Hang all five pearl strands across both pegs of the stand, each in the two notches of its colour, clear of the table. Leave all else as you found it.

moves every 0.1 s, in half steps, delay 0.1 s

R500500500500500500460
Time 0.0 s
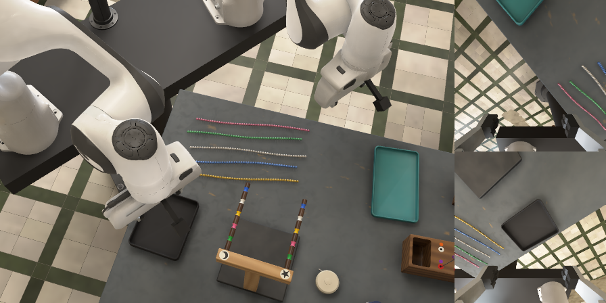C564 R462748340500600500419500441080e377644405 L570760413500600500419500441080e521645500

R502502504500498500460 L502500501
R504508508500494500460 L507500505
R508516517500488500500 L513500509
R512526528500482500500 L520500514
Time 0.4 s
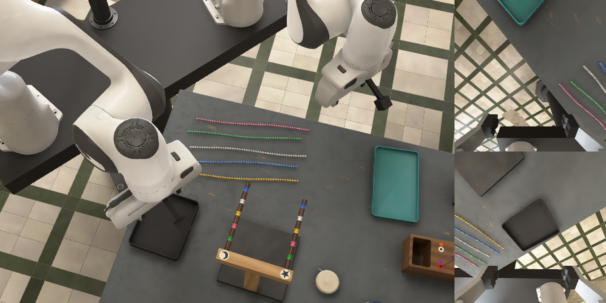C564 R463749341500600500421500439074e378644405 L571760414500600500419500441080e521645500

R516536540500476500460 L524500519
R519546550500470500481 L529500522
R525552556500464500500 L533500523
R527554560500462500500 L535500524
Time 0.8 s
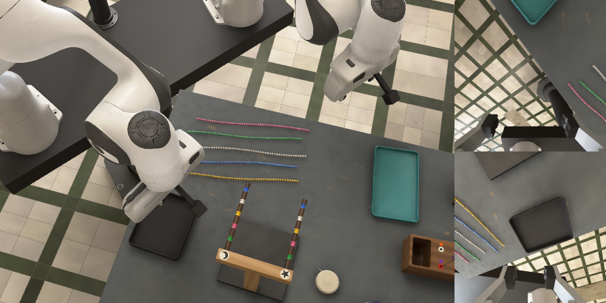C564 R467759352500600500438500421023e382645404 L578760419500600500419500441080e522645502

R525554559500464500500 L530500520
R524554560500464500500 L524500519
R524554557498462499500 L521500515
R525552556499464497500 L515500510
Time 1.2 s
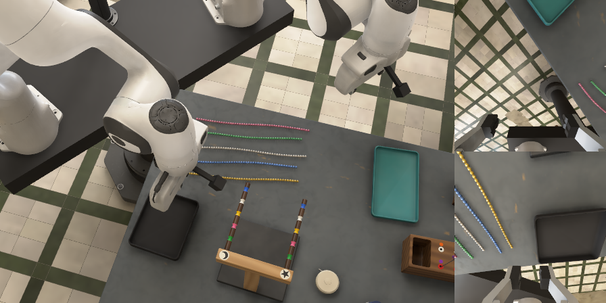C564 R472769363499600500460500408023e387646403 L583760422500600500419500441080e523645502

R521546551501468498500 L507500505
R518538541500474500500
R513526531500482500500
R509518518501488498500
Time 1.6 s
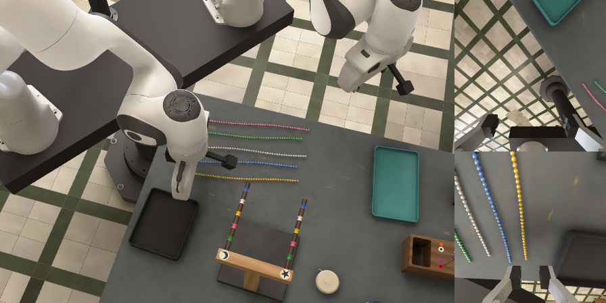C564 R477779374499600500483500401023e395650400 L584760423500600500419500441080e524645502

R503508509501494498500
hold
R500500500
hold
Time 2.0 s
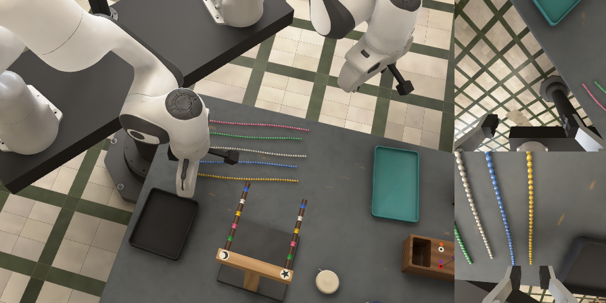C564 R477780376500600500486500401023e396650400 L584760423500600500419500441080e524645502

hold
R500504500
R500512500
R500524500
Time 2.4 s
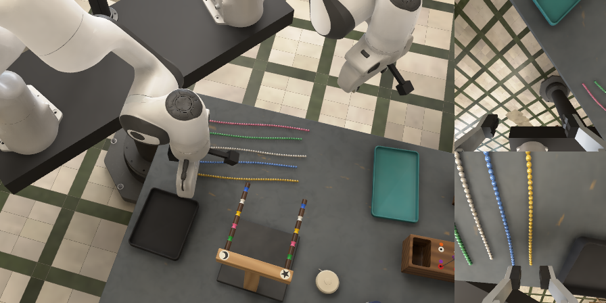C564 R477781376500600500486500401023e396650400 L584760423500600500419500441080e523645502

R500532500
R500536500
R500534500
R500526500
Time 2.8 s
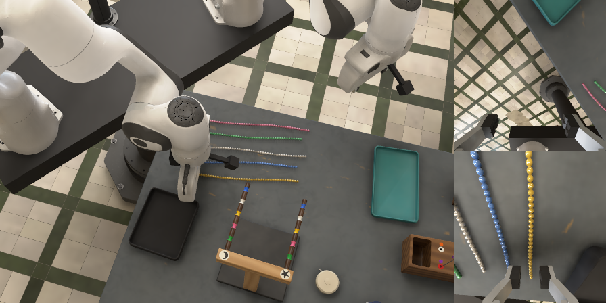C564 R477788376500600500486500401023e400653397 L584760423500600500419500441080e523645502

R500516500
R500510500
R500506500
hold
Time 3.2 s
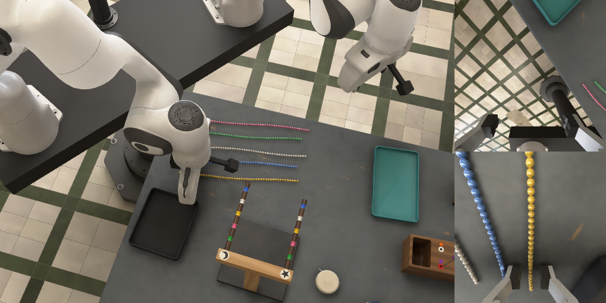C564 R477791376500600500486500401023e403655395 L584760423500600500419500441080e523645502

hold
hold
R500500500500500500477
hold
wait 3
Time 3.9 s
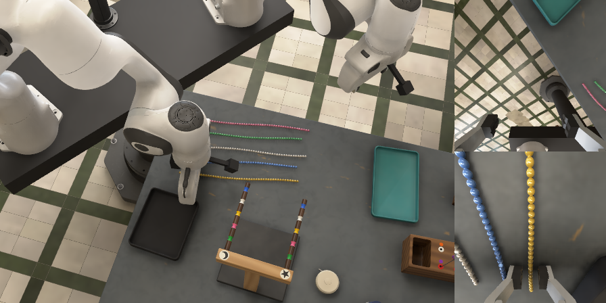C564 R477791376500600500486500401008e403655395 L584760423500600500419500441080e523645502

hold
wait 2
R501494498
R503486499
R510476500
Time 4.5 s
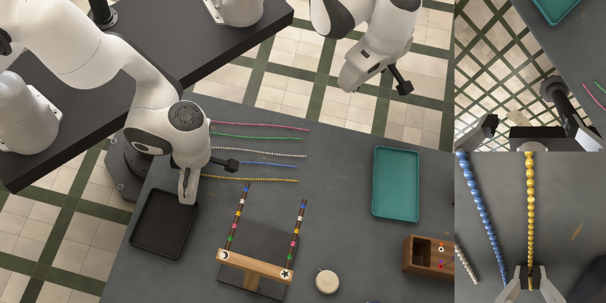C564 R478791375500600500486500401004e403655396 L584760423500600500419500441080e523645502

R516466499499502497500
R521454497499504494500
R527444499499504494500
R536432500498504492500
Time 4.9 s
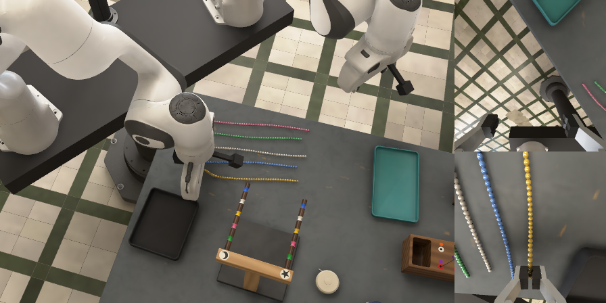C564 R482780375503600500483500401004e398651399 L584760423500600500419500441080e524645502

R543424501498504492500
R550416498497506491500
R557414495498506489500
R561414496498506489500
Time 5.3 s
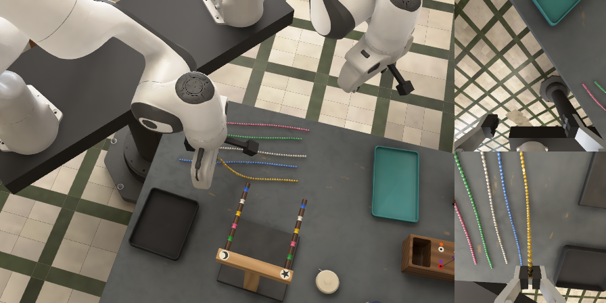C564 R491765375510599497480500402004e394649402 L584760423500600500419500441080e524645502

R564416495498506489500
R565418494498506489500
R567418490498506489500
R568420489497506491500
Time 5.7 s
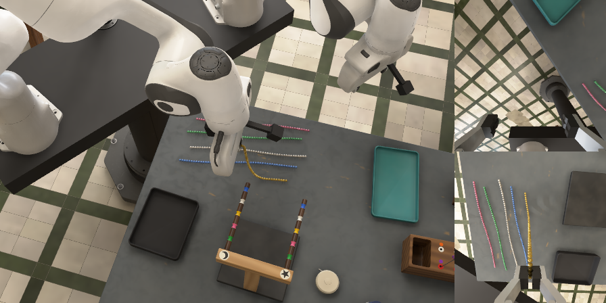C564 R505747374518598495475500403004e392648404 L584760423500600500419500441080e523645502

R568424489497506491500
R569428484498506489500
R570436475498504489500
R572446469495502489500
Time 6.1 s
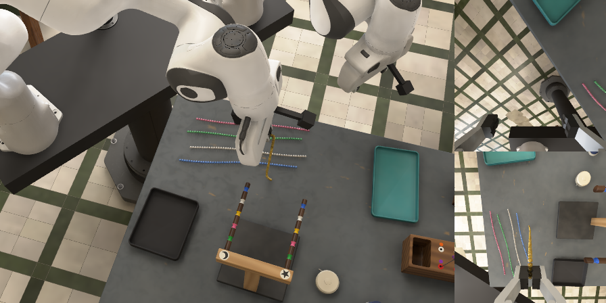C564 R521730371525597493471500404004e396650403 L584760423500600500419500441080e523645503

R572456462496502488500
R570464454496502488500
R566474443496502488500 L500500500
R557486435497502491500
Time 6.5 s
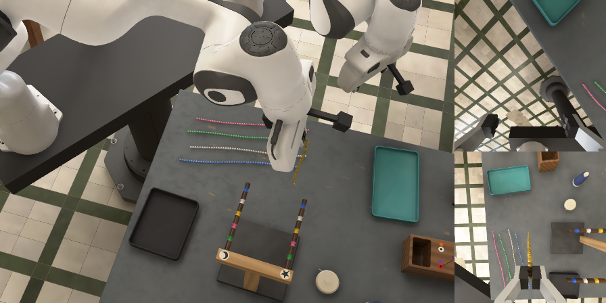C564 R536721362532594490469500405004e405655398 L584760423500600500419500441080e523645503

R544494426497502491500
R526498416497500491500
R513500414
R500502415499500494500
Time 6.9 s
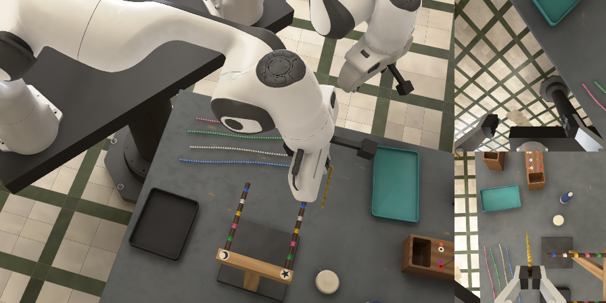C564 R544719345537592488469500405004e413663391 L584760423500600500419500441080e523645503

R488506419
R478504426
R477502438
R480504452
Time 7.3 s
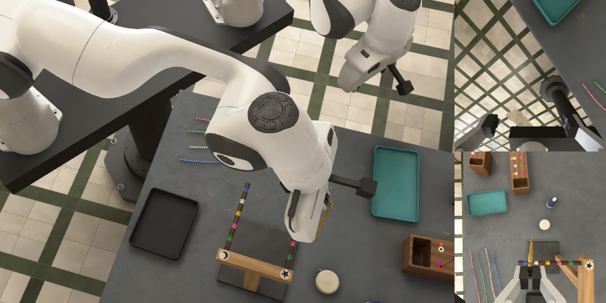C564 R541720328539591488469500405004e414667385 L584760423500600500419500441080e523645503

R483502462
R486502474
R493500485
R497500493
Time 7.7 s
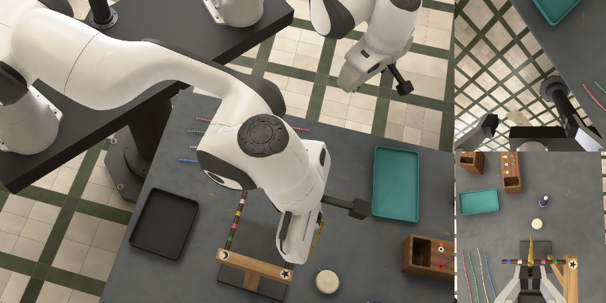C564 R538720321539591488469500405004e412668382 L584760423500600500419500441080e523645503

hold
hold
hold
hold
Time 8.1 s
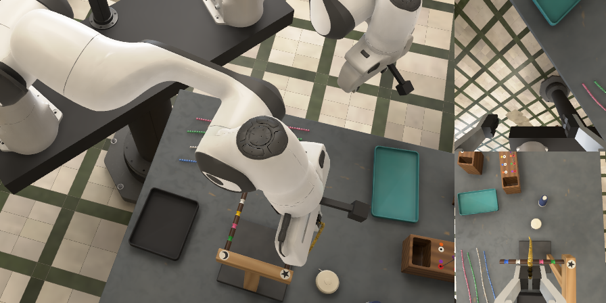C564 R538721320538591488469500405004e412668382 L584760423500600500419500441080e523645503

hold
hold
R493500503
R485500507
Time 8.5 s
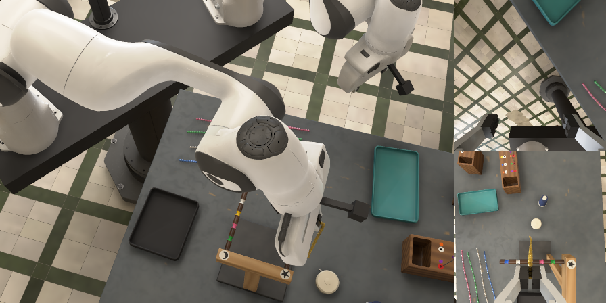C564 R538721320538591488469500405004e412668382 L584760423500600500419500441080e523645503

R470500511
R455504516
R440504520
R433506524
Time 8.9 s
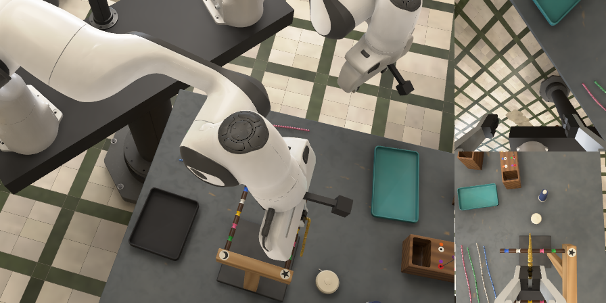C564 R530721323539591487469500405004e407662384 L584760423500600500419500441080e523645502

R424508526500502500500
R421512526
R423516525
R427524525
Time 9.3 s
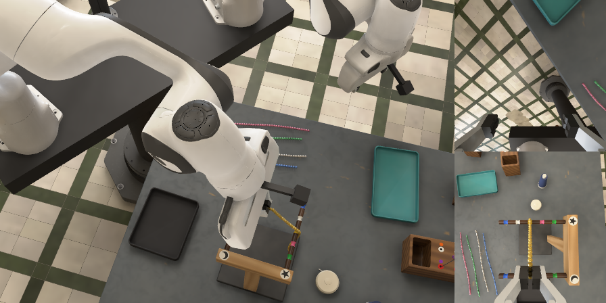C564 R514723329540591486468500405004e395652392 L584760423500600500419500441080e524645502

R433534524
R441540523
R453548516
R463554511
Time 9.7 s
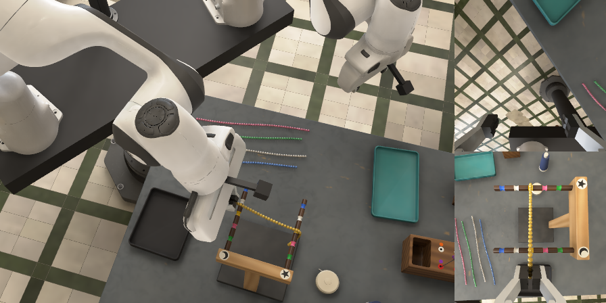C564 R498732334539591487468500405004e386647399 L584760423500600500419500441080e524645502

R474558509
R484556506
R493550503
R497542501
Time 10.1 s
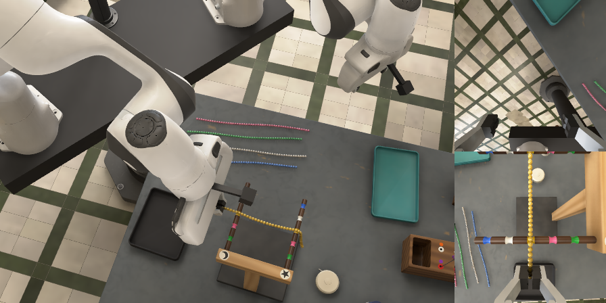C564 R494743335539591487468500405004e387647398 L584760423500600500419500441080e523645503

R501528498
R503516499
hold
R500500500
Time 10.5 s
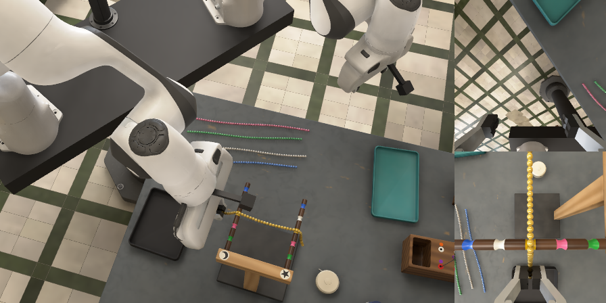C564 R495748335539591487468500405004e390649396 L584760423500600500419500441080e523645503

hold
hold
hold
R500500500500500500518
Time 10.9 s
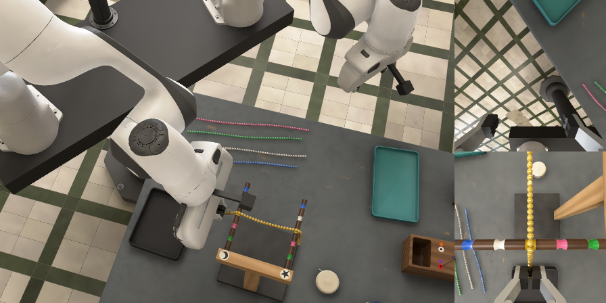C564 R494748335539591487468500405004e390649396 L584760423500600500419500441080e523645503

hold
hold
hold
hold
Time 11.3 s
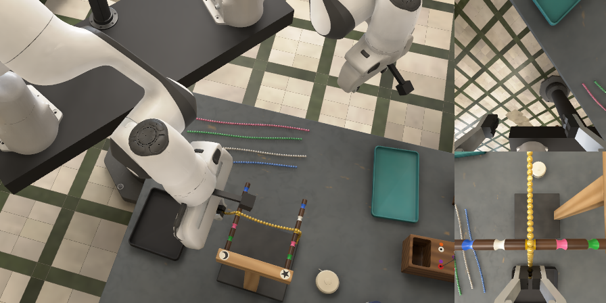C564 R494748335539591487468500405015e390649396 L584760423500600500419500441080e523645503

hold
hold
hold
hold
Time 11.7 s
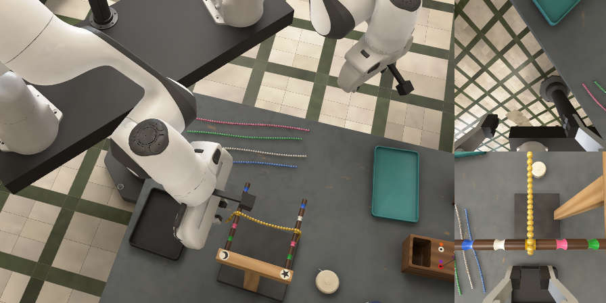C564 R494748335539591487468500405022e390649396 L584760423500600500419500441080e523645503

R494500505
R487502513501500503500
R480510525501498506500
R476520539503494507500
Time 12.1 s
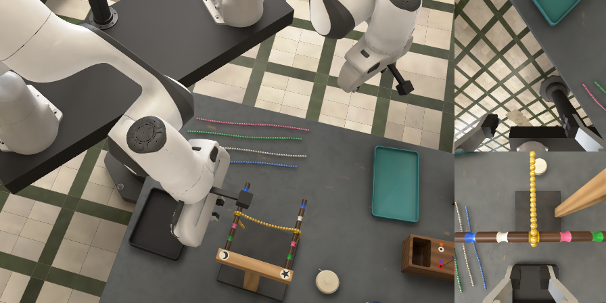C564 R492749338537592487469500405022e388648397 L584760423500600500419500441080e523645503

R472532556504492512500
R473540568504492515500
R476550581506490519500
R477556583507488522500
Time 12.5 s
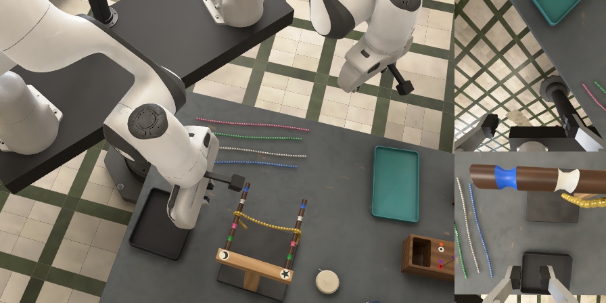C564 R486758352528596493475500403022e387647401 L584760423500600500419500441080e524645502

R481558584504488522500
R481560584504488522500
R480560583504488522500
R479556580505488521500
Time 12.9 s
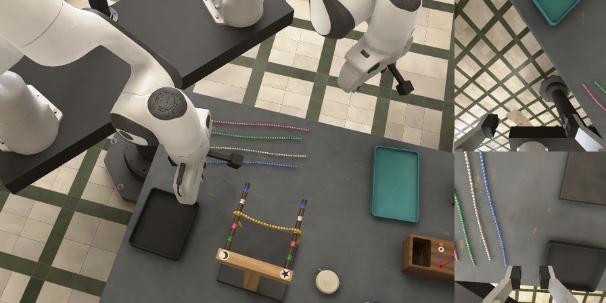C564 R481771371512599497484499401022e391648402 L584760423500600500419500441080e523645503

R485546567503490517500
R487538554503492514500
R491526538503496509500
R494516523503498507500
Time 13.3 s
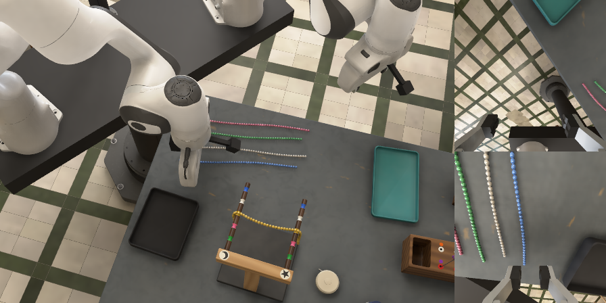C564 R478779383501600500489500401022e395649401 L584760423500600500419500441080e523645503

R499506509501498503500
hold
hold
hold
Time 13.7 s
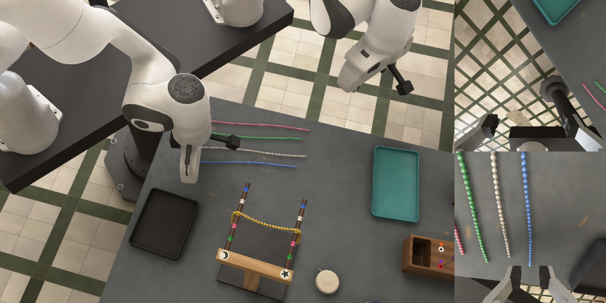C564 R478780384500600500490500400022e395650401 L584760423500600500419500441080e523645503

hold
hold
hold
R498508499
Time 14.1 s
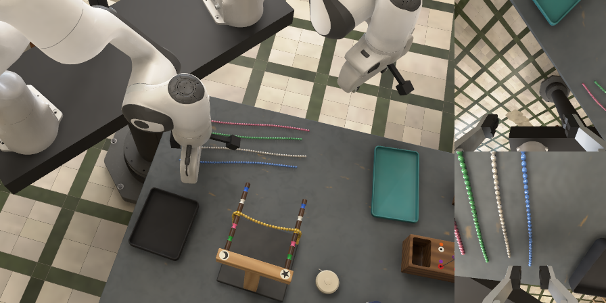C564 R478780384500600500490500400022e395650401 L584760423500600500419500441080e523645503

R497516501
R494530501
R494538501
R496538499
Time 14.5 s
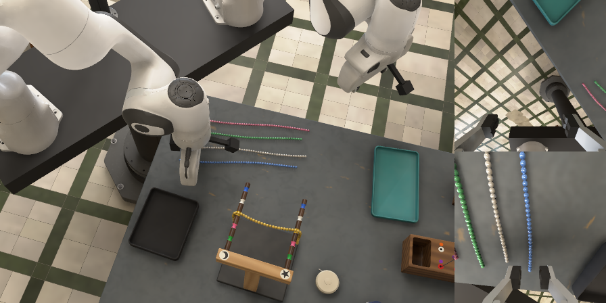C564 R478785384500600500490500400022e397651400 L584760423500600500419500441080e523645503

R498532499
R500522500
R500514500
R500506500
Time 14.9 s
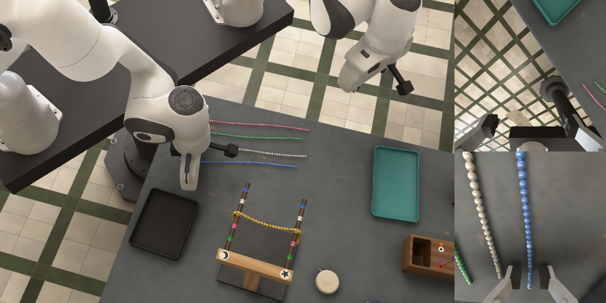C564 R477791384500600500490500400022e402654397 L584760423500600500419500441080e523645503

hold
hold
R500500500500500500478
hold
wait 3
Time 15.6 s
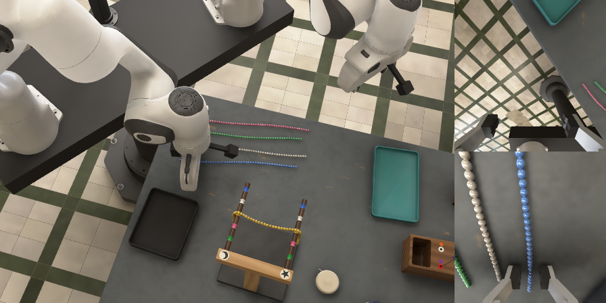C564 R477791384500600500490500400010e403654397 L584760423500600500419500441080e523645503

hold
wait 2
R502494501
R504486501
R509476497500502500500
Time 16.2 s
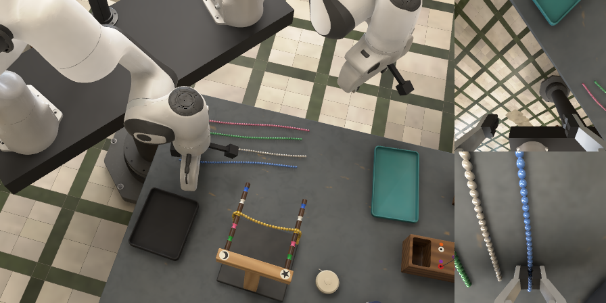C564 R477791384500600500490500400004e402654397 L584760423500600500419500441080e523645503

R517468497499502497500
R526456498501504496500
R533446498499504494500
R542434495499504494500
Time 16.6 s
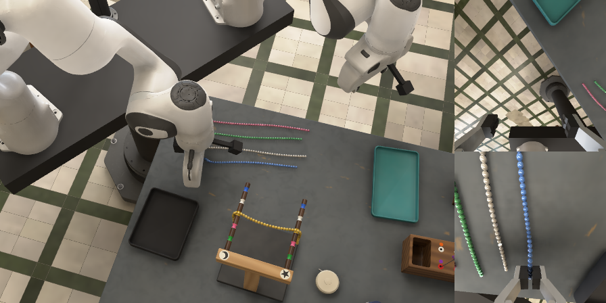C564 R481784384502600500488500401004e399652399 L584760423500600500419500441080e523645503

R549424495500506493500
R557416495498506492500
R561416496497508491500
R566414496498508489500
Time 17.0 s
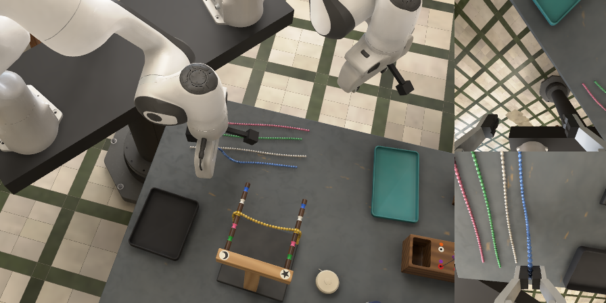C564 R491768383507600499484500401004e395649403 L584760423500600500419500441080e523645503

R566414496499508487500
R566412496497508486500
R566414496496508488500
R567416495496508488500
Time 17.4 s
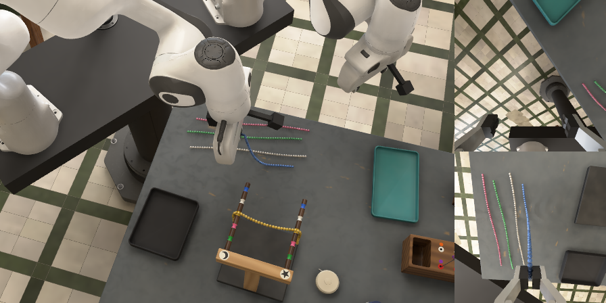C564 R506749382516599497478500403004e393648405 L584760423500600500419500441080e523645503

R566420489498508489500
R566428482498508489500
R565436472496506488500
R563448461495504489500
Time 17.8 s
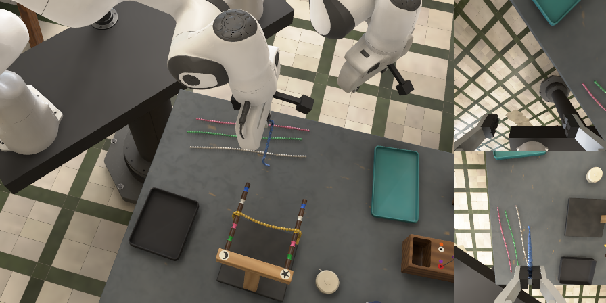C564 R520731380524597493472500404004e396649404 L584760423500600500419500441080e523645503

R563456451496504488500
R561468440498504489500
R557476427498502489500
R548488419497500491500
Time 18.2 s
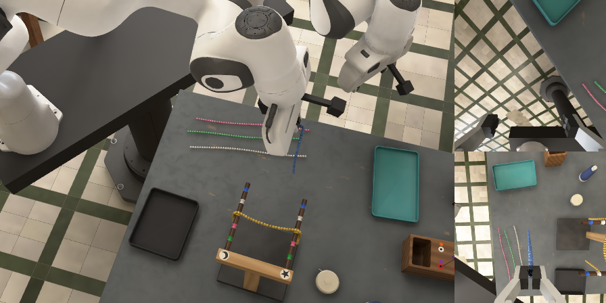C564 R534721369531595490469500405004e403654399 L584760423500600500419500441080e523645503

R537496414497500491500
R525500413496502492500
R516502416497500493500
R505504429499500494500
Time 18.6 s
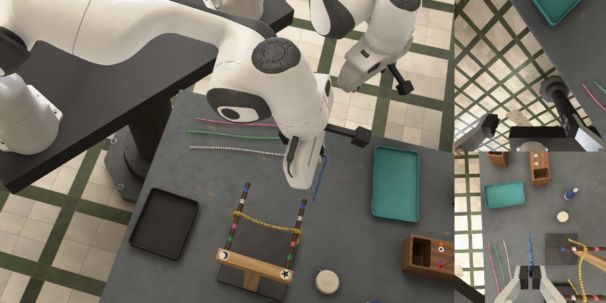C564 R543719349536592488468500405004e411663390 L584760423500600500419500441080e523645503

R497504437 L500500500
R491502453
R489504463498500499500
R490504476
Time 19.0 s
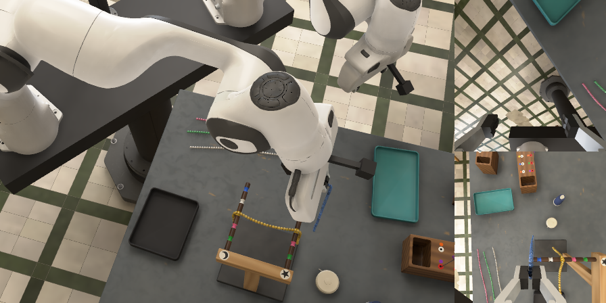C564 R543720338538592488468500405004e412665386 L584760423500600500419500441080e523645503

R493502485
R496500492
hold
hold
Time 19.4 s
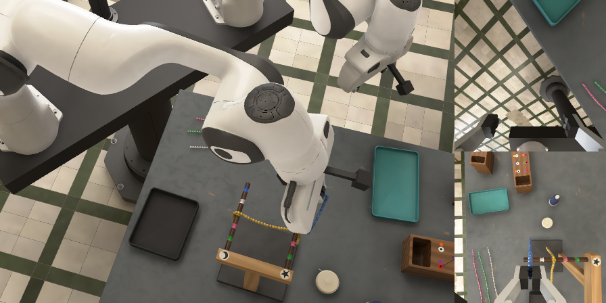C564 R541721334539591487468500405004e411665385 L584760423500600500419500441080e523645503

hold
hold
hold
hold
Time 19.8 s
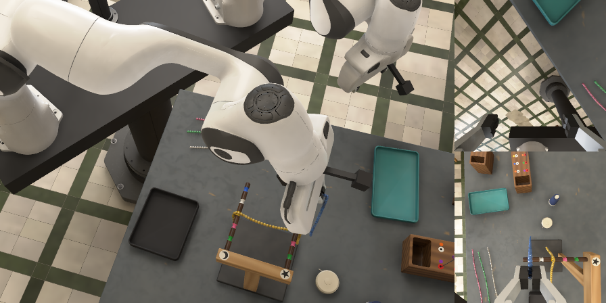C564 R541721334539591487468500405004e411665385 L584760423500600500419500441080e523645503

R495500504
R487502505
R469502510
R454504514
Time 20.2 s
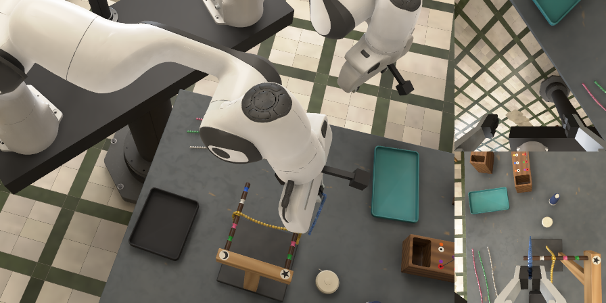C564 R540721334539591487468500405004e410663386 L584760423500600500419500441080e523645503

R440502520
R431504523
R425508524
R424512526
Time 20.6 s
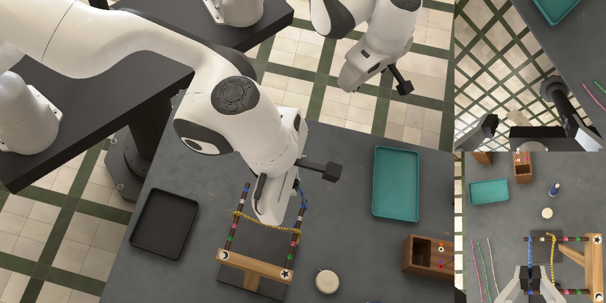C564 R527722338539591487468500405004e400655391 L584760423500600500419500441080e524645502

R426520527
R430524525
R435534521
R442542518
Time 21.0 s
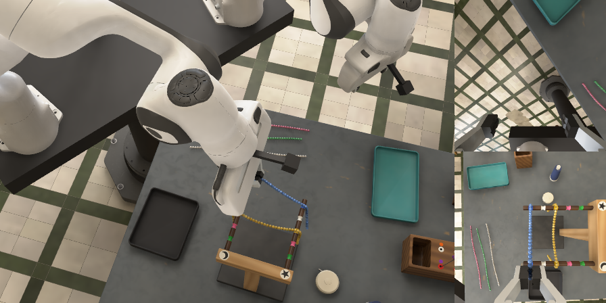C564 R509726344539591487468500405004e388647401 L584760423500600500419500441080e524645502

R453548516
R465552512
R477556509
R485556504
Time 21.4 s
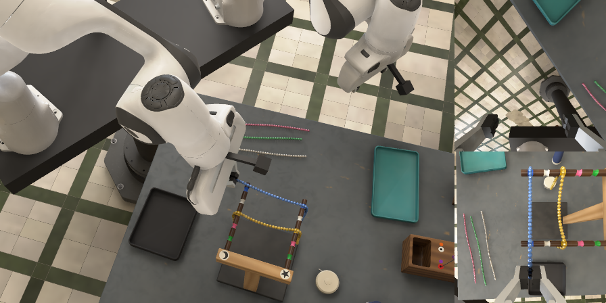C564 R500735347539591487468500405004e385646403 L584760423500600500419500441080e523645503

R493550503
R500540500
R503526499
R501516498
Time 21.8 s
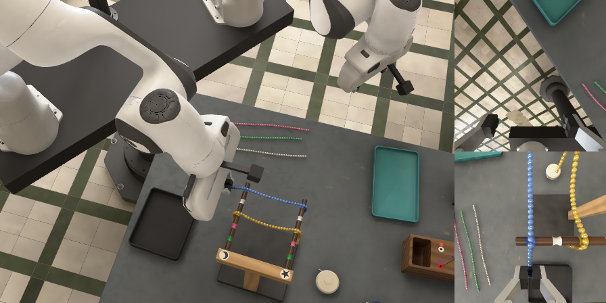C564 R499746348539591487468500405004e388647400 L584760423500600500419500441080e523645503

R500508500
hold
hold
hold
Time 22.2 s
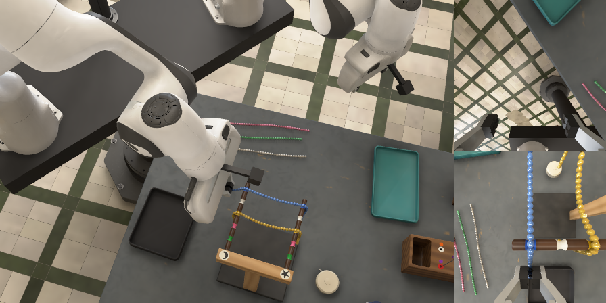C564 R499748348539591487468500405004e389648399 L584760423500600500419500441080e523645503

hold
R500500500500500500518
hold
hold
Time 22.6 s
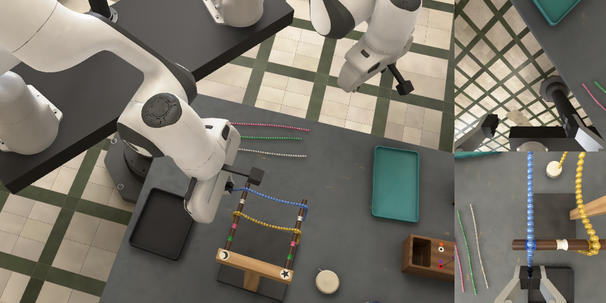C564 R499748348539591487468500405004e389648399 L584760423500600500419500441080e523645503

hold
hold
hold
hold
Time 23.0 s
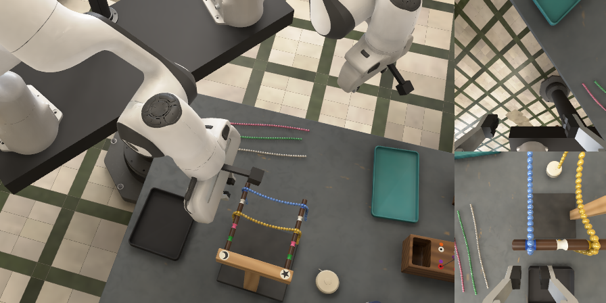C564 R499748348539591487468500405022e389648399 L584760423500600500419500441080e523645503

hold
hold
R494500505
R486502510
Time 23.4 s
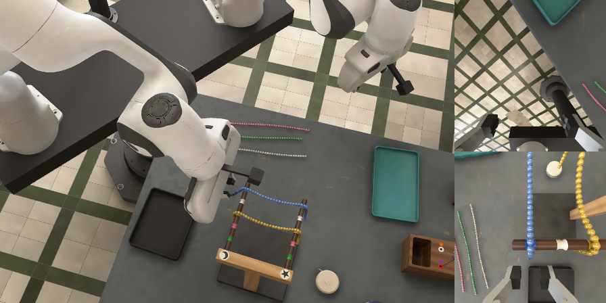C564 R499748348539591487468500405022e389648399 L584760423500600500419500441080e523645503

R480508522502498504500
R478516536502494508500
R475530554504490512500
R474542567506488516500
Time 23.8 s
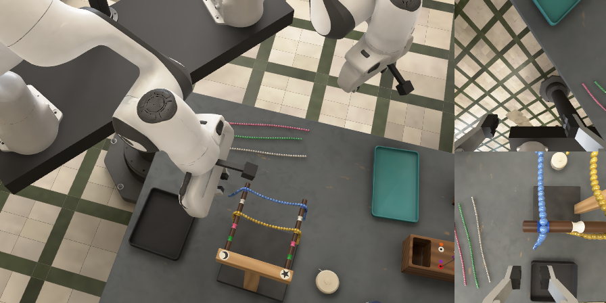C564 R495750353536593489470500404022e387647401 L584760423500600500419500441080e523645503

R478552575505488521500
R482556580504486522500
R482560580504486522500
R482560580505486521500
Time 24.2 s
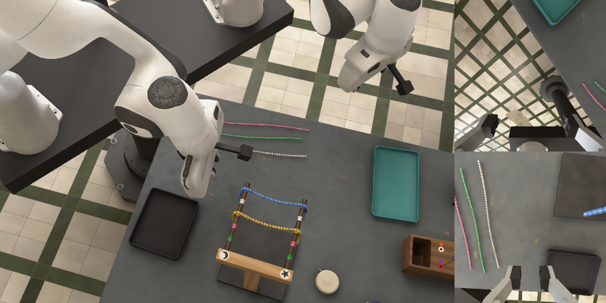C564 R489763371522598495481500402022e390647403 L584760423500600500419500441080e523645503

R485558579505484521500
R485554575503484521500
R486546563502488518500
R489538551503492514500
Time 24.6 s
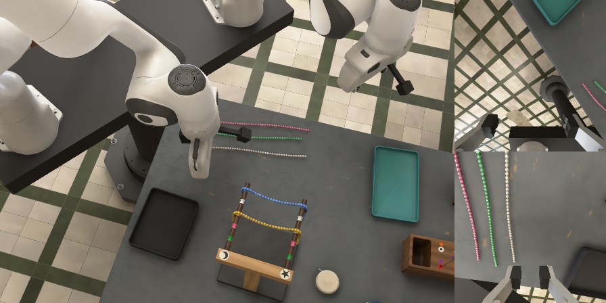C564 R486775387506600499492500400022e396650402 L584760423500600500419500441080e523645503

R493526534502494508500
R495516521501496506500
R499506509501498503500
hold
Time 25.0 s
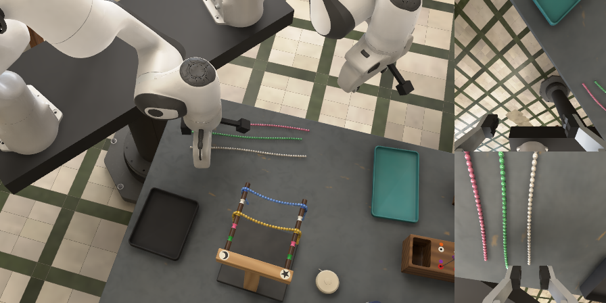C564 R484780394500600500496500400022e398651402 L584760423500600500419500441080e523645503

hold
hold
hold
hold
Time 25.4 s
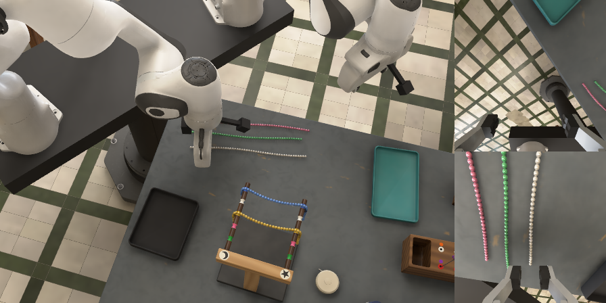C564 R484780394500600500496500400022e398651402 L584760423500600500419500441080e523645503

R498508499
R498516499
R498528499
R500536500
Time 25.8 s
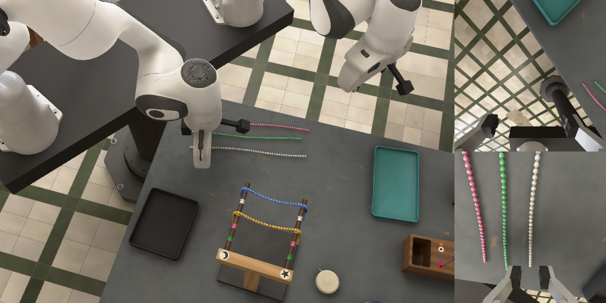C564 R484783394500600500496500400022e401652400 L584760423500600500419500441080e523645503

R498538499
R498534499
R500522500
R499514502
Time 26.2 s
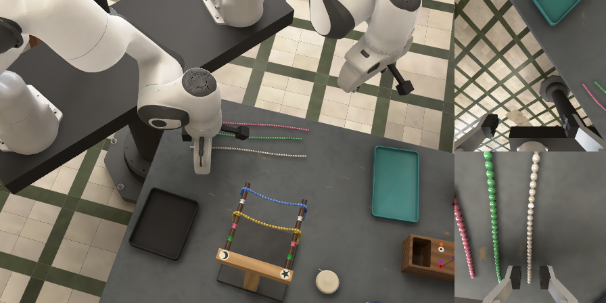C564 R484790394500600500496500400022e405656398 L584760423500600500419500441080e523645503

R500506500
R500502500
hold
R500500500500500500478
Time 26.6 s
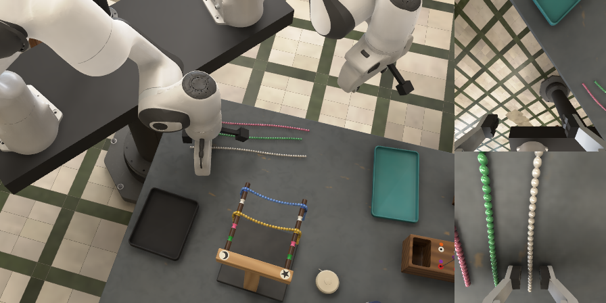C564 R484791394500600500496500400022e406656397 L584760423500600500419500441080e523645503

R500500500
hold
hold
hold
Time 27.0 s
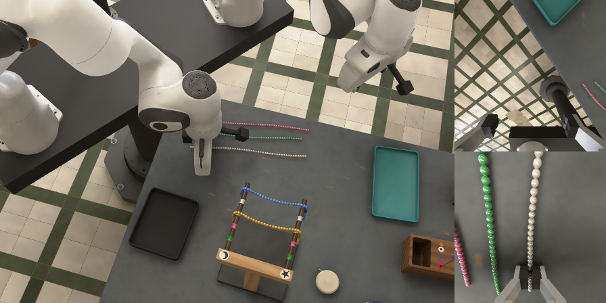C564 R484791394500600500496500400004e406656397 L584760423500600500419500441080e523645503

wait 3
R503494499
R504488498
R509476497500502500500
R517468497499504497500
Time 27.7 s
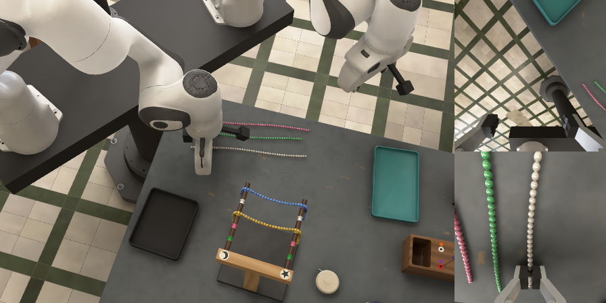C564 R484790394500600500496500400004e405655398 L584760423500600500419500441080e523645503

R526456498501504496500
R531446497501504496500
R541434494499506494500
R548426494498508492500
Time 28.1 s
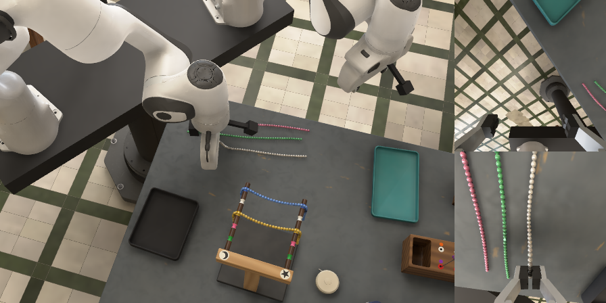C564 R492777393504600500492500400004e400652401 L584760423500600500419500441080e523645503

R556418492498508492500
R562414491498508489500
R565414494498510489500
R565414494498512489500
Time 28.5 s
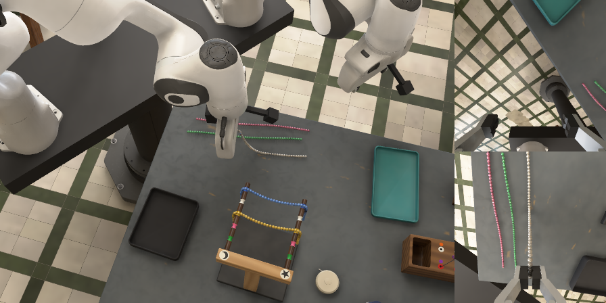C564 R505759391512599498485500401004e397650403 L584760423500600500419500441080e523645503

R565414494498510489500
R563416492498510489500
R564418491498510489500
R564420488496510488500
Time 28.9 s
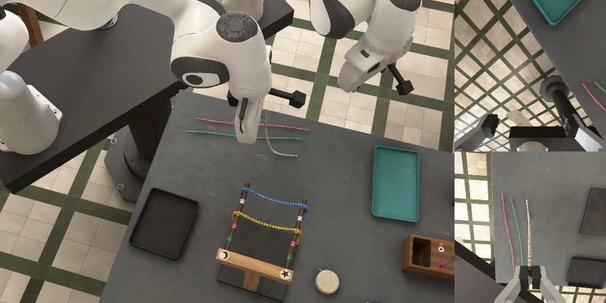C564 R517742390519598496478500403004e397650404 L584760423500600500419500441080e523645503

R561428479496510488500
R558434469496508488500
R555446455498506489500
R552456446498504489500
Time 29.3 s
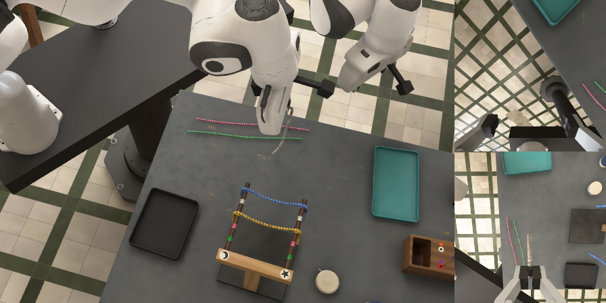C564 R530727384526596492471499404004e401652403 L584760423500600500419500441080e523645503

R547466435498504489500
R545476424497504491500
R538484412497502491500
R531494405497500491500
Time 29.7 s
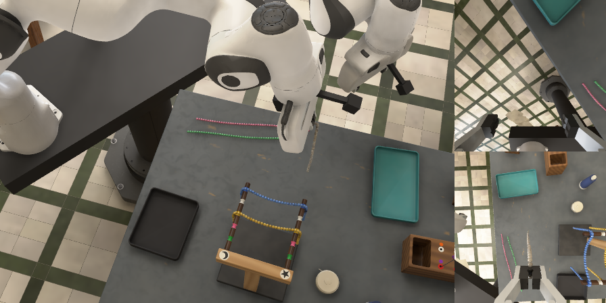C564 R541720369532594489468500405004e407657398 L584760423500600500419500441080e523645503

R517498400497500491500
R509500402497500493500
R500500408499500494500
R493502415
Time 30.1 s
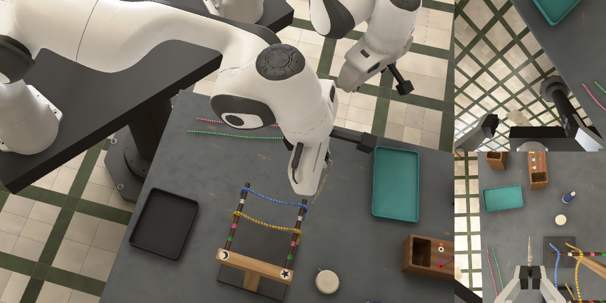C564 R544719348537592488469500405004e412662390 L584760423500600500419500441080e523645503

R486504425498502496500
R482504437
R482504452
R484502460
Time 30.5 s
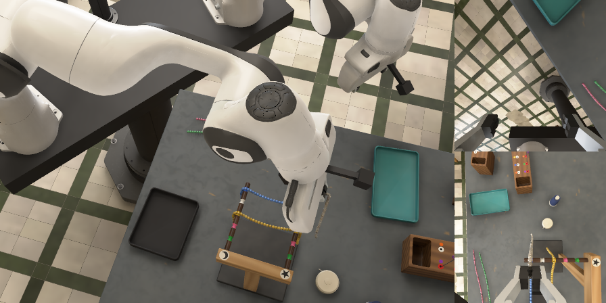C564 R541720331539591487468500405004e411665384 L584760423500600500419500441080e523645503

R488502475
R491502484
hold
hold
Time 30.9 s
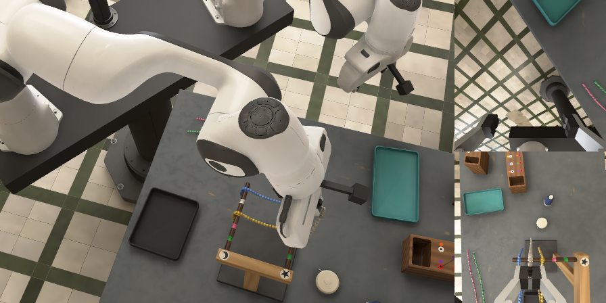C564 R539721327539591487468500405004e411665383 L584760423500600500419500441080e523645503

hold
hold
hold
hold
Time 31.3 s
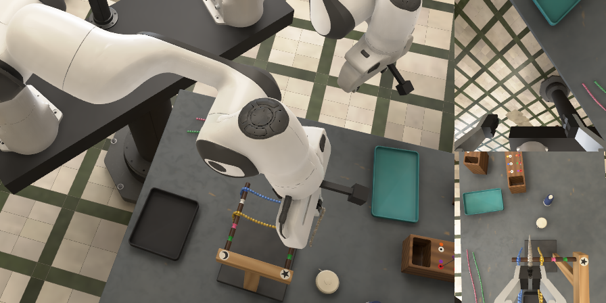C564 R539721327539591487468500405004e411665383 L584760423500600500419500441080e523645503

R494500501
R485502504
R469502510
R455502516
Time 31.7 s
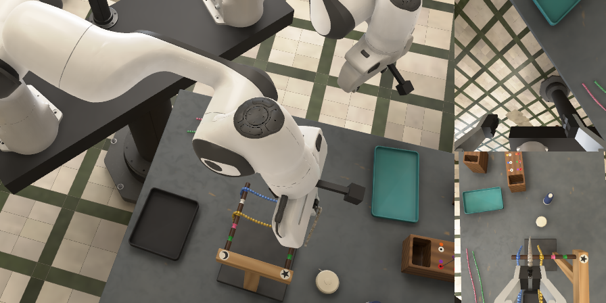C564 R536721328539591487468500405004e409664383 L584760423500600500419500441080e523645503

R442502521
R431506523
R424510526
R424512526
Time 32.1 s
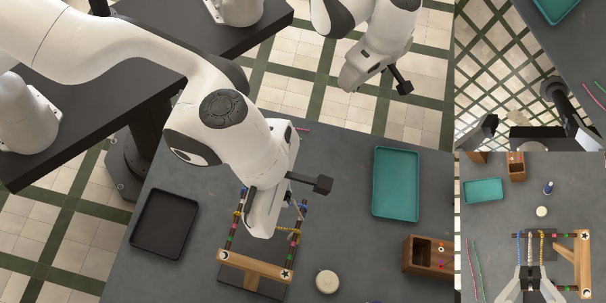C564 R523722333539591486468500405004e400655389 L584760423500600500419500441080e524645502

R427518525
R428524524
R435534521
R443542519
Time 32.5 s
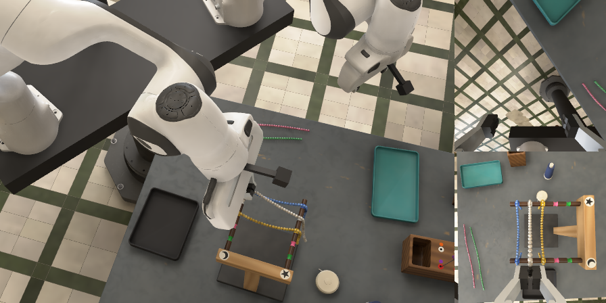C564 R507726338539591487468500405004e389648397 L584760423500600500419500441080e524645502

R455550516
R463554511
R474556509
R484554506
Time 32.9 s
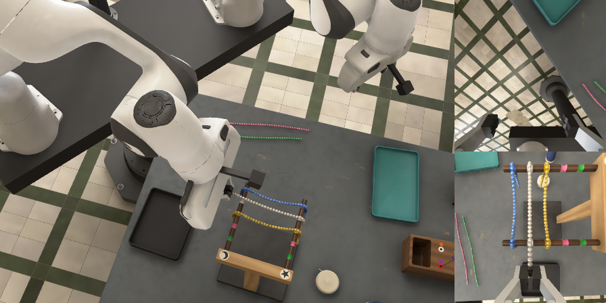C564 R497739341539591487468500405004e386646400 L584760423500600500419500441080e523645503

R493548503
R500540500
R503528499
R503516499
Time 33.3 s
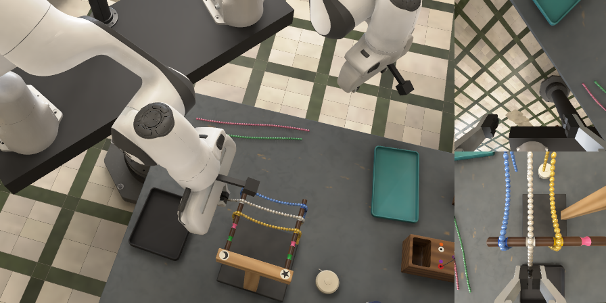C564 R496747342539591487468500405004e388648398 L584760423500600500419500441080e523645503

R500506500
R500502500
hold
hold
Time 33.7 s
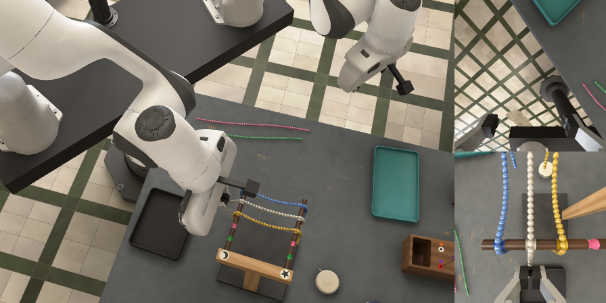C564 R497748342539591487468500405004e389648397 L584760423500600500419500441080e523645503

hold
R500500500500500500518
hold
hold
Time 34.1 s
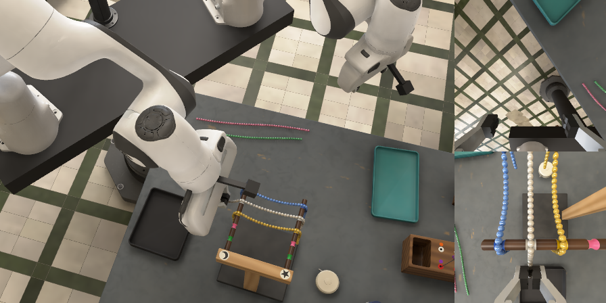C564 R497748342539591487468500405004e389648397 L584760423500600500419500441080e523645503

hold
hold
hold
hold
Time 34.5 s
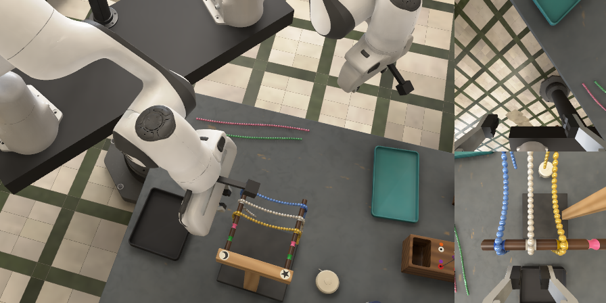C564 R497748342539591487468500405022e389648397 L584760423500600500419500441080e523645503

hold
hold
R492500504
R487500513502498501500
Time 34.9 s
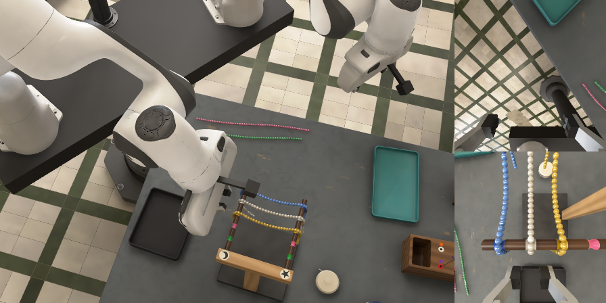C564 R496748342539591487468500405022e389648397 L584760423500600500419500441080e523645503

R482506526502498504500
R479516541503496507500
R475526561502494511500
R475534575503492514500
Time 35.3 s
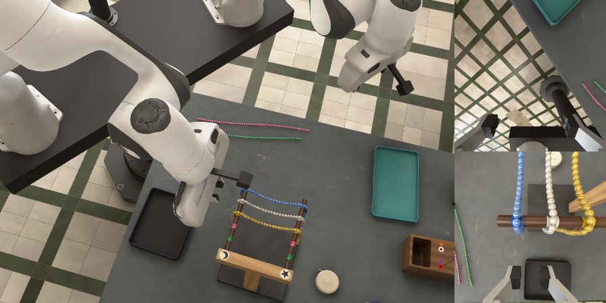C564 R492750349536593489470500404022e387647400 L584760423500600500419500441080e523645503

R480542586504492515500
R484548591505490518500
R484550594506490519500
R484550594505490518500
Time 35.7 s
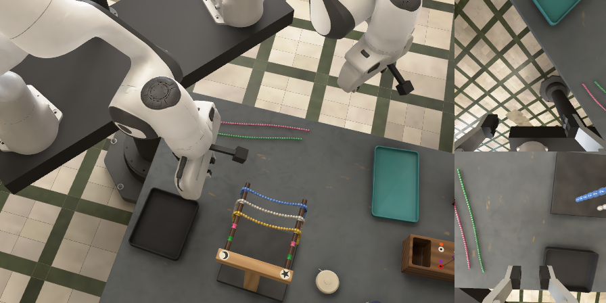C564 R488760368525597494477500403022e386646404 L584760423500600500419500441080e523645503

R486550592505490518500
R486550592504490519500
R487548590504490519500
R486546587503490517500
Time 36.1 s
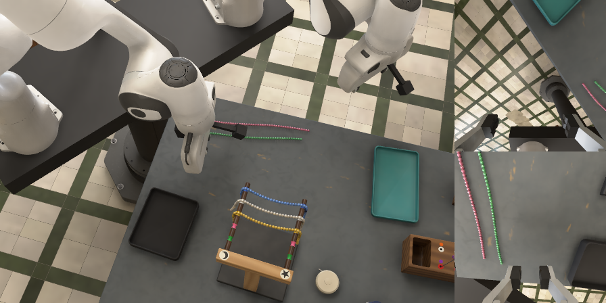C564 R484771388511599498484499401022e390647405 L584760423500600500419500441080e523645503

R489540573503492514500
R491532559502492511500
R495520540503494507500
R496512524501498506500
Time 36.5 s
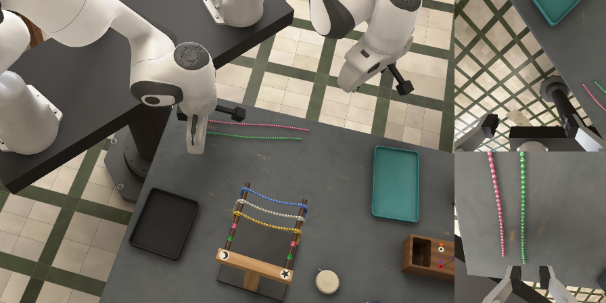C564 R482779404501600499490500400022e396649405 L584760423500600500419500441080e523645503

R498506511
hold
hold
hold
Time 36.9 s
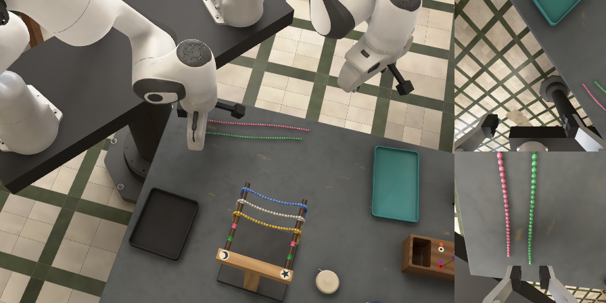C564 R481780405500600499490499400022e397650405 L584760423500600500419500441080e523645503

R500506500
R500516500
R500530500
R500536500500502500500
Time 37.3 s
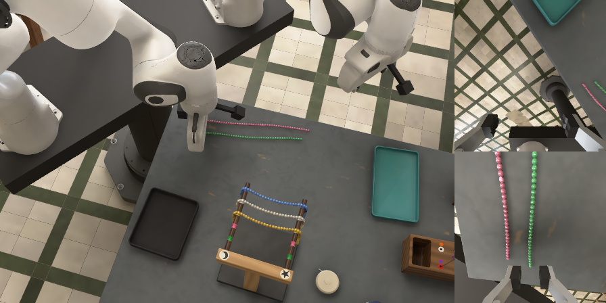C564 R482784405500600499490499400022e400651403 L584760423500600500419500441080e523645503

R500538500
R502532501
R500522500
R500514500
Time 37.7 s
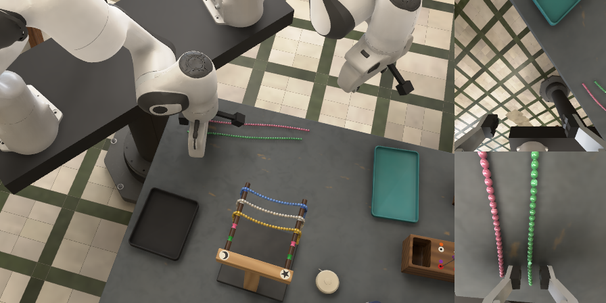C564 R482791405500600500489500401022e405655401 L584760423500600500419500441080e523645503

hold
hold
hold
R500500500500500500478
hold
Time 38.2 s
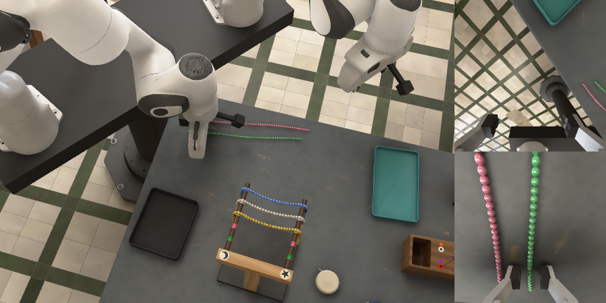C564 R482791405500600500490500401022e405655400 L584760423500600500419500441080e523645503

hold
hold
hold
hold
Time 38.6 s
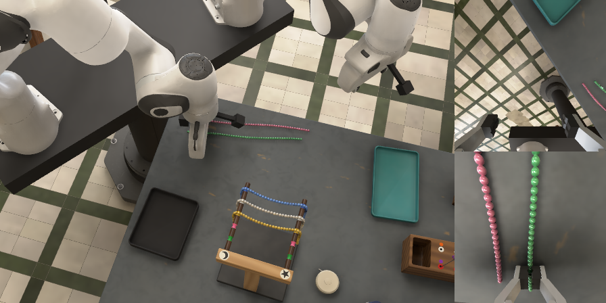C564 R482791405500600500490499401004e405655400 L584760423500600500419500441080e523645503

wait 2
R500494500
R503488499
R511478498501502498500
R517468497
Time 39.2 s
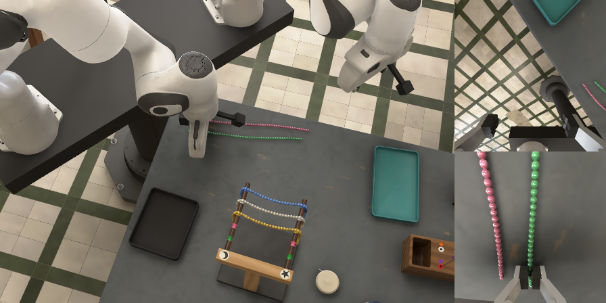C564 R483789405500600500489500401004e404654401 L584760423500600500419500441080e523645503

R524456497499502497500
R531446497499504494500
R541436494499506494500
R548426494500506493500
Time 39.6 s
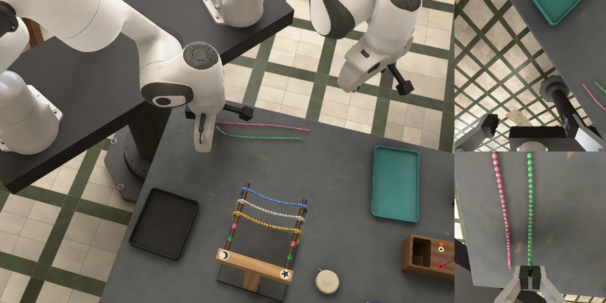C564 R488779404503600500486500401004e400652403 L584760423500600500419500441080e523645503

R555420494498506492500
R559418495497506491500
R562416494498506489500
R564416495498508489500
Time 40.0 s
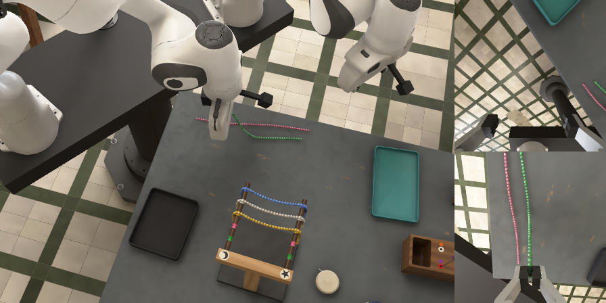C564 R500762403510600498482500402004e396649406 L584760423500600500419500441080e523645503

R565416494496508488500
R565418494496508488500
R563416492499508487500
R562420491498508489500
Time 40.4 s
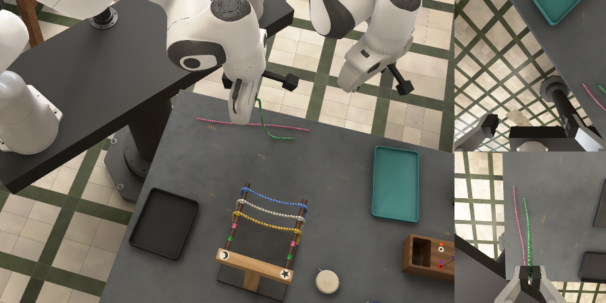C564 R516741401519598495475500403004e395649407 L584760423500600500419500441080e523645503

R560428483498506489500
R557434474498506489500
R552444460497506491500
R548454451497504491500
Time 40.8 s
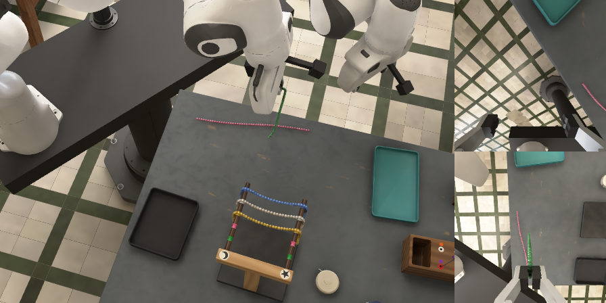C564 R527727397525596493471500404004e398650406 L584760423500600500419500441080e523645503

R547464438497502491500
R544474426497502491500
R539484415497502491500
R534490407498502492500
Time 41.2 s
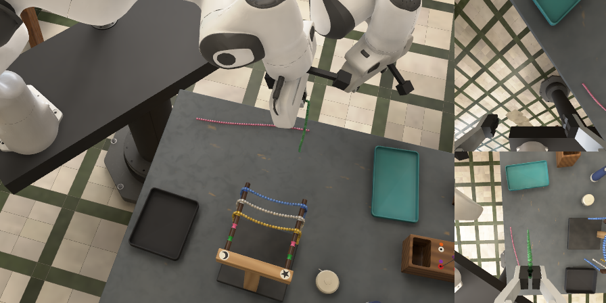C564 R538720380532594489469500405004e405655400 L584760423500600500419500441080e523645503

R532494401497502493500
R529498401497500493500
R520498400497500493500
R510498400497500493500
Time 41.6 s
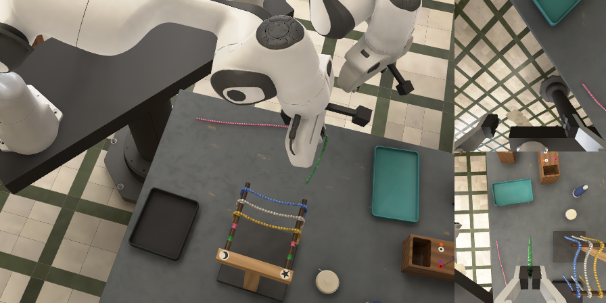C564 R544719361535593488469500405005e409660394 L584760423500600500419500441080e523645503

R502500402499500494500
R495502402
R485502402499502497500
R476502404
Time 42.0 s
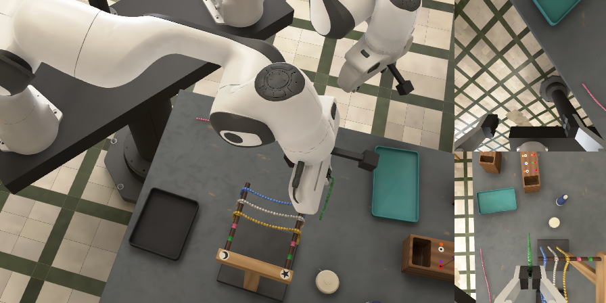C564 R544719339538592488469500405005e412665386 L584760423500600500419500441080e523645503

R468502408
R467506414e488510465
R469504425498500499500
R474502436
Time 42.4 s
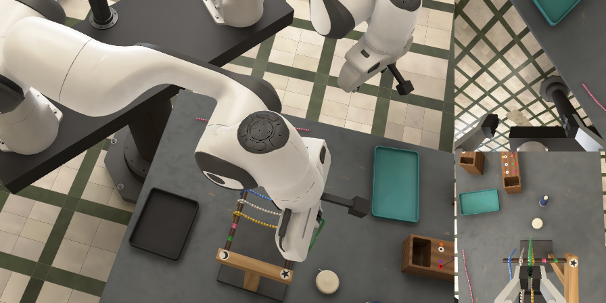C564 R537720320538591487468500405005e410668379 L584760423500600500419500441080e523645503

R481502450
R483502462
R488502475
R496502485
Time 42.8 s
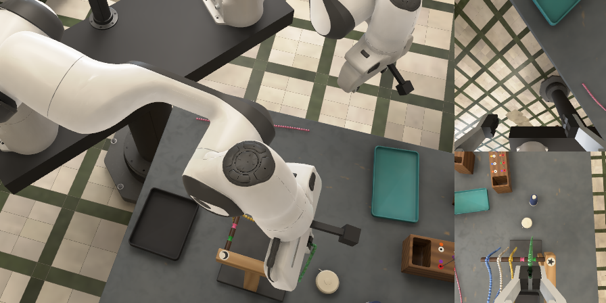C564 R533720310539591487469500405005e409669375 L584760423500600500419500441080e523645503

R497500493
hold
R500498500
hold
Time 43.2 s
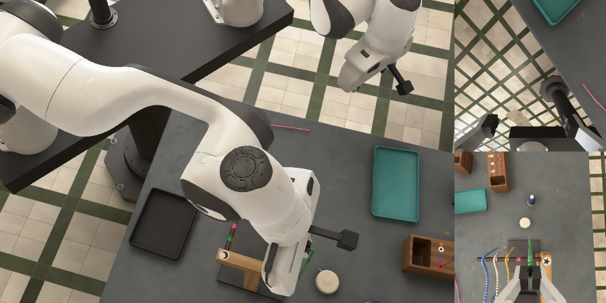C564 R532720308539591487468500405005e409670374 L584760423500600500419500441080e523645503

hold
hold
hold
R493500503
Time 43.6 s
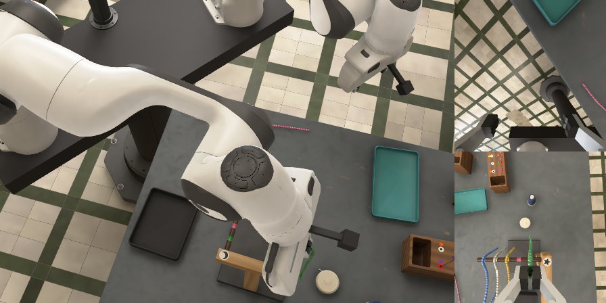C564 R532721308539591487468500405005e409670374 L584760423500600500419500441080e523645503

R485500504
R470500509
R455504516
R441504523
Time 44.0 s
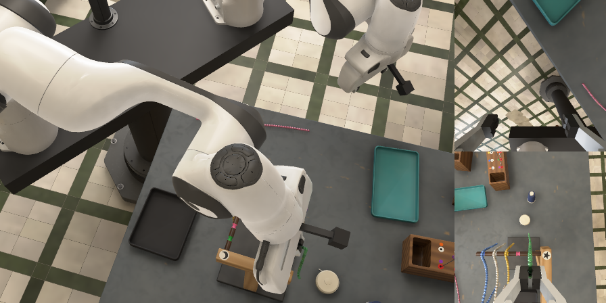C564 R528721310539591487468500405005e406667375 L584760423500600500419500441080e523645503

R431504523
R425508524
R424512526
R426518527
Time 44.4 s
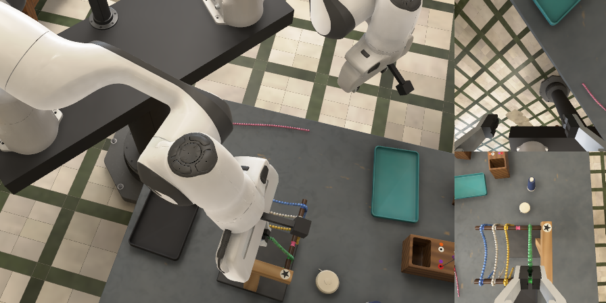C564 R512722315539591486468500405005e395656382 L584760423500600500419500441080e524645503

R428524524
R435534521
R443542519
R454548517
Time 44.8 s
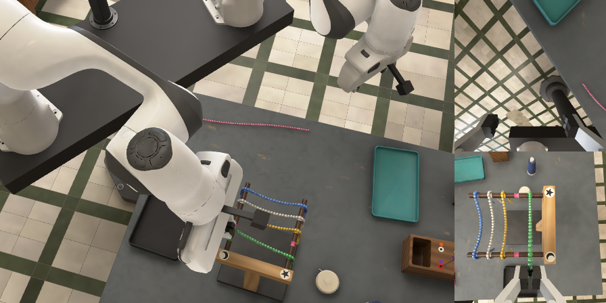C564 R497729320539591487469500405005e387649391 L584760423500600500419500441080e524645503

R465552512
R475556507
R485556504
R494550501
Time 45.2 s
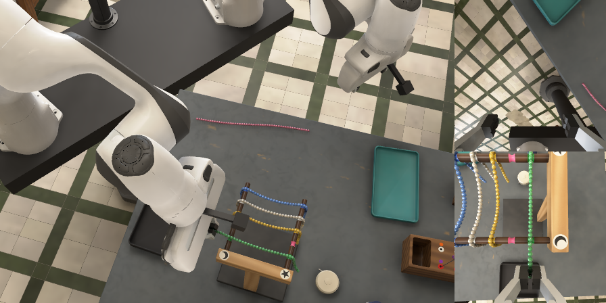C564 R490742322539591487468500405005e386649392 L584760423500600500419500441080e523645503

R500540500
R500526500
R500516500
hold
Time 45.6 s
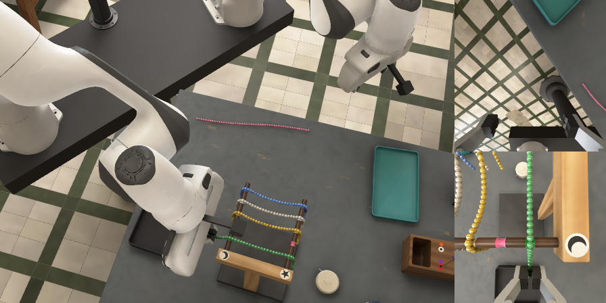C564 R490748322539591487468500405005e387650389 L584760423500600500419500441080e523645503

hold
hold
hold
R500500500500500500518
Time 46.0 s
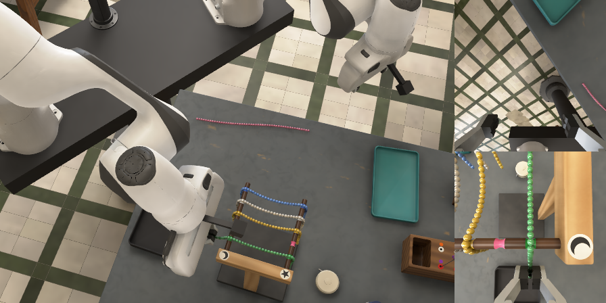C564 R490748322539591487468500405005e387650388 L584760423500600500419500441080e523645503

hold
hold
hold
hold
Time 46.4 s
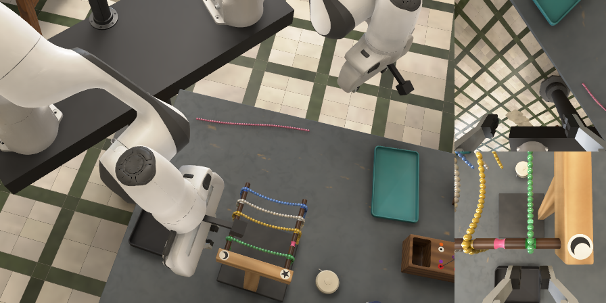C564 R490748322539591487468500405023e387650388 L584760423500600500419500441080e523645503

hold
hold
R494500505
R489500512502500501500
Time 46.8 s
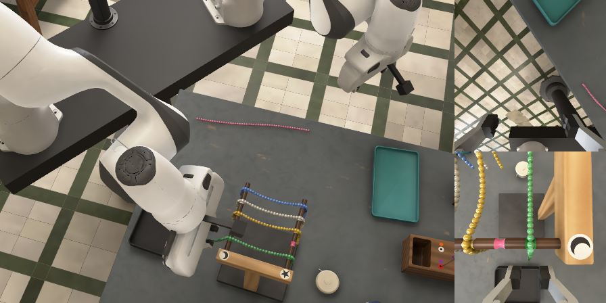C564 R490748323539591487468500405023e387650389 L584760423500600500419500441080e523645503

R485504529501500503500
R484512545501498506500
R485518567503496507500
R489524580503496509500
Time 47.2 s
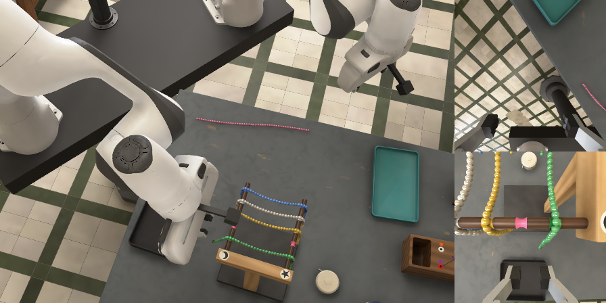C564 R487750330536592488469500405023e386648392 L584760423500600500419500441080e523645503

R494532593504496512500
R501536598504496515500
R503538602504496515500
R503538602505494513500
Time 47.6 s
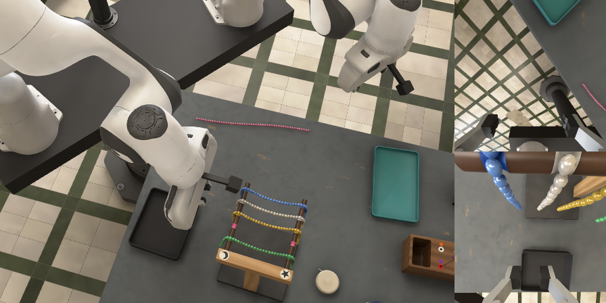C564 R486758353527596492472500404023e386646400 L584760423500600500419500441080e523645503

R504536600505494513500
R504538600504494515500
R502538600503494514500
R502538600504494512500
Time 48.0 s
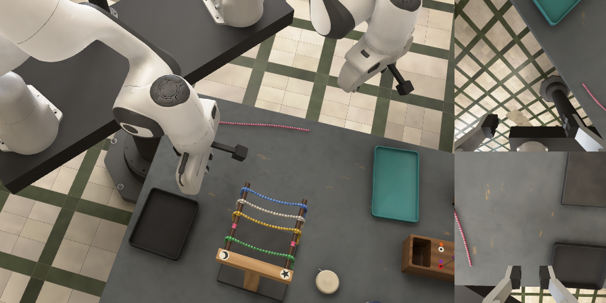C564 R486766375517598495476499403023e389647402 L584760423500600500419500441080e523645503

R504538600505496513500
R504536600505496513500
R503536599504494512500
R503534594502494511500
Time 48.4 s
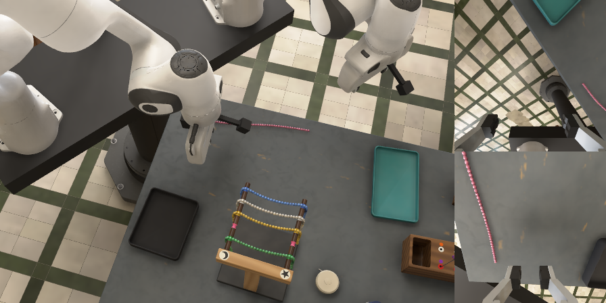C564 R487773395508600498479500402023e393648402 L584760423500600500419500441080e523645503

R503530580502496511500
R502524564503496509500
R501516542
R500510524502498504500
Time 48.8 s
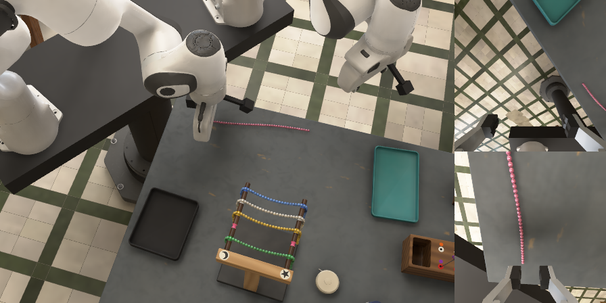C564 R487779411501600499482500402023e399651403 L584760423500600500419500441080e523645503

R501502513
hold
R500500500
hold
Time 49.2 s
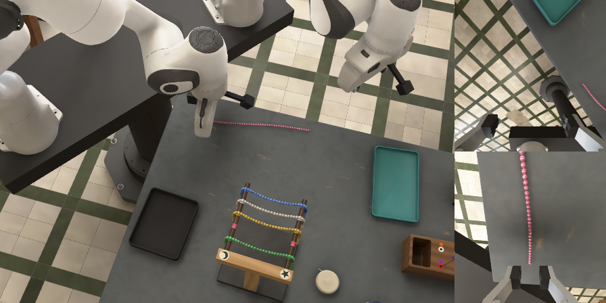C564 R487780413500600500482500402023e401652403 L584760423500600500419500441080e523645503

hold
R500508500
R500516500
R500528500500502500500
R502536501
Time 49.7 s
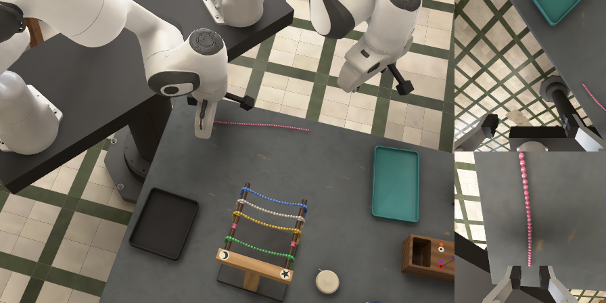C564 R487782413500600500482500402023e403653401 L584760423500600500419500441080e523645503

R501538503
R500532500
R499522502
R498516499
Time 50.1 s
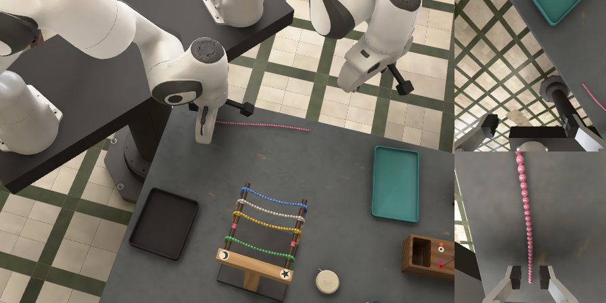C564 R488789414499600500481500402023e407656400 L584760423500600500419500441080e523645503

R500506500
hold
hold
R500500500500500500478
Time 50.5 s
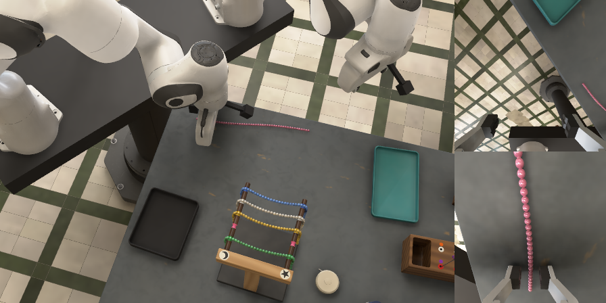C564 R487791414500600500481500402023e409657399 L584760423500600500419500441080e523645503

hold
hold
hold
hold
hold
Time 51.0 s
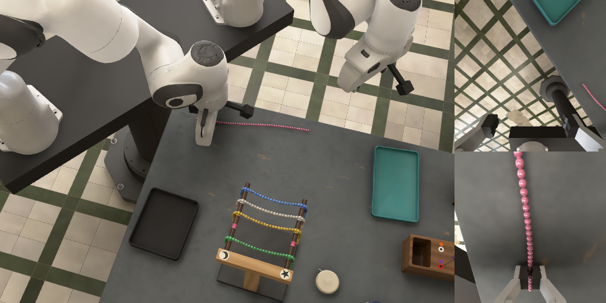C564 R487791413500600500481500402004e409657399 L584760423500600500419500441080e523645503

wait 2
R503494499
R504488498
R508478498499500497500
R516468499
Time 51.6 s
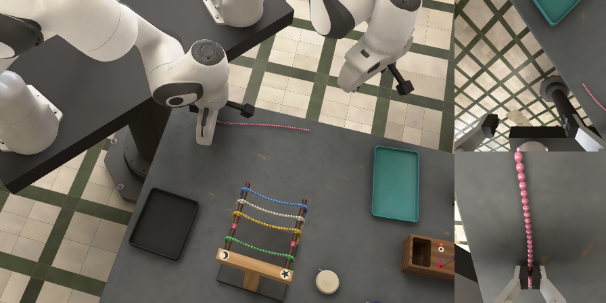C564 R488790413500600500482500402004e408657399 L584760423500600500419500441080e523645503

R525456495499502497500
R533448494498504496500
R539436495499504494500
R547426496498502492500
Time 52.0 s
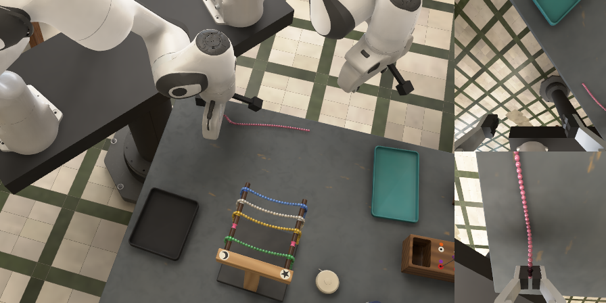C564 R494779412503600499480500402004e404654401 L584760423500600500419500441080e523645503

R554420491498504492500
R559418492497506491500
R562416491498504489500
R562416494498504489500
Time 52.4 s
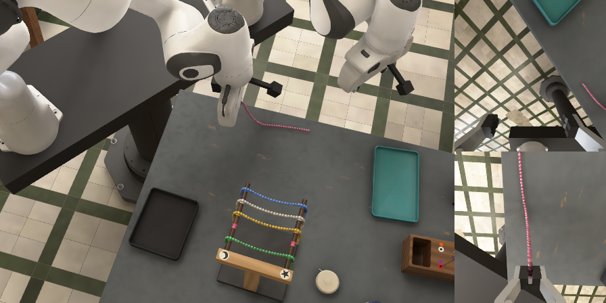C564 R506762411510599497477500403004e400651404 L584760423500600500419500441080e523645503

R563416492498506489500
R563418492496506488500
R563418490496504488500
R563420490496504488500
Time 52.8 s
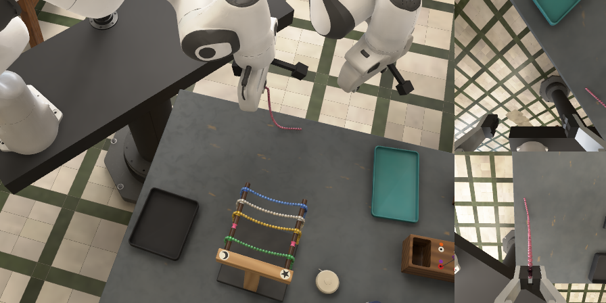C564 R520743409518598495473500404004e400651405 L584760423500600500419500441080e523645503

R558426482497504491500
R552434473497504491500
R549446461498504489500e515512481
R538460463497502491500
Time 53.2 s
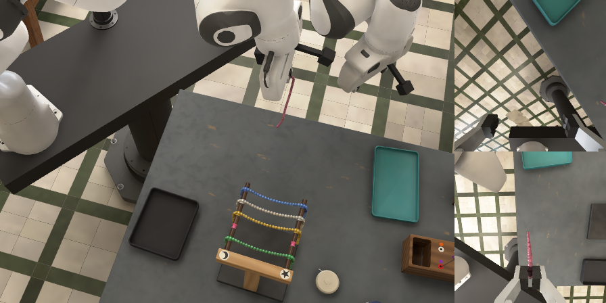C564 R532728404525596492470500405004e403653404 L584760423500600500419500441080e523645503

R519480476
hold
R500500500
hold
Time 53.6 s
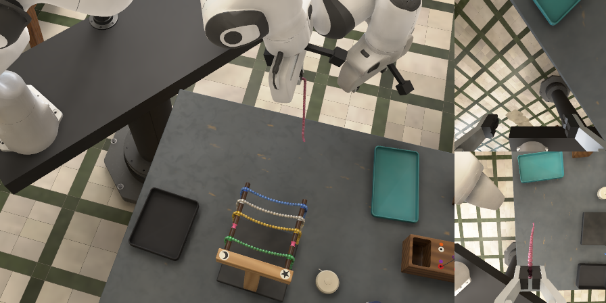C564 R536724400528596491469500405004e404654402 L584760423500600500419500441080e523645503

hold
hold
hold
hold
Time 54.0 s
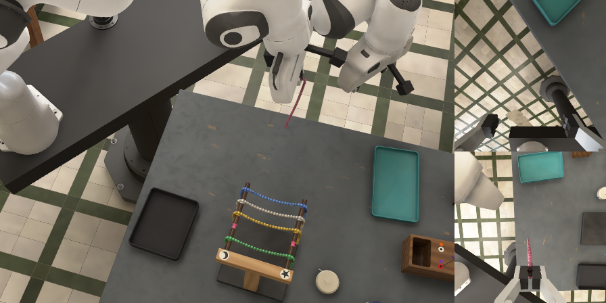C564 R536724400528596491469500405004e404654402 L584760423500600500419500441080e523645503

hold
hold
hold
hold
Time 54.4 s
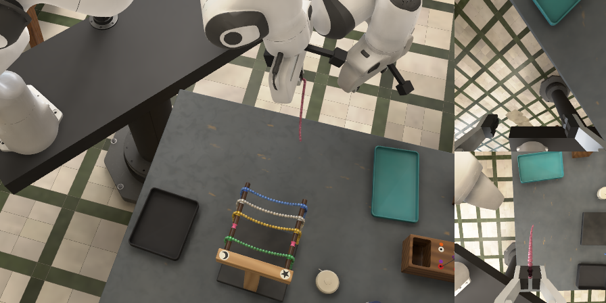C564 R536724400528596491469500405004e404654402 L584760423500600500419500441080e523645503

hold
hold
hold
hold
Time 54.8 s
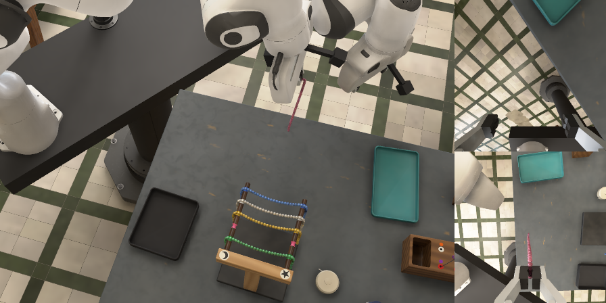C564 R536724400528596491469500405004e404654402 L584760423500600500419500441080e523645503

hold
hold
hold
hold
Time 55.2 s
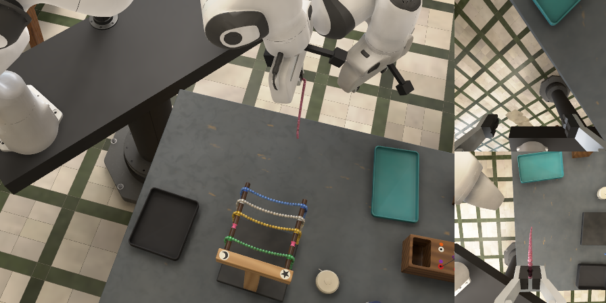C564 R536724400528596491469500405004e404654402 L584760423500600500419500441080e523645503

hold
hold
hold
hold
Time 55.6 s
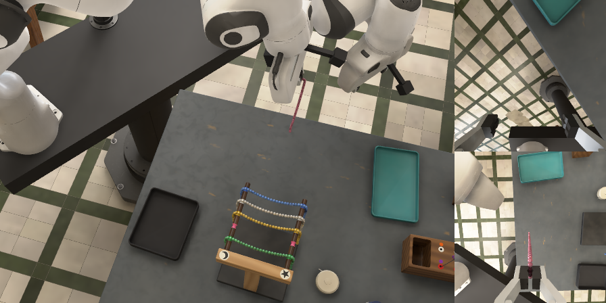C564 R536724400528596491469500405004e404654402 L584760423500600500419500441080e523645503

hold
hold
hold
hold
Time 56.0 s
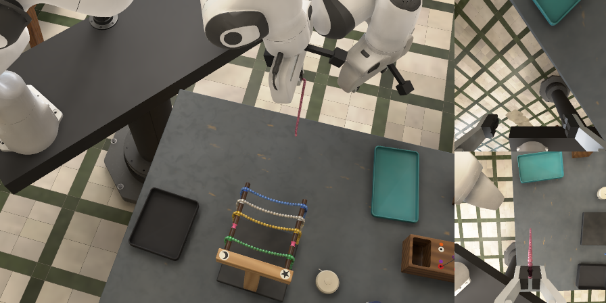C564 R536724400528596491469500405004e404654402 L584760423500600500419500441080e523645503

hold
hold
hold
hold
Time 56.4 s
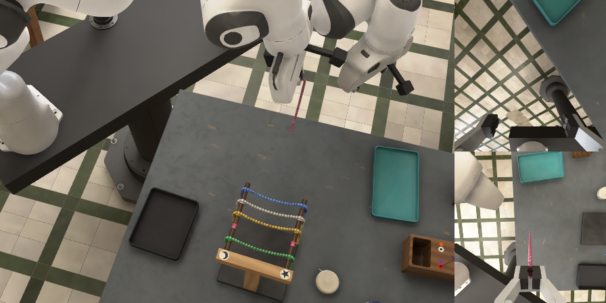C564 R536724400528596491469500405004e404654402 L584760423500600500419500441080e523645503

hold
hold
hold
hold
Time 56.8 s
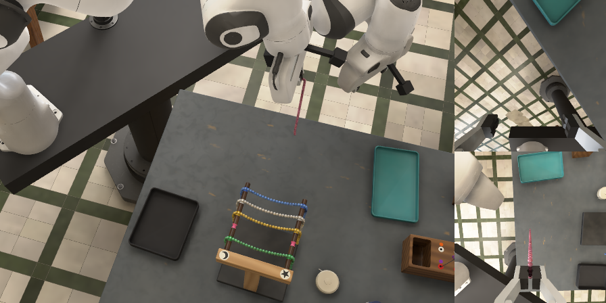C564 R536724400528596491469500405004e404654402 L584760423500600500419500441080e523645503

hold
hold
hold
hold
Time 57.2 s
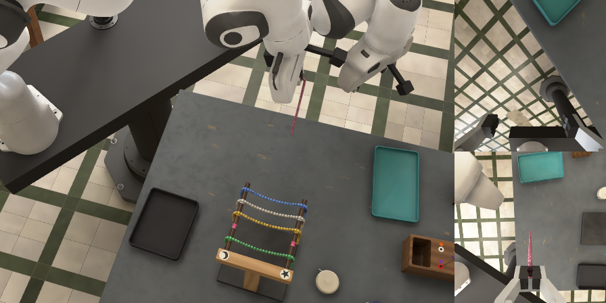C564 R536724400528596491469500405004e404654402 L584760423500600500419500441080e523645503

hold
R501500496
R503498488
R505498475501500498500
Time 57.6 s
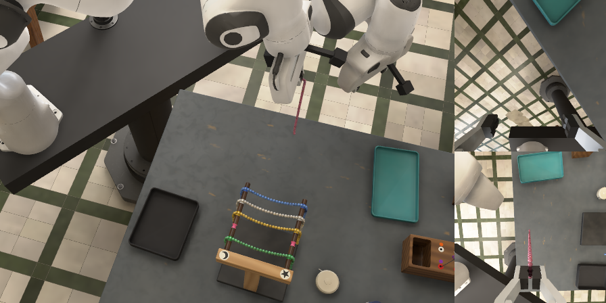C564 R536724400528596491470500405004e404654402 L584760423500600500419500441080e523645503

R508496464499502497500
R511496452499502497500
R515494442498500496500
R518492428499500494500
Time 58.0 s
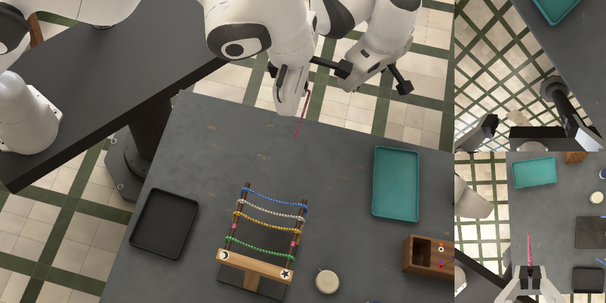C564 R538723391529595490469500405004e405655400 L584760423500600500419500441080e523645503

R520490417499500494500
R523492407497502493500
R523492402498502492500
R517490400498500492500
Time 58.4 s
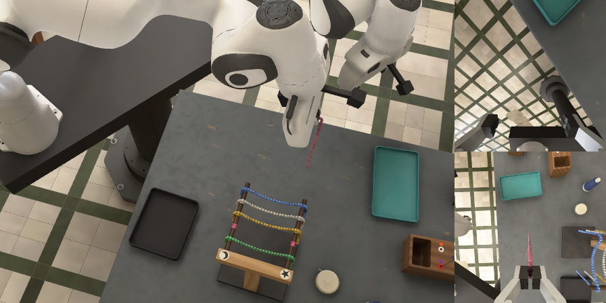C564 R543721372533594489468500405004e408658394 L584760423500600500419500441080e523645503

R512492401499500494500
R505494404498502496500
R499496402498502496500
R489498403498500496500
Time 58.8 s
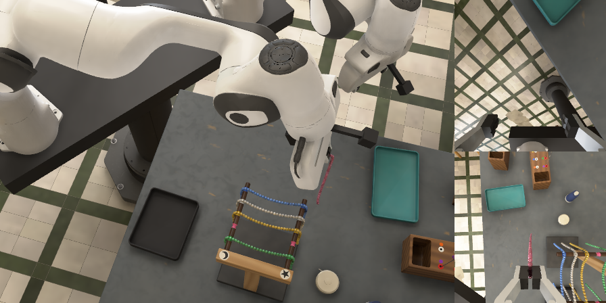C564 R545719348537592488468500405004e411665385 L584760423500600500419500441080e523645503

R481500404499500497500
R476502411499502497500
R472504418
R471504429
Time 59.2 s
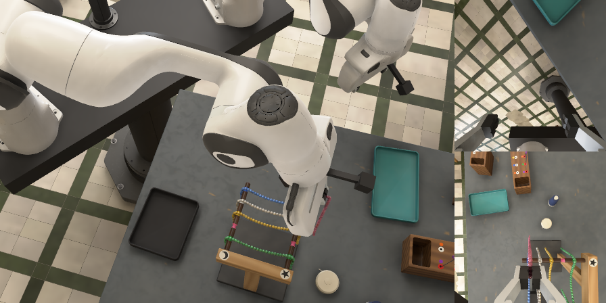C564 R541720330538591487468501405004e410667380 L584760423500600500419500441080e523645503

R474502439
R481502450
R484502463
R488502475
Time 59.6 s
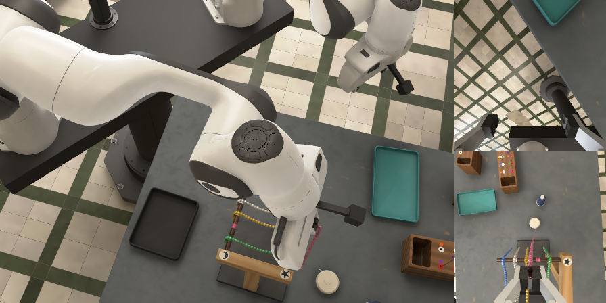C564 R536720318539591487468501405004e409668376 L584760423500600500419500441080e523645503

R493500485
R497500493
hold
hold
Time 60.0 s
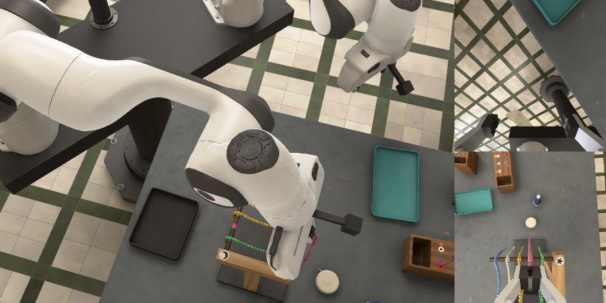C564 R534720315539591487468500405004e408669375 L584760423500600500419500441080e523645503

hold
hold
hold
hold
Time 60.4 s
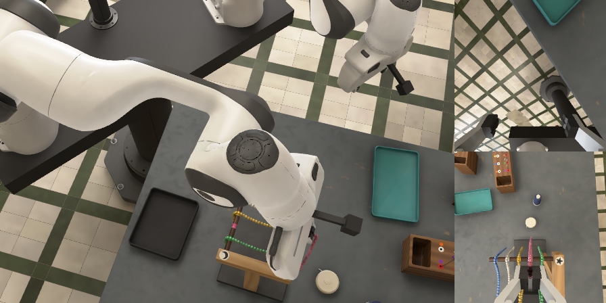C564 R534720315538591487468500405004e408669375 L584760423500600500419500441080e523645503

R493500503
R485502504
R470502509
R457502514
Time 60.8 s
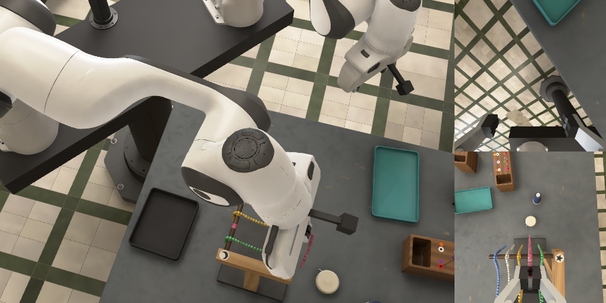C564 R532721315539591487468500405004e407667375 L584760423500600500419500441080e523645503

R440504520
R430506525
R424510526
R424512526
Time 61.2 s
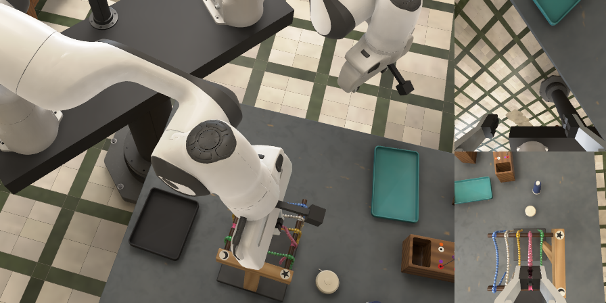C564 R519722320539591487468500405004e397658381 L584760423500600500419500441080e524645503

R425518524
R428526524
R436534522
R443542519
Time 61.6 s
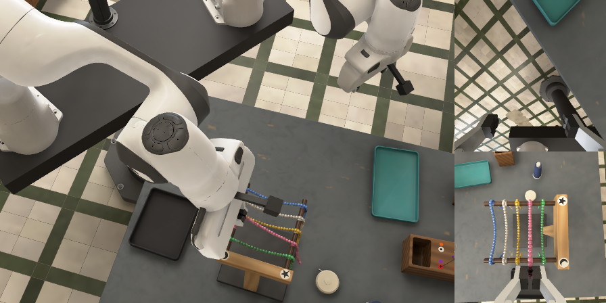C564 R501727326539591487468500405004e386648392 L584760423500600500419500441080e524645503

R453548516
R465552512
R477556509
R485556504
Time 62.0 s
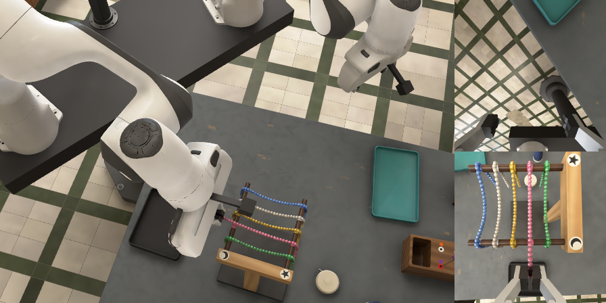C564 R493737328539591487468500405004e384647395 L584760423500600500419500441080e523645503

R493548503
R499540502
R502526501
R501516498
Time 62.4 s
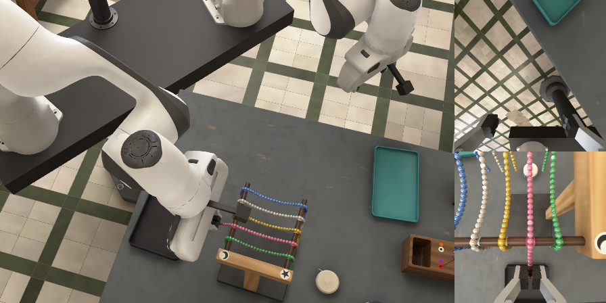C564 R492747329538591487468500405004e387649390 L584760423500600500419500441080e523645503

R501506498
hold
hold
hold
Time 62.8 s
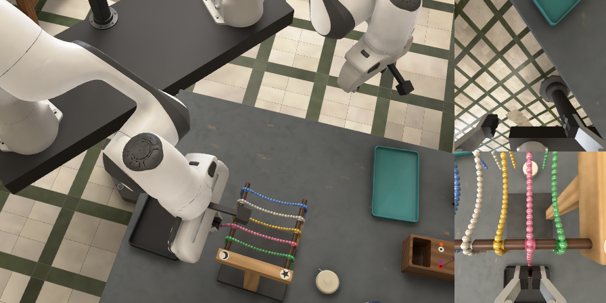C564 R492748329539591487468500405004e387650390 L584760423500600500419500441080e523645503

R500500500500500500518
hold
hold
hold
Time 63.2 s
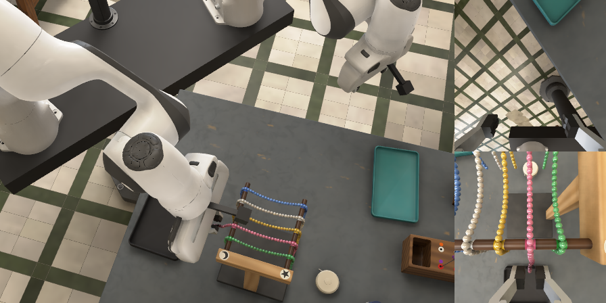C564 R492748329539591487468500405022e387650390 L584760423500600500419500441080e523645503

hold
R494498501
R487494505
R480478508501500503500
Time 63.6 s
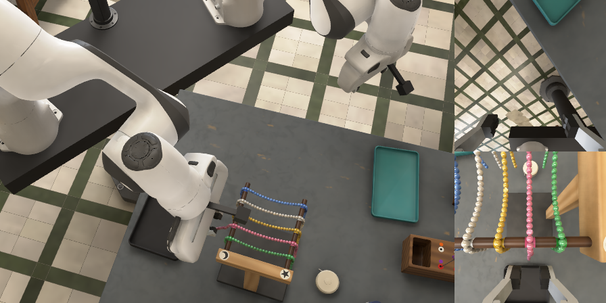C564 R491748329539591487468500405022e387649390 L584760423500600500419500441080e523645503

R476462510502500504540
R479444513503500507540
R485430514503500509540
R492420512504500512540
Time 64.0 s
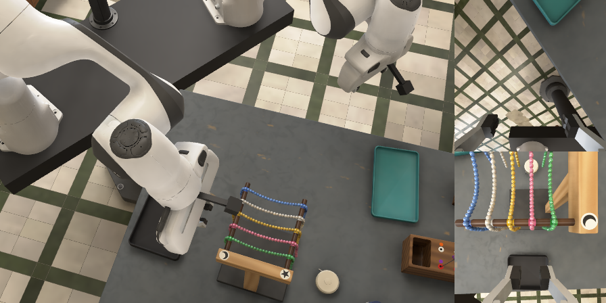C564 R487739331535593488468500405023e383646398 L584760423500600500419500441080e523645503

R496416509504500512540
R499420509504500512526
R502428508504500512500
R501446506503500509500
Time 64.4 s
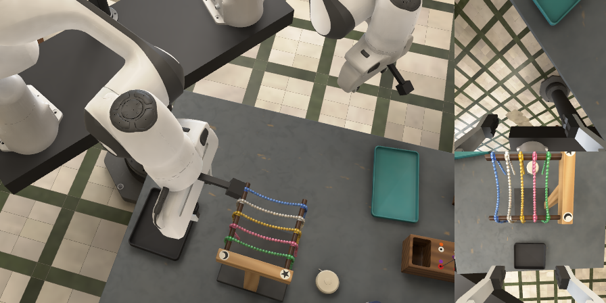C564 R486721334527596491468500405062e379644406 L584760423500600500419500441080e523645503

R499468502503500507500
R499484502
hold
hold
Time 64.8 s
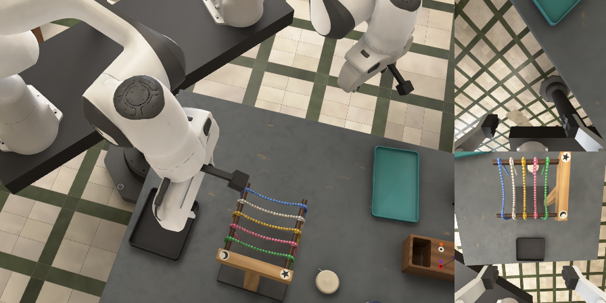C564 R486715334524597492468500405080e379644408 L584760423500600500419500441080e523645503

hold
hold
hold
hold
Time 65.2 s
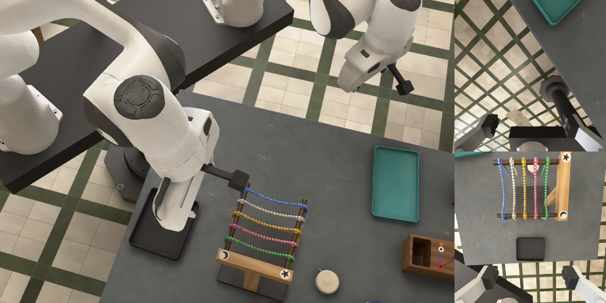C564 R486715334524597492468500405080e379644408 L584760423500600500419500441080e523645503

hold
hold
hold
hold
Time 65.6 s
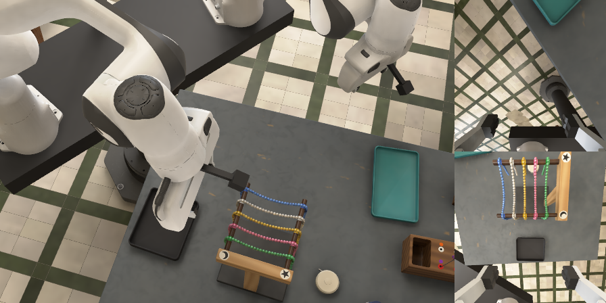C564 R486715334524597492468500405080e379644408 L584760423500600500419500441080e523645503

hold
hold
hold
hold
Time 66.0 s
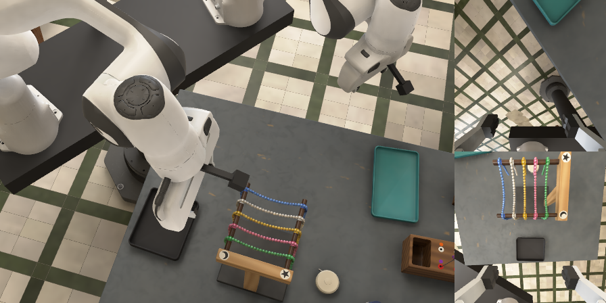C564 R486715334524597492468500405080e379644408 L584760423500600500419500441080e523645503

hold
hold
hold
hold
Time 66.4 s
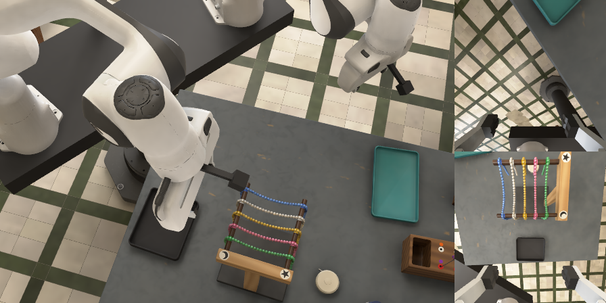C564 R486715334524597492468500405080e379644408 L584760423500600500419500441080e523645503

hold
hold
hold
hold
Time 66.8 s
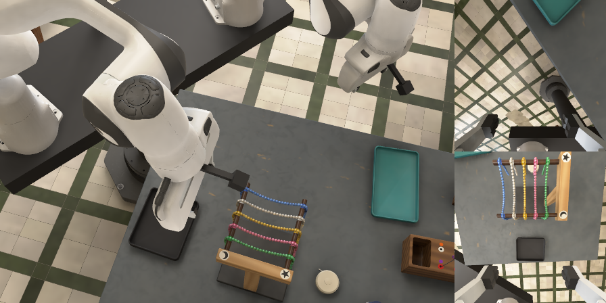C564 R486715334524597492468500405080e379644408 L584760423500600500419500441080e523645503

done
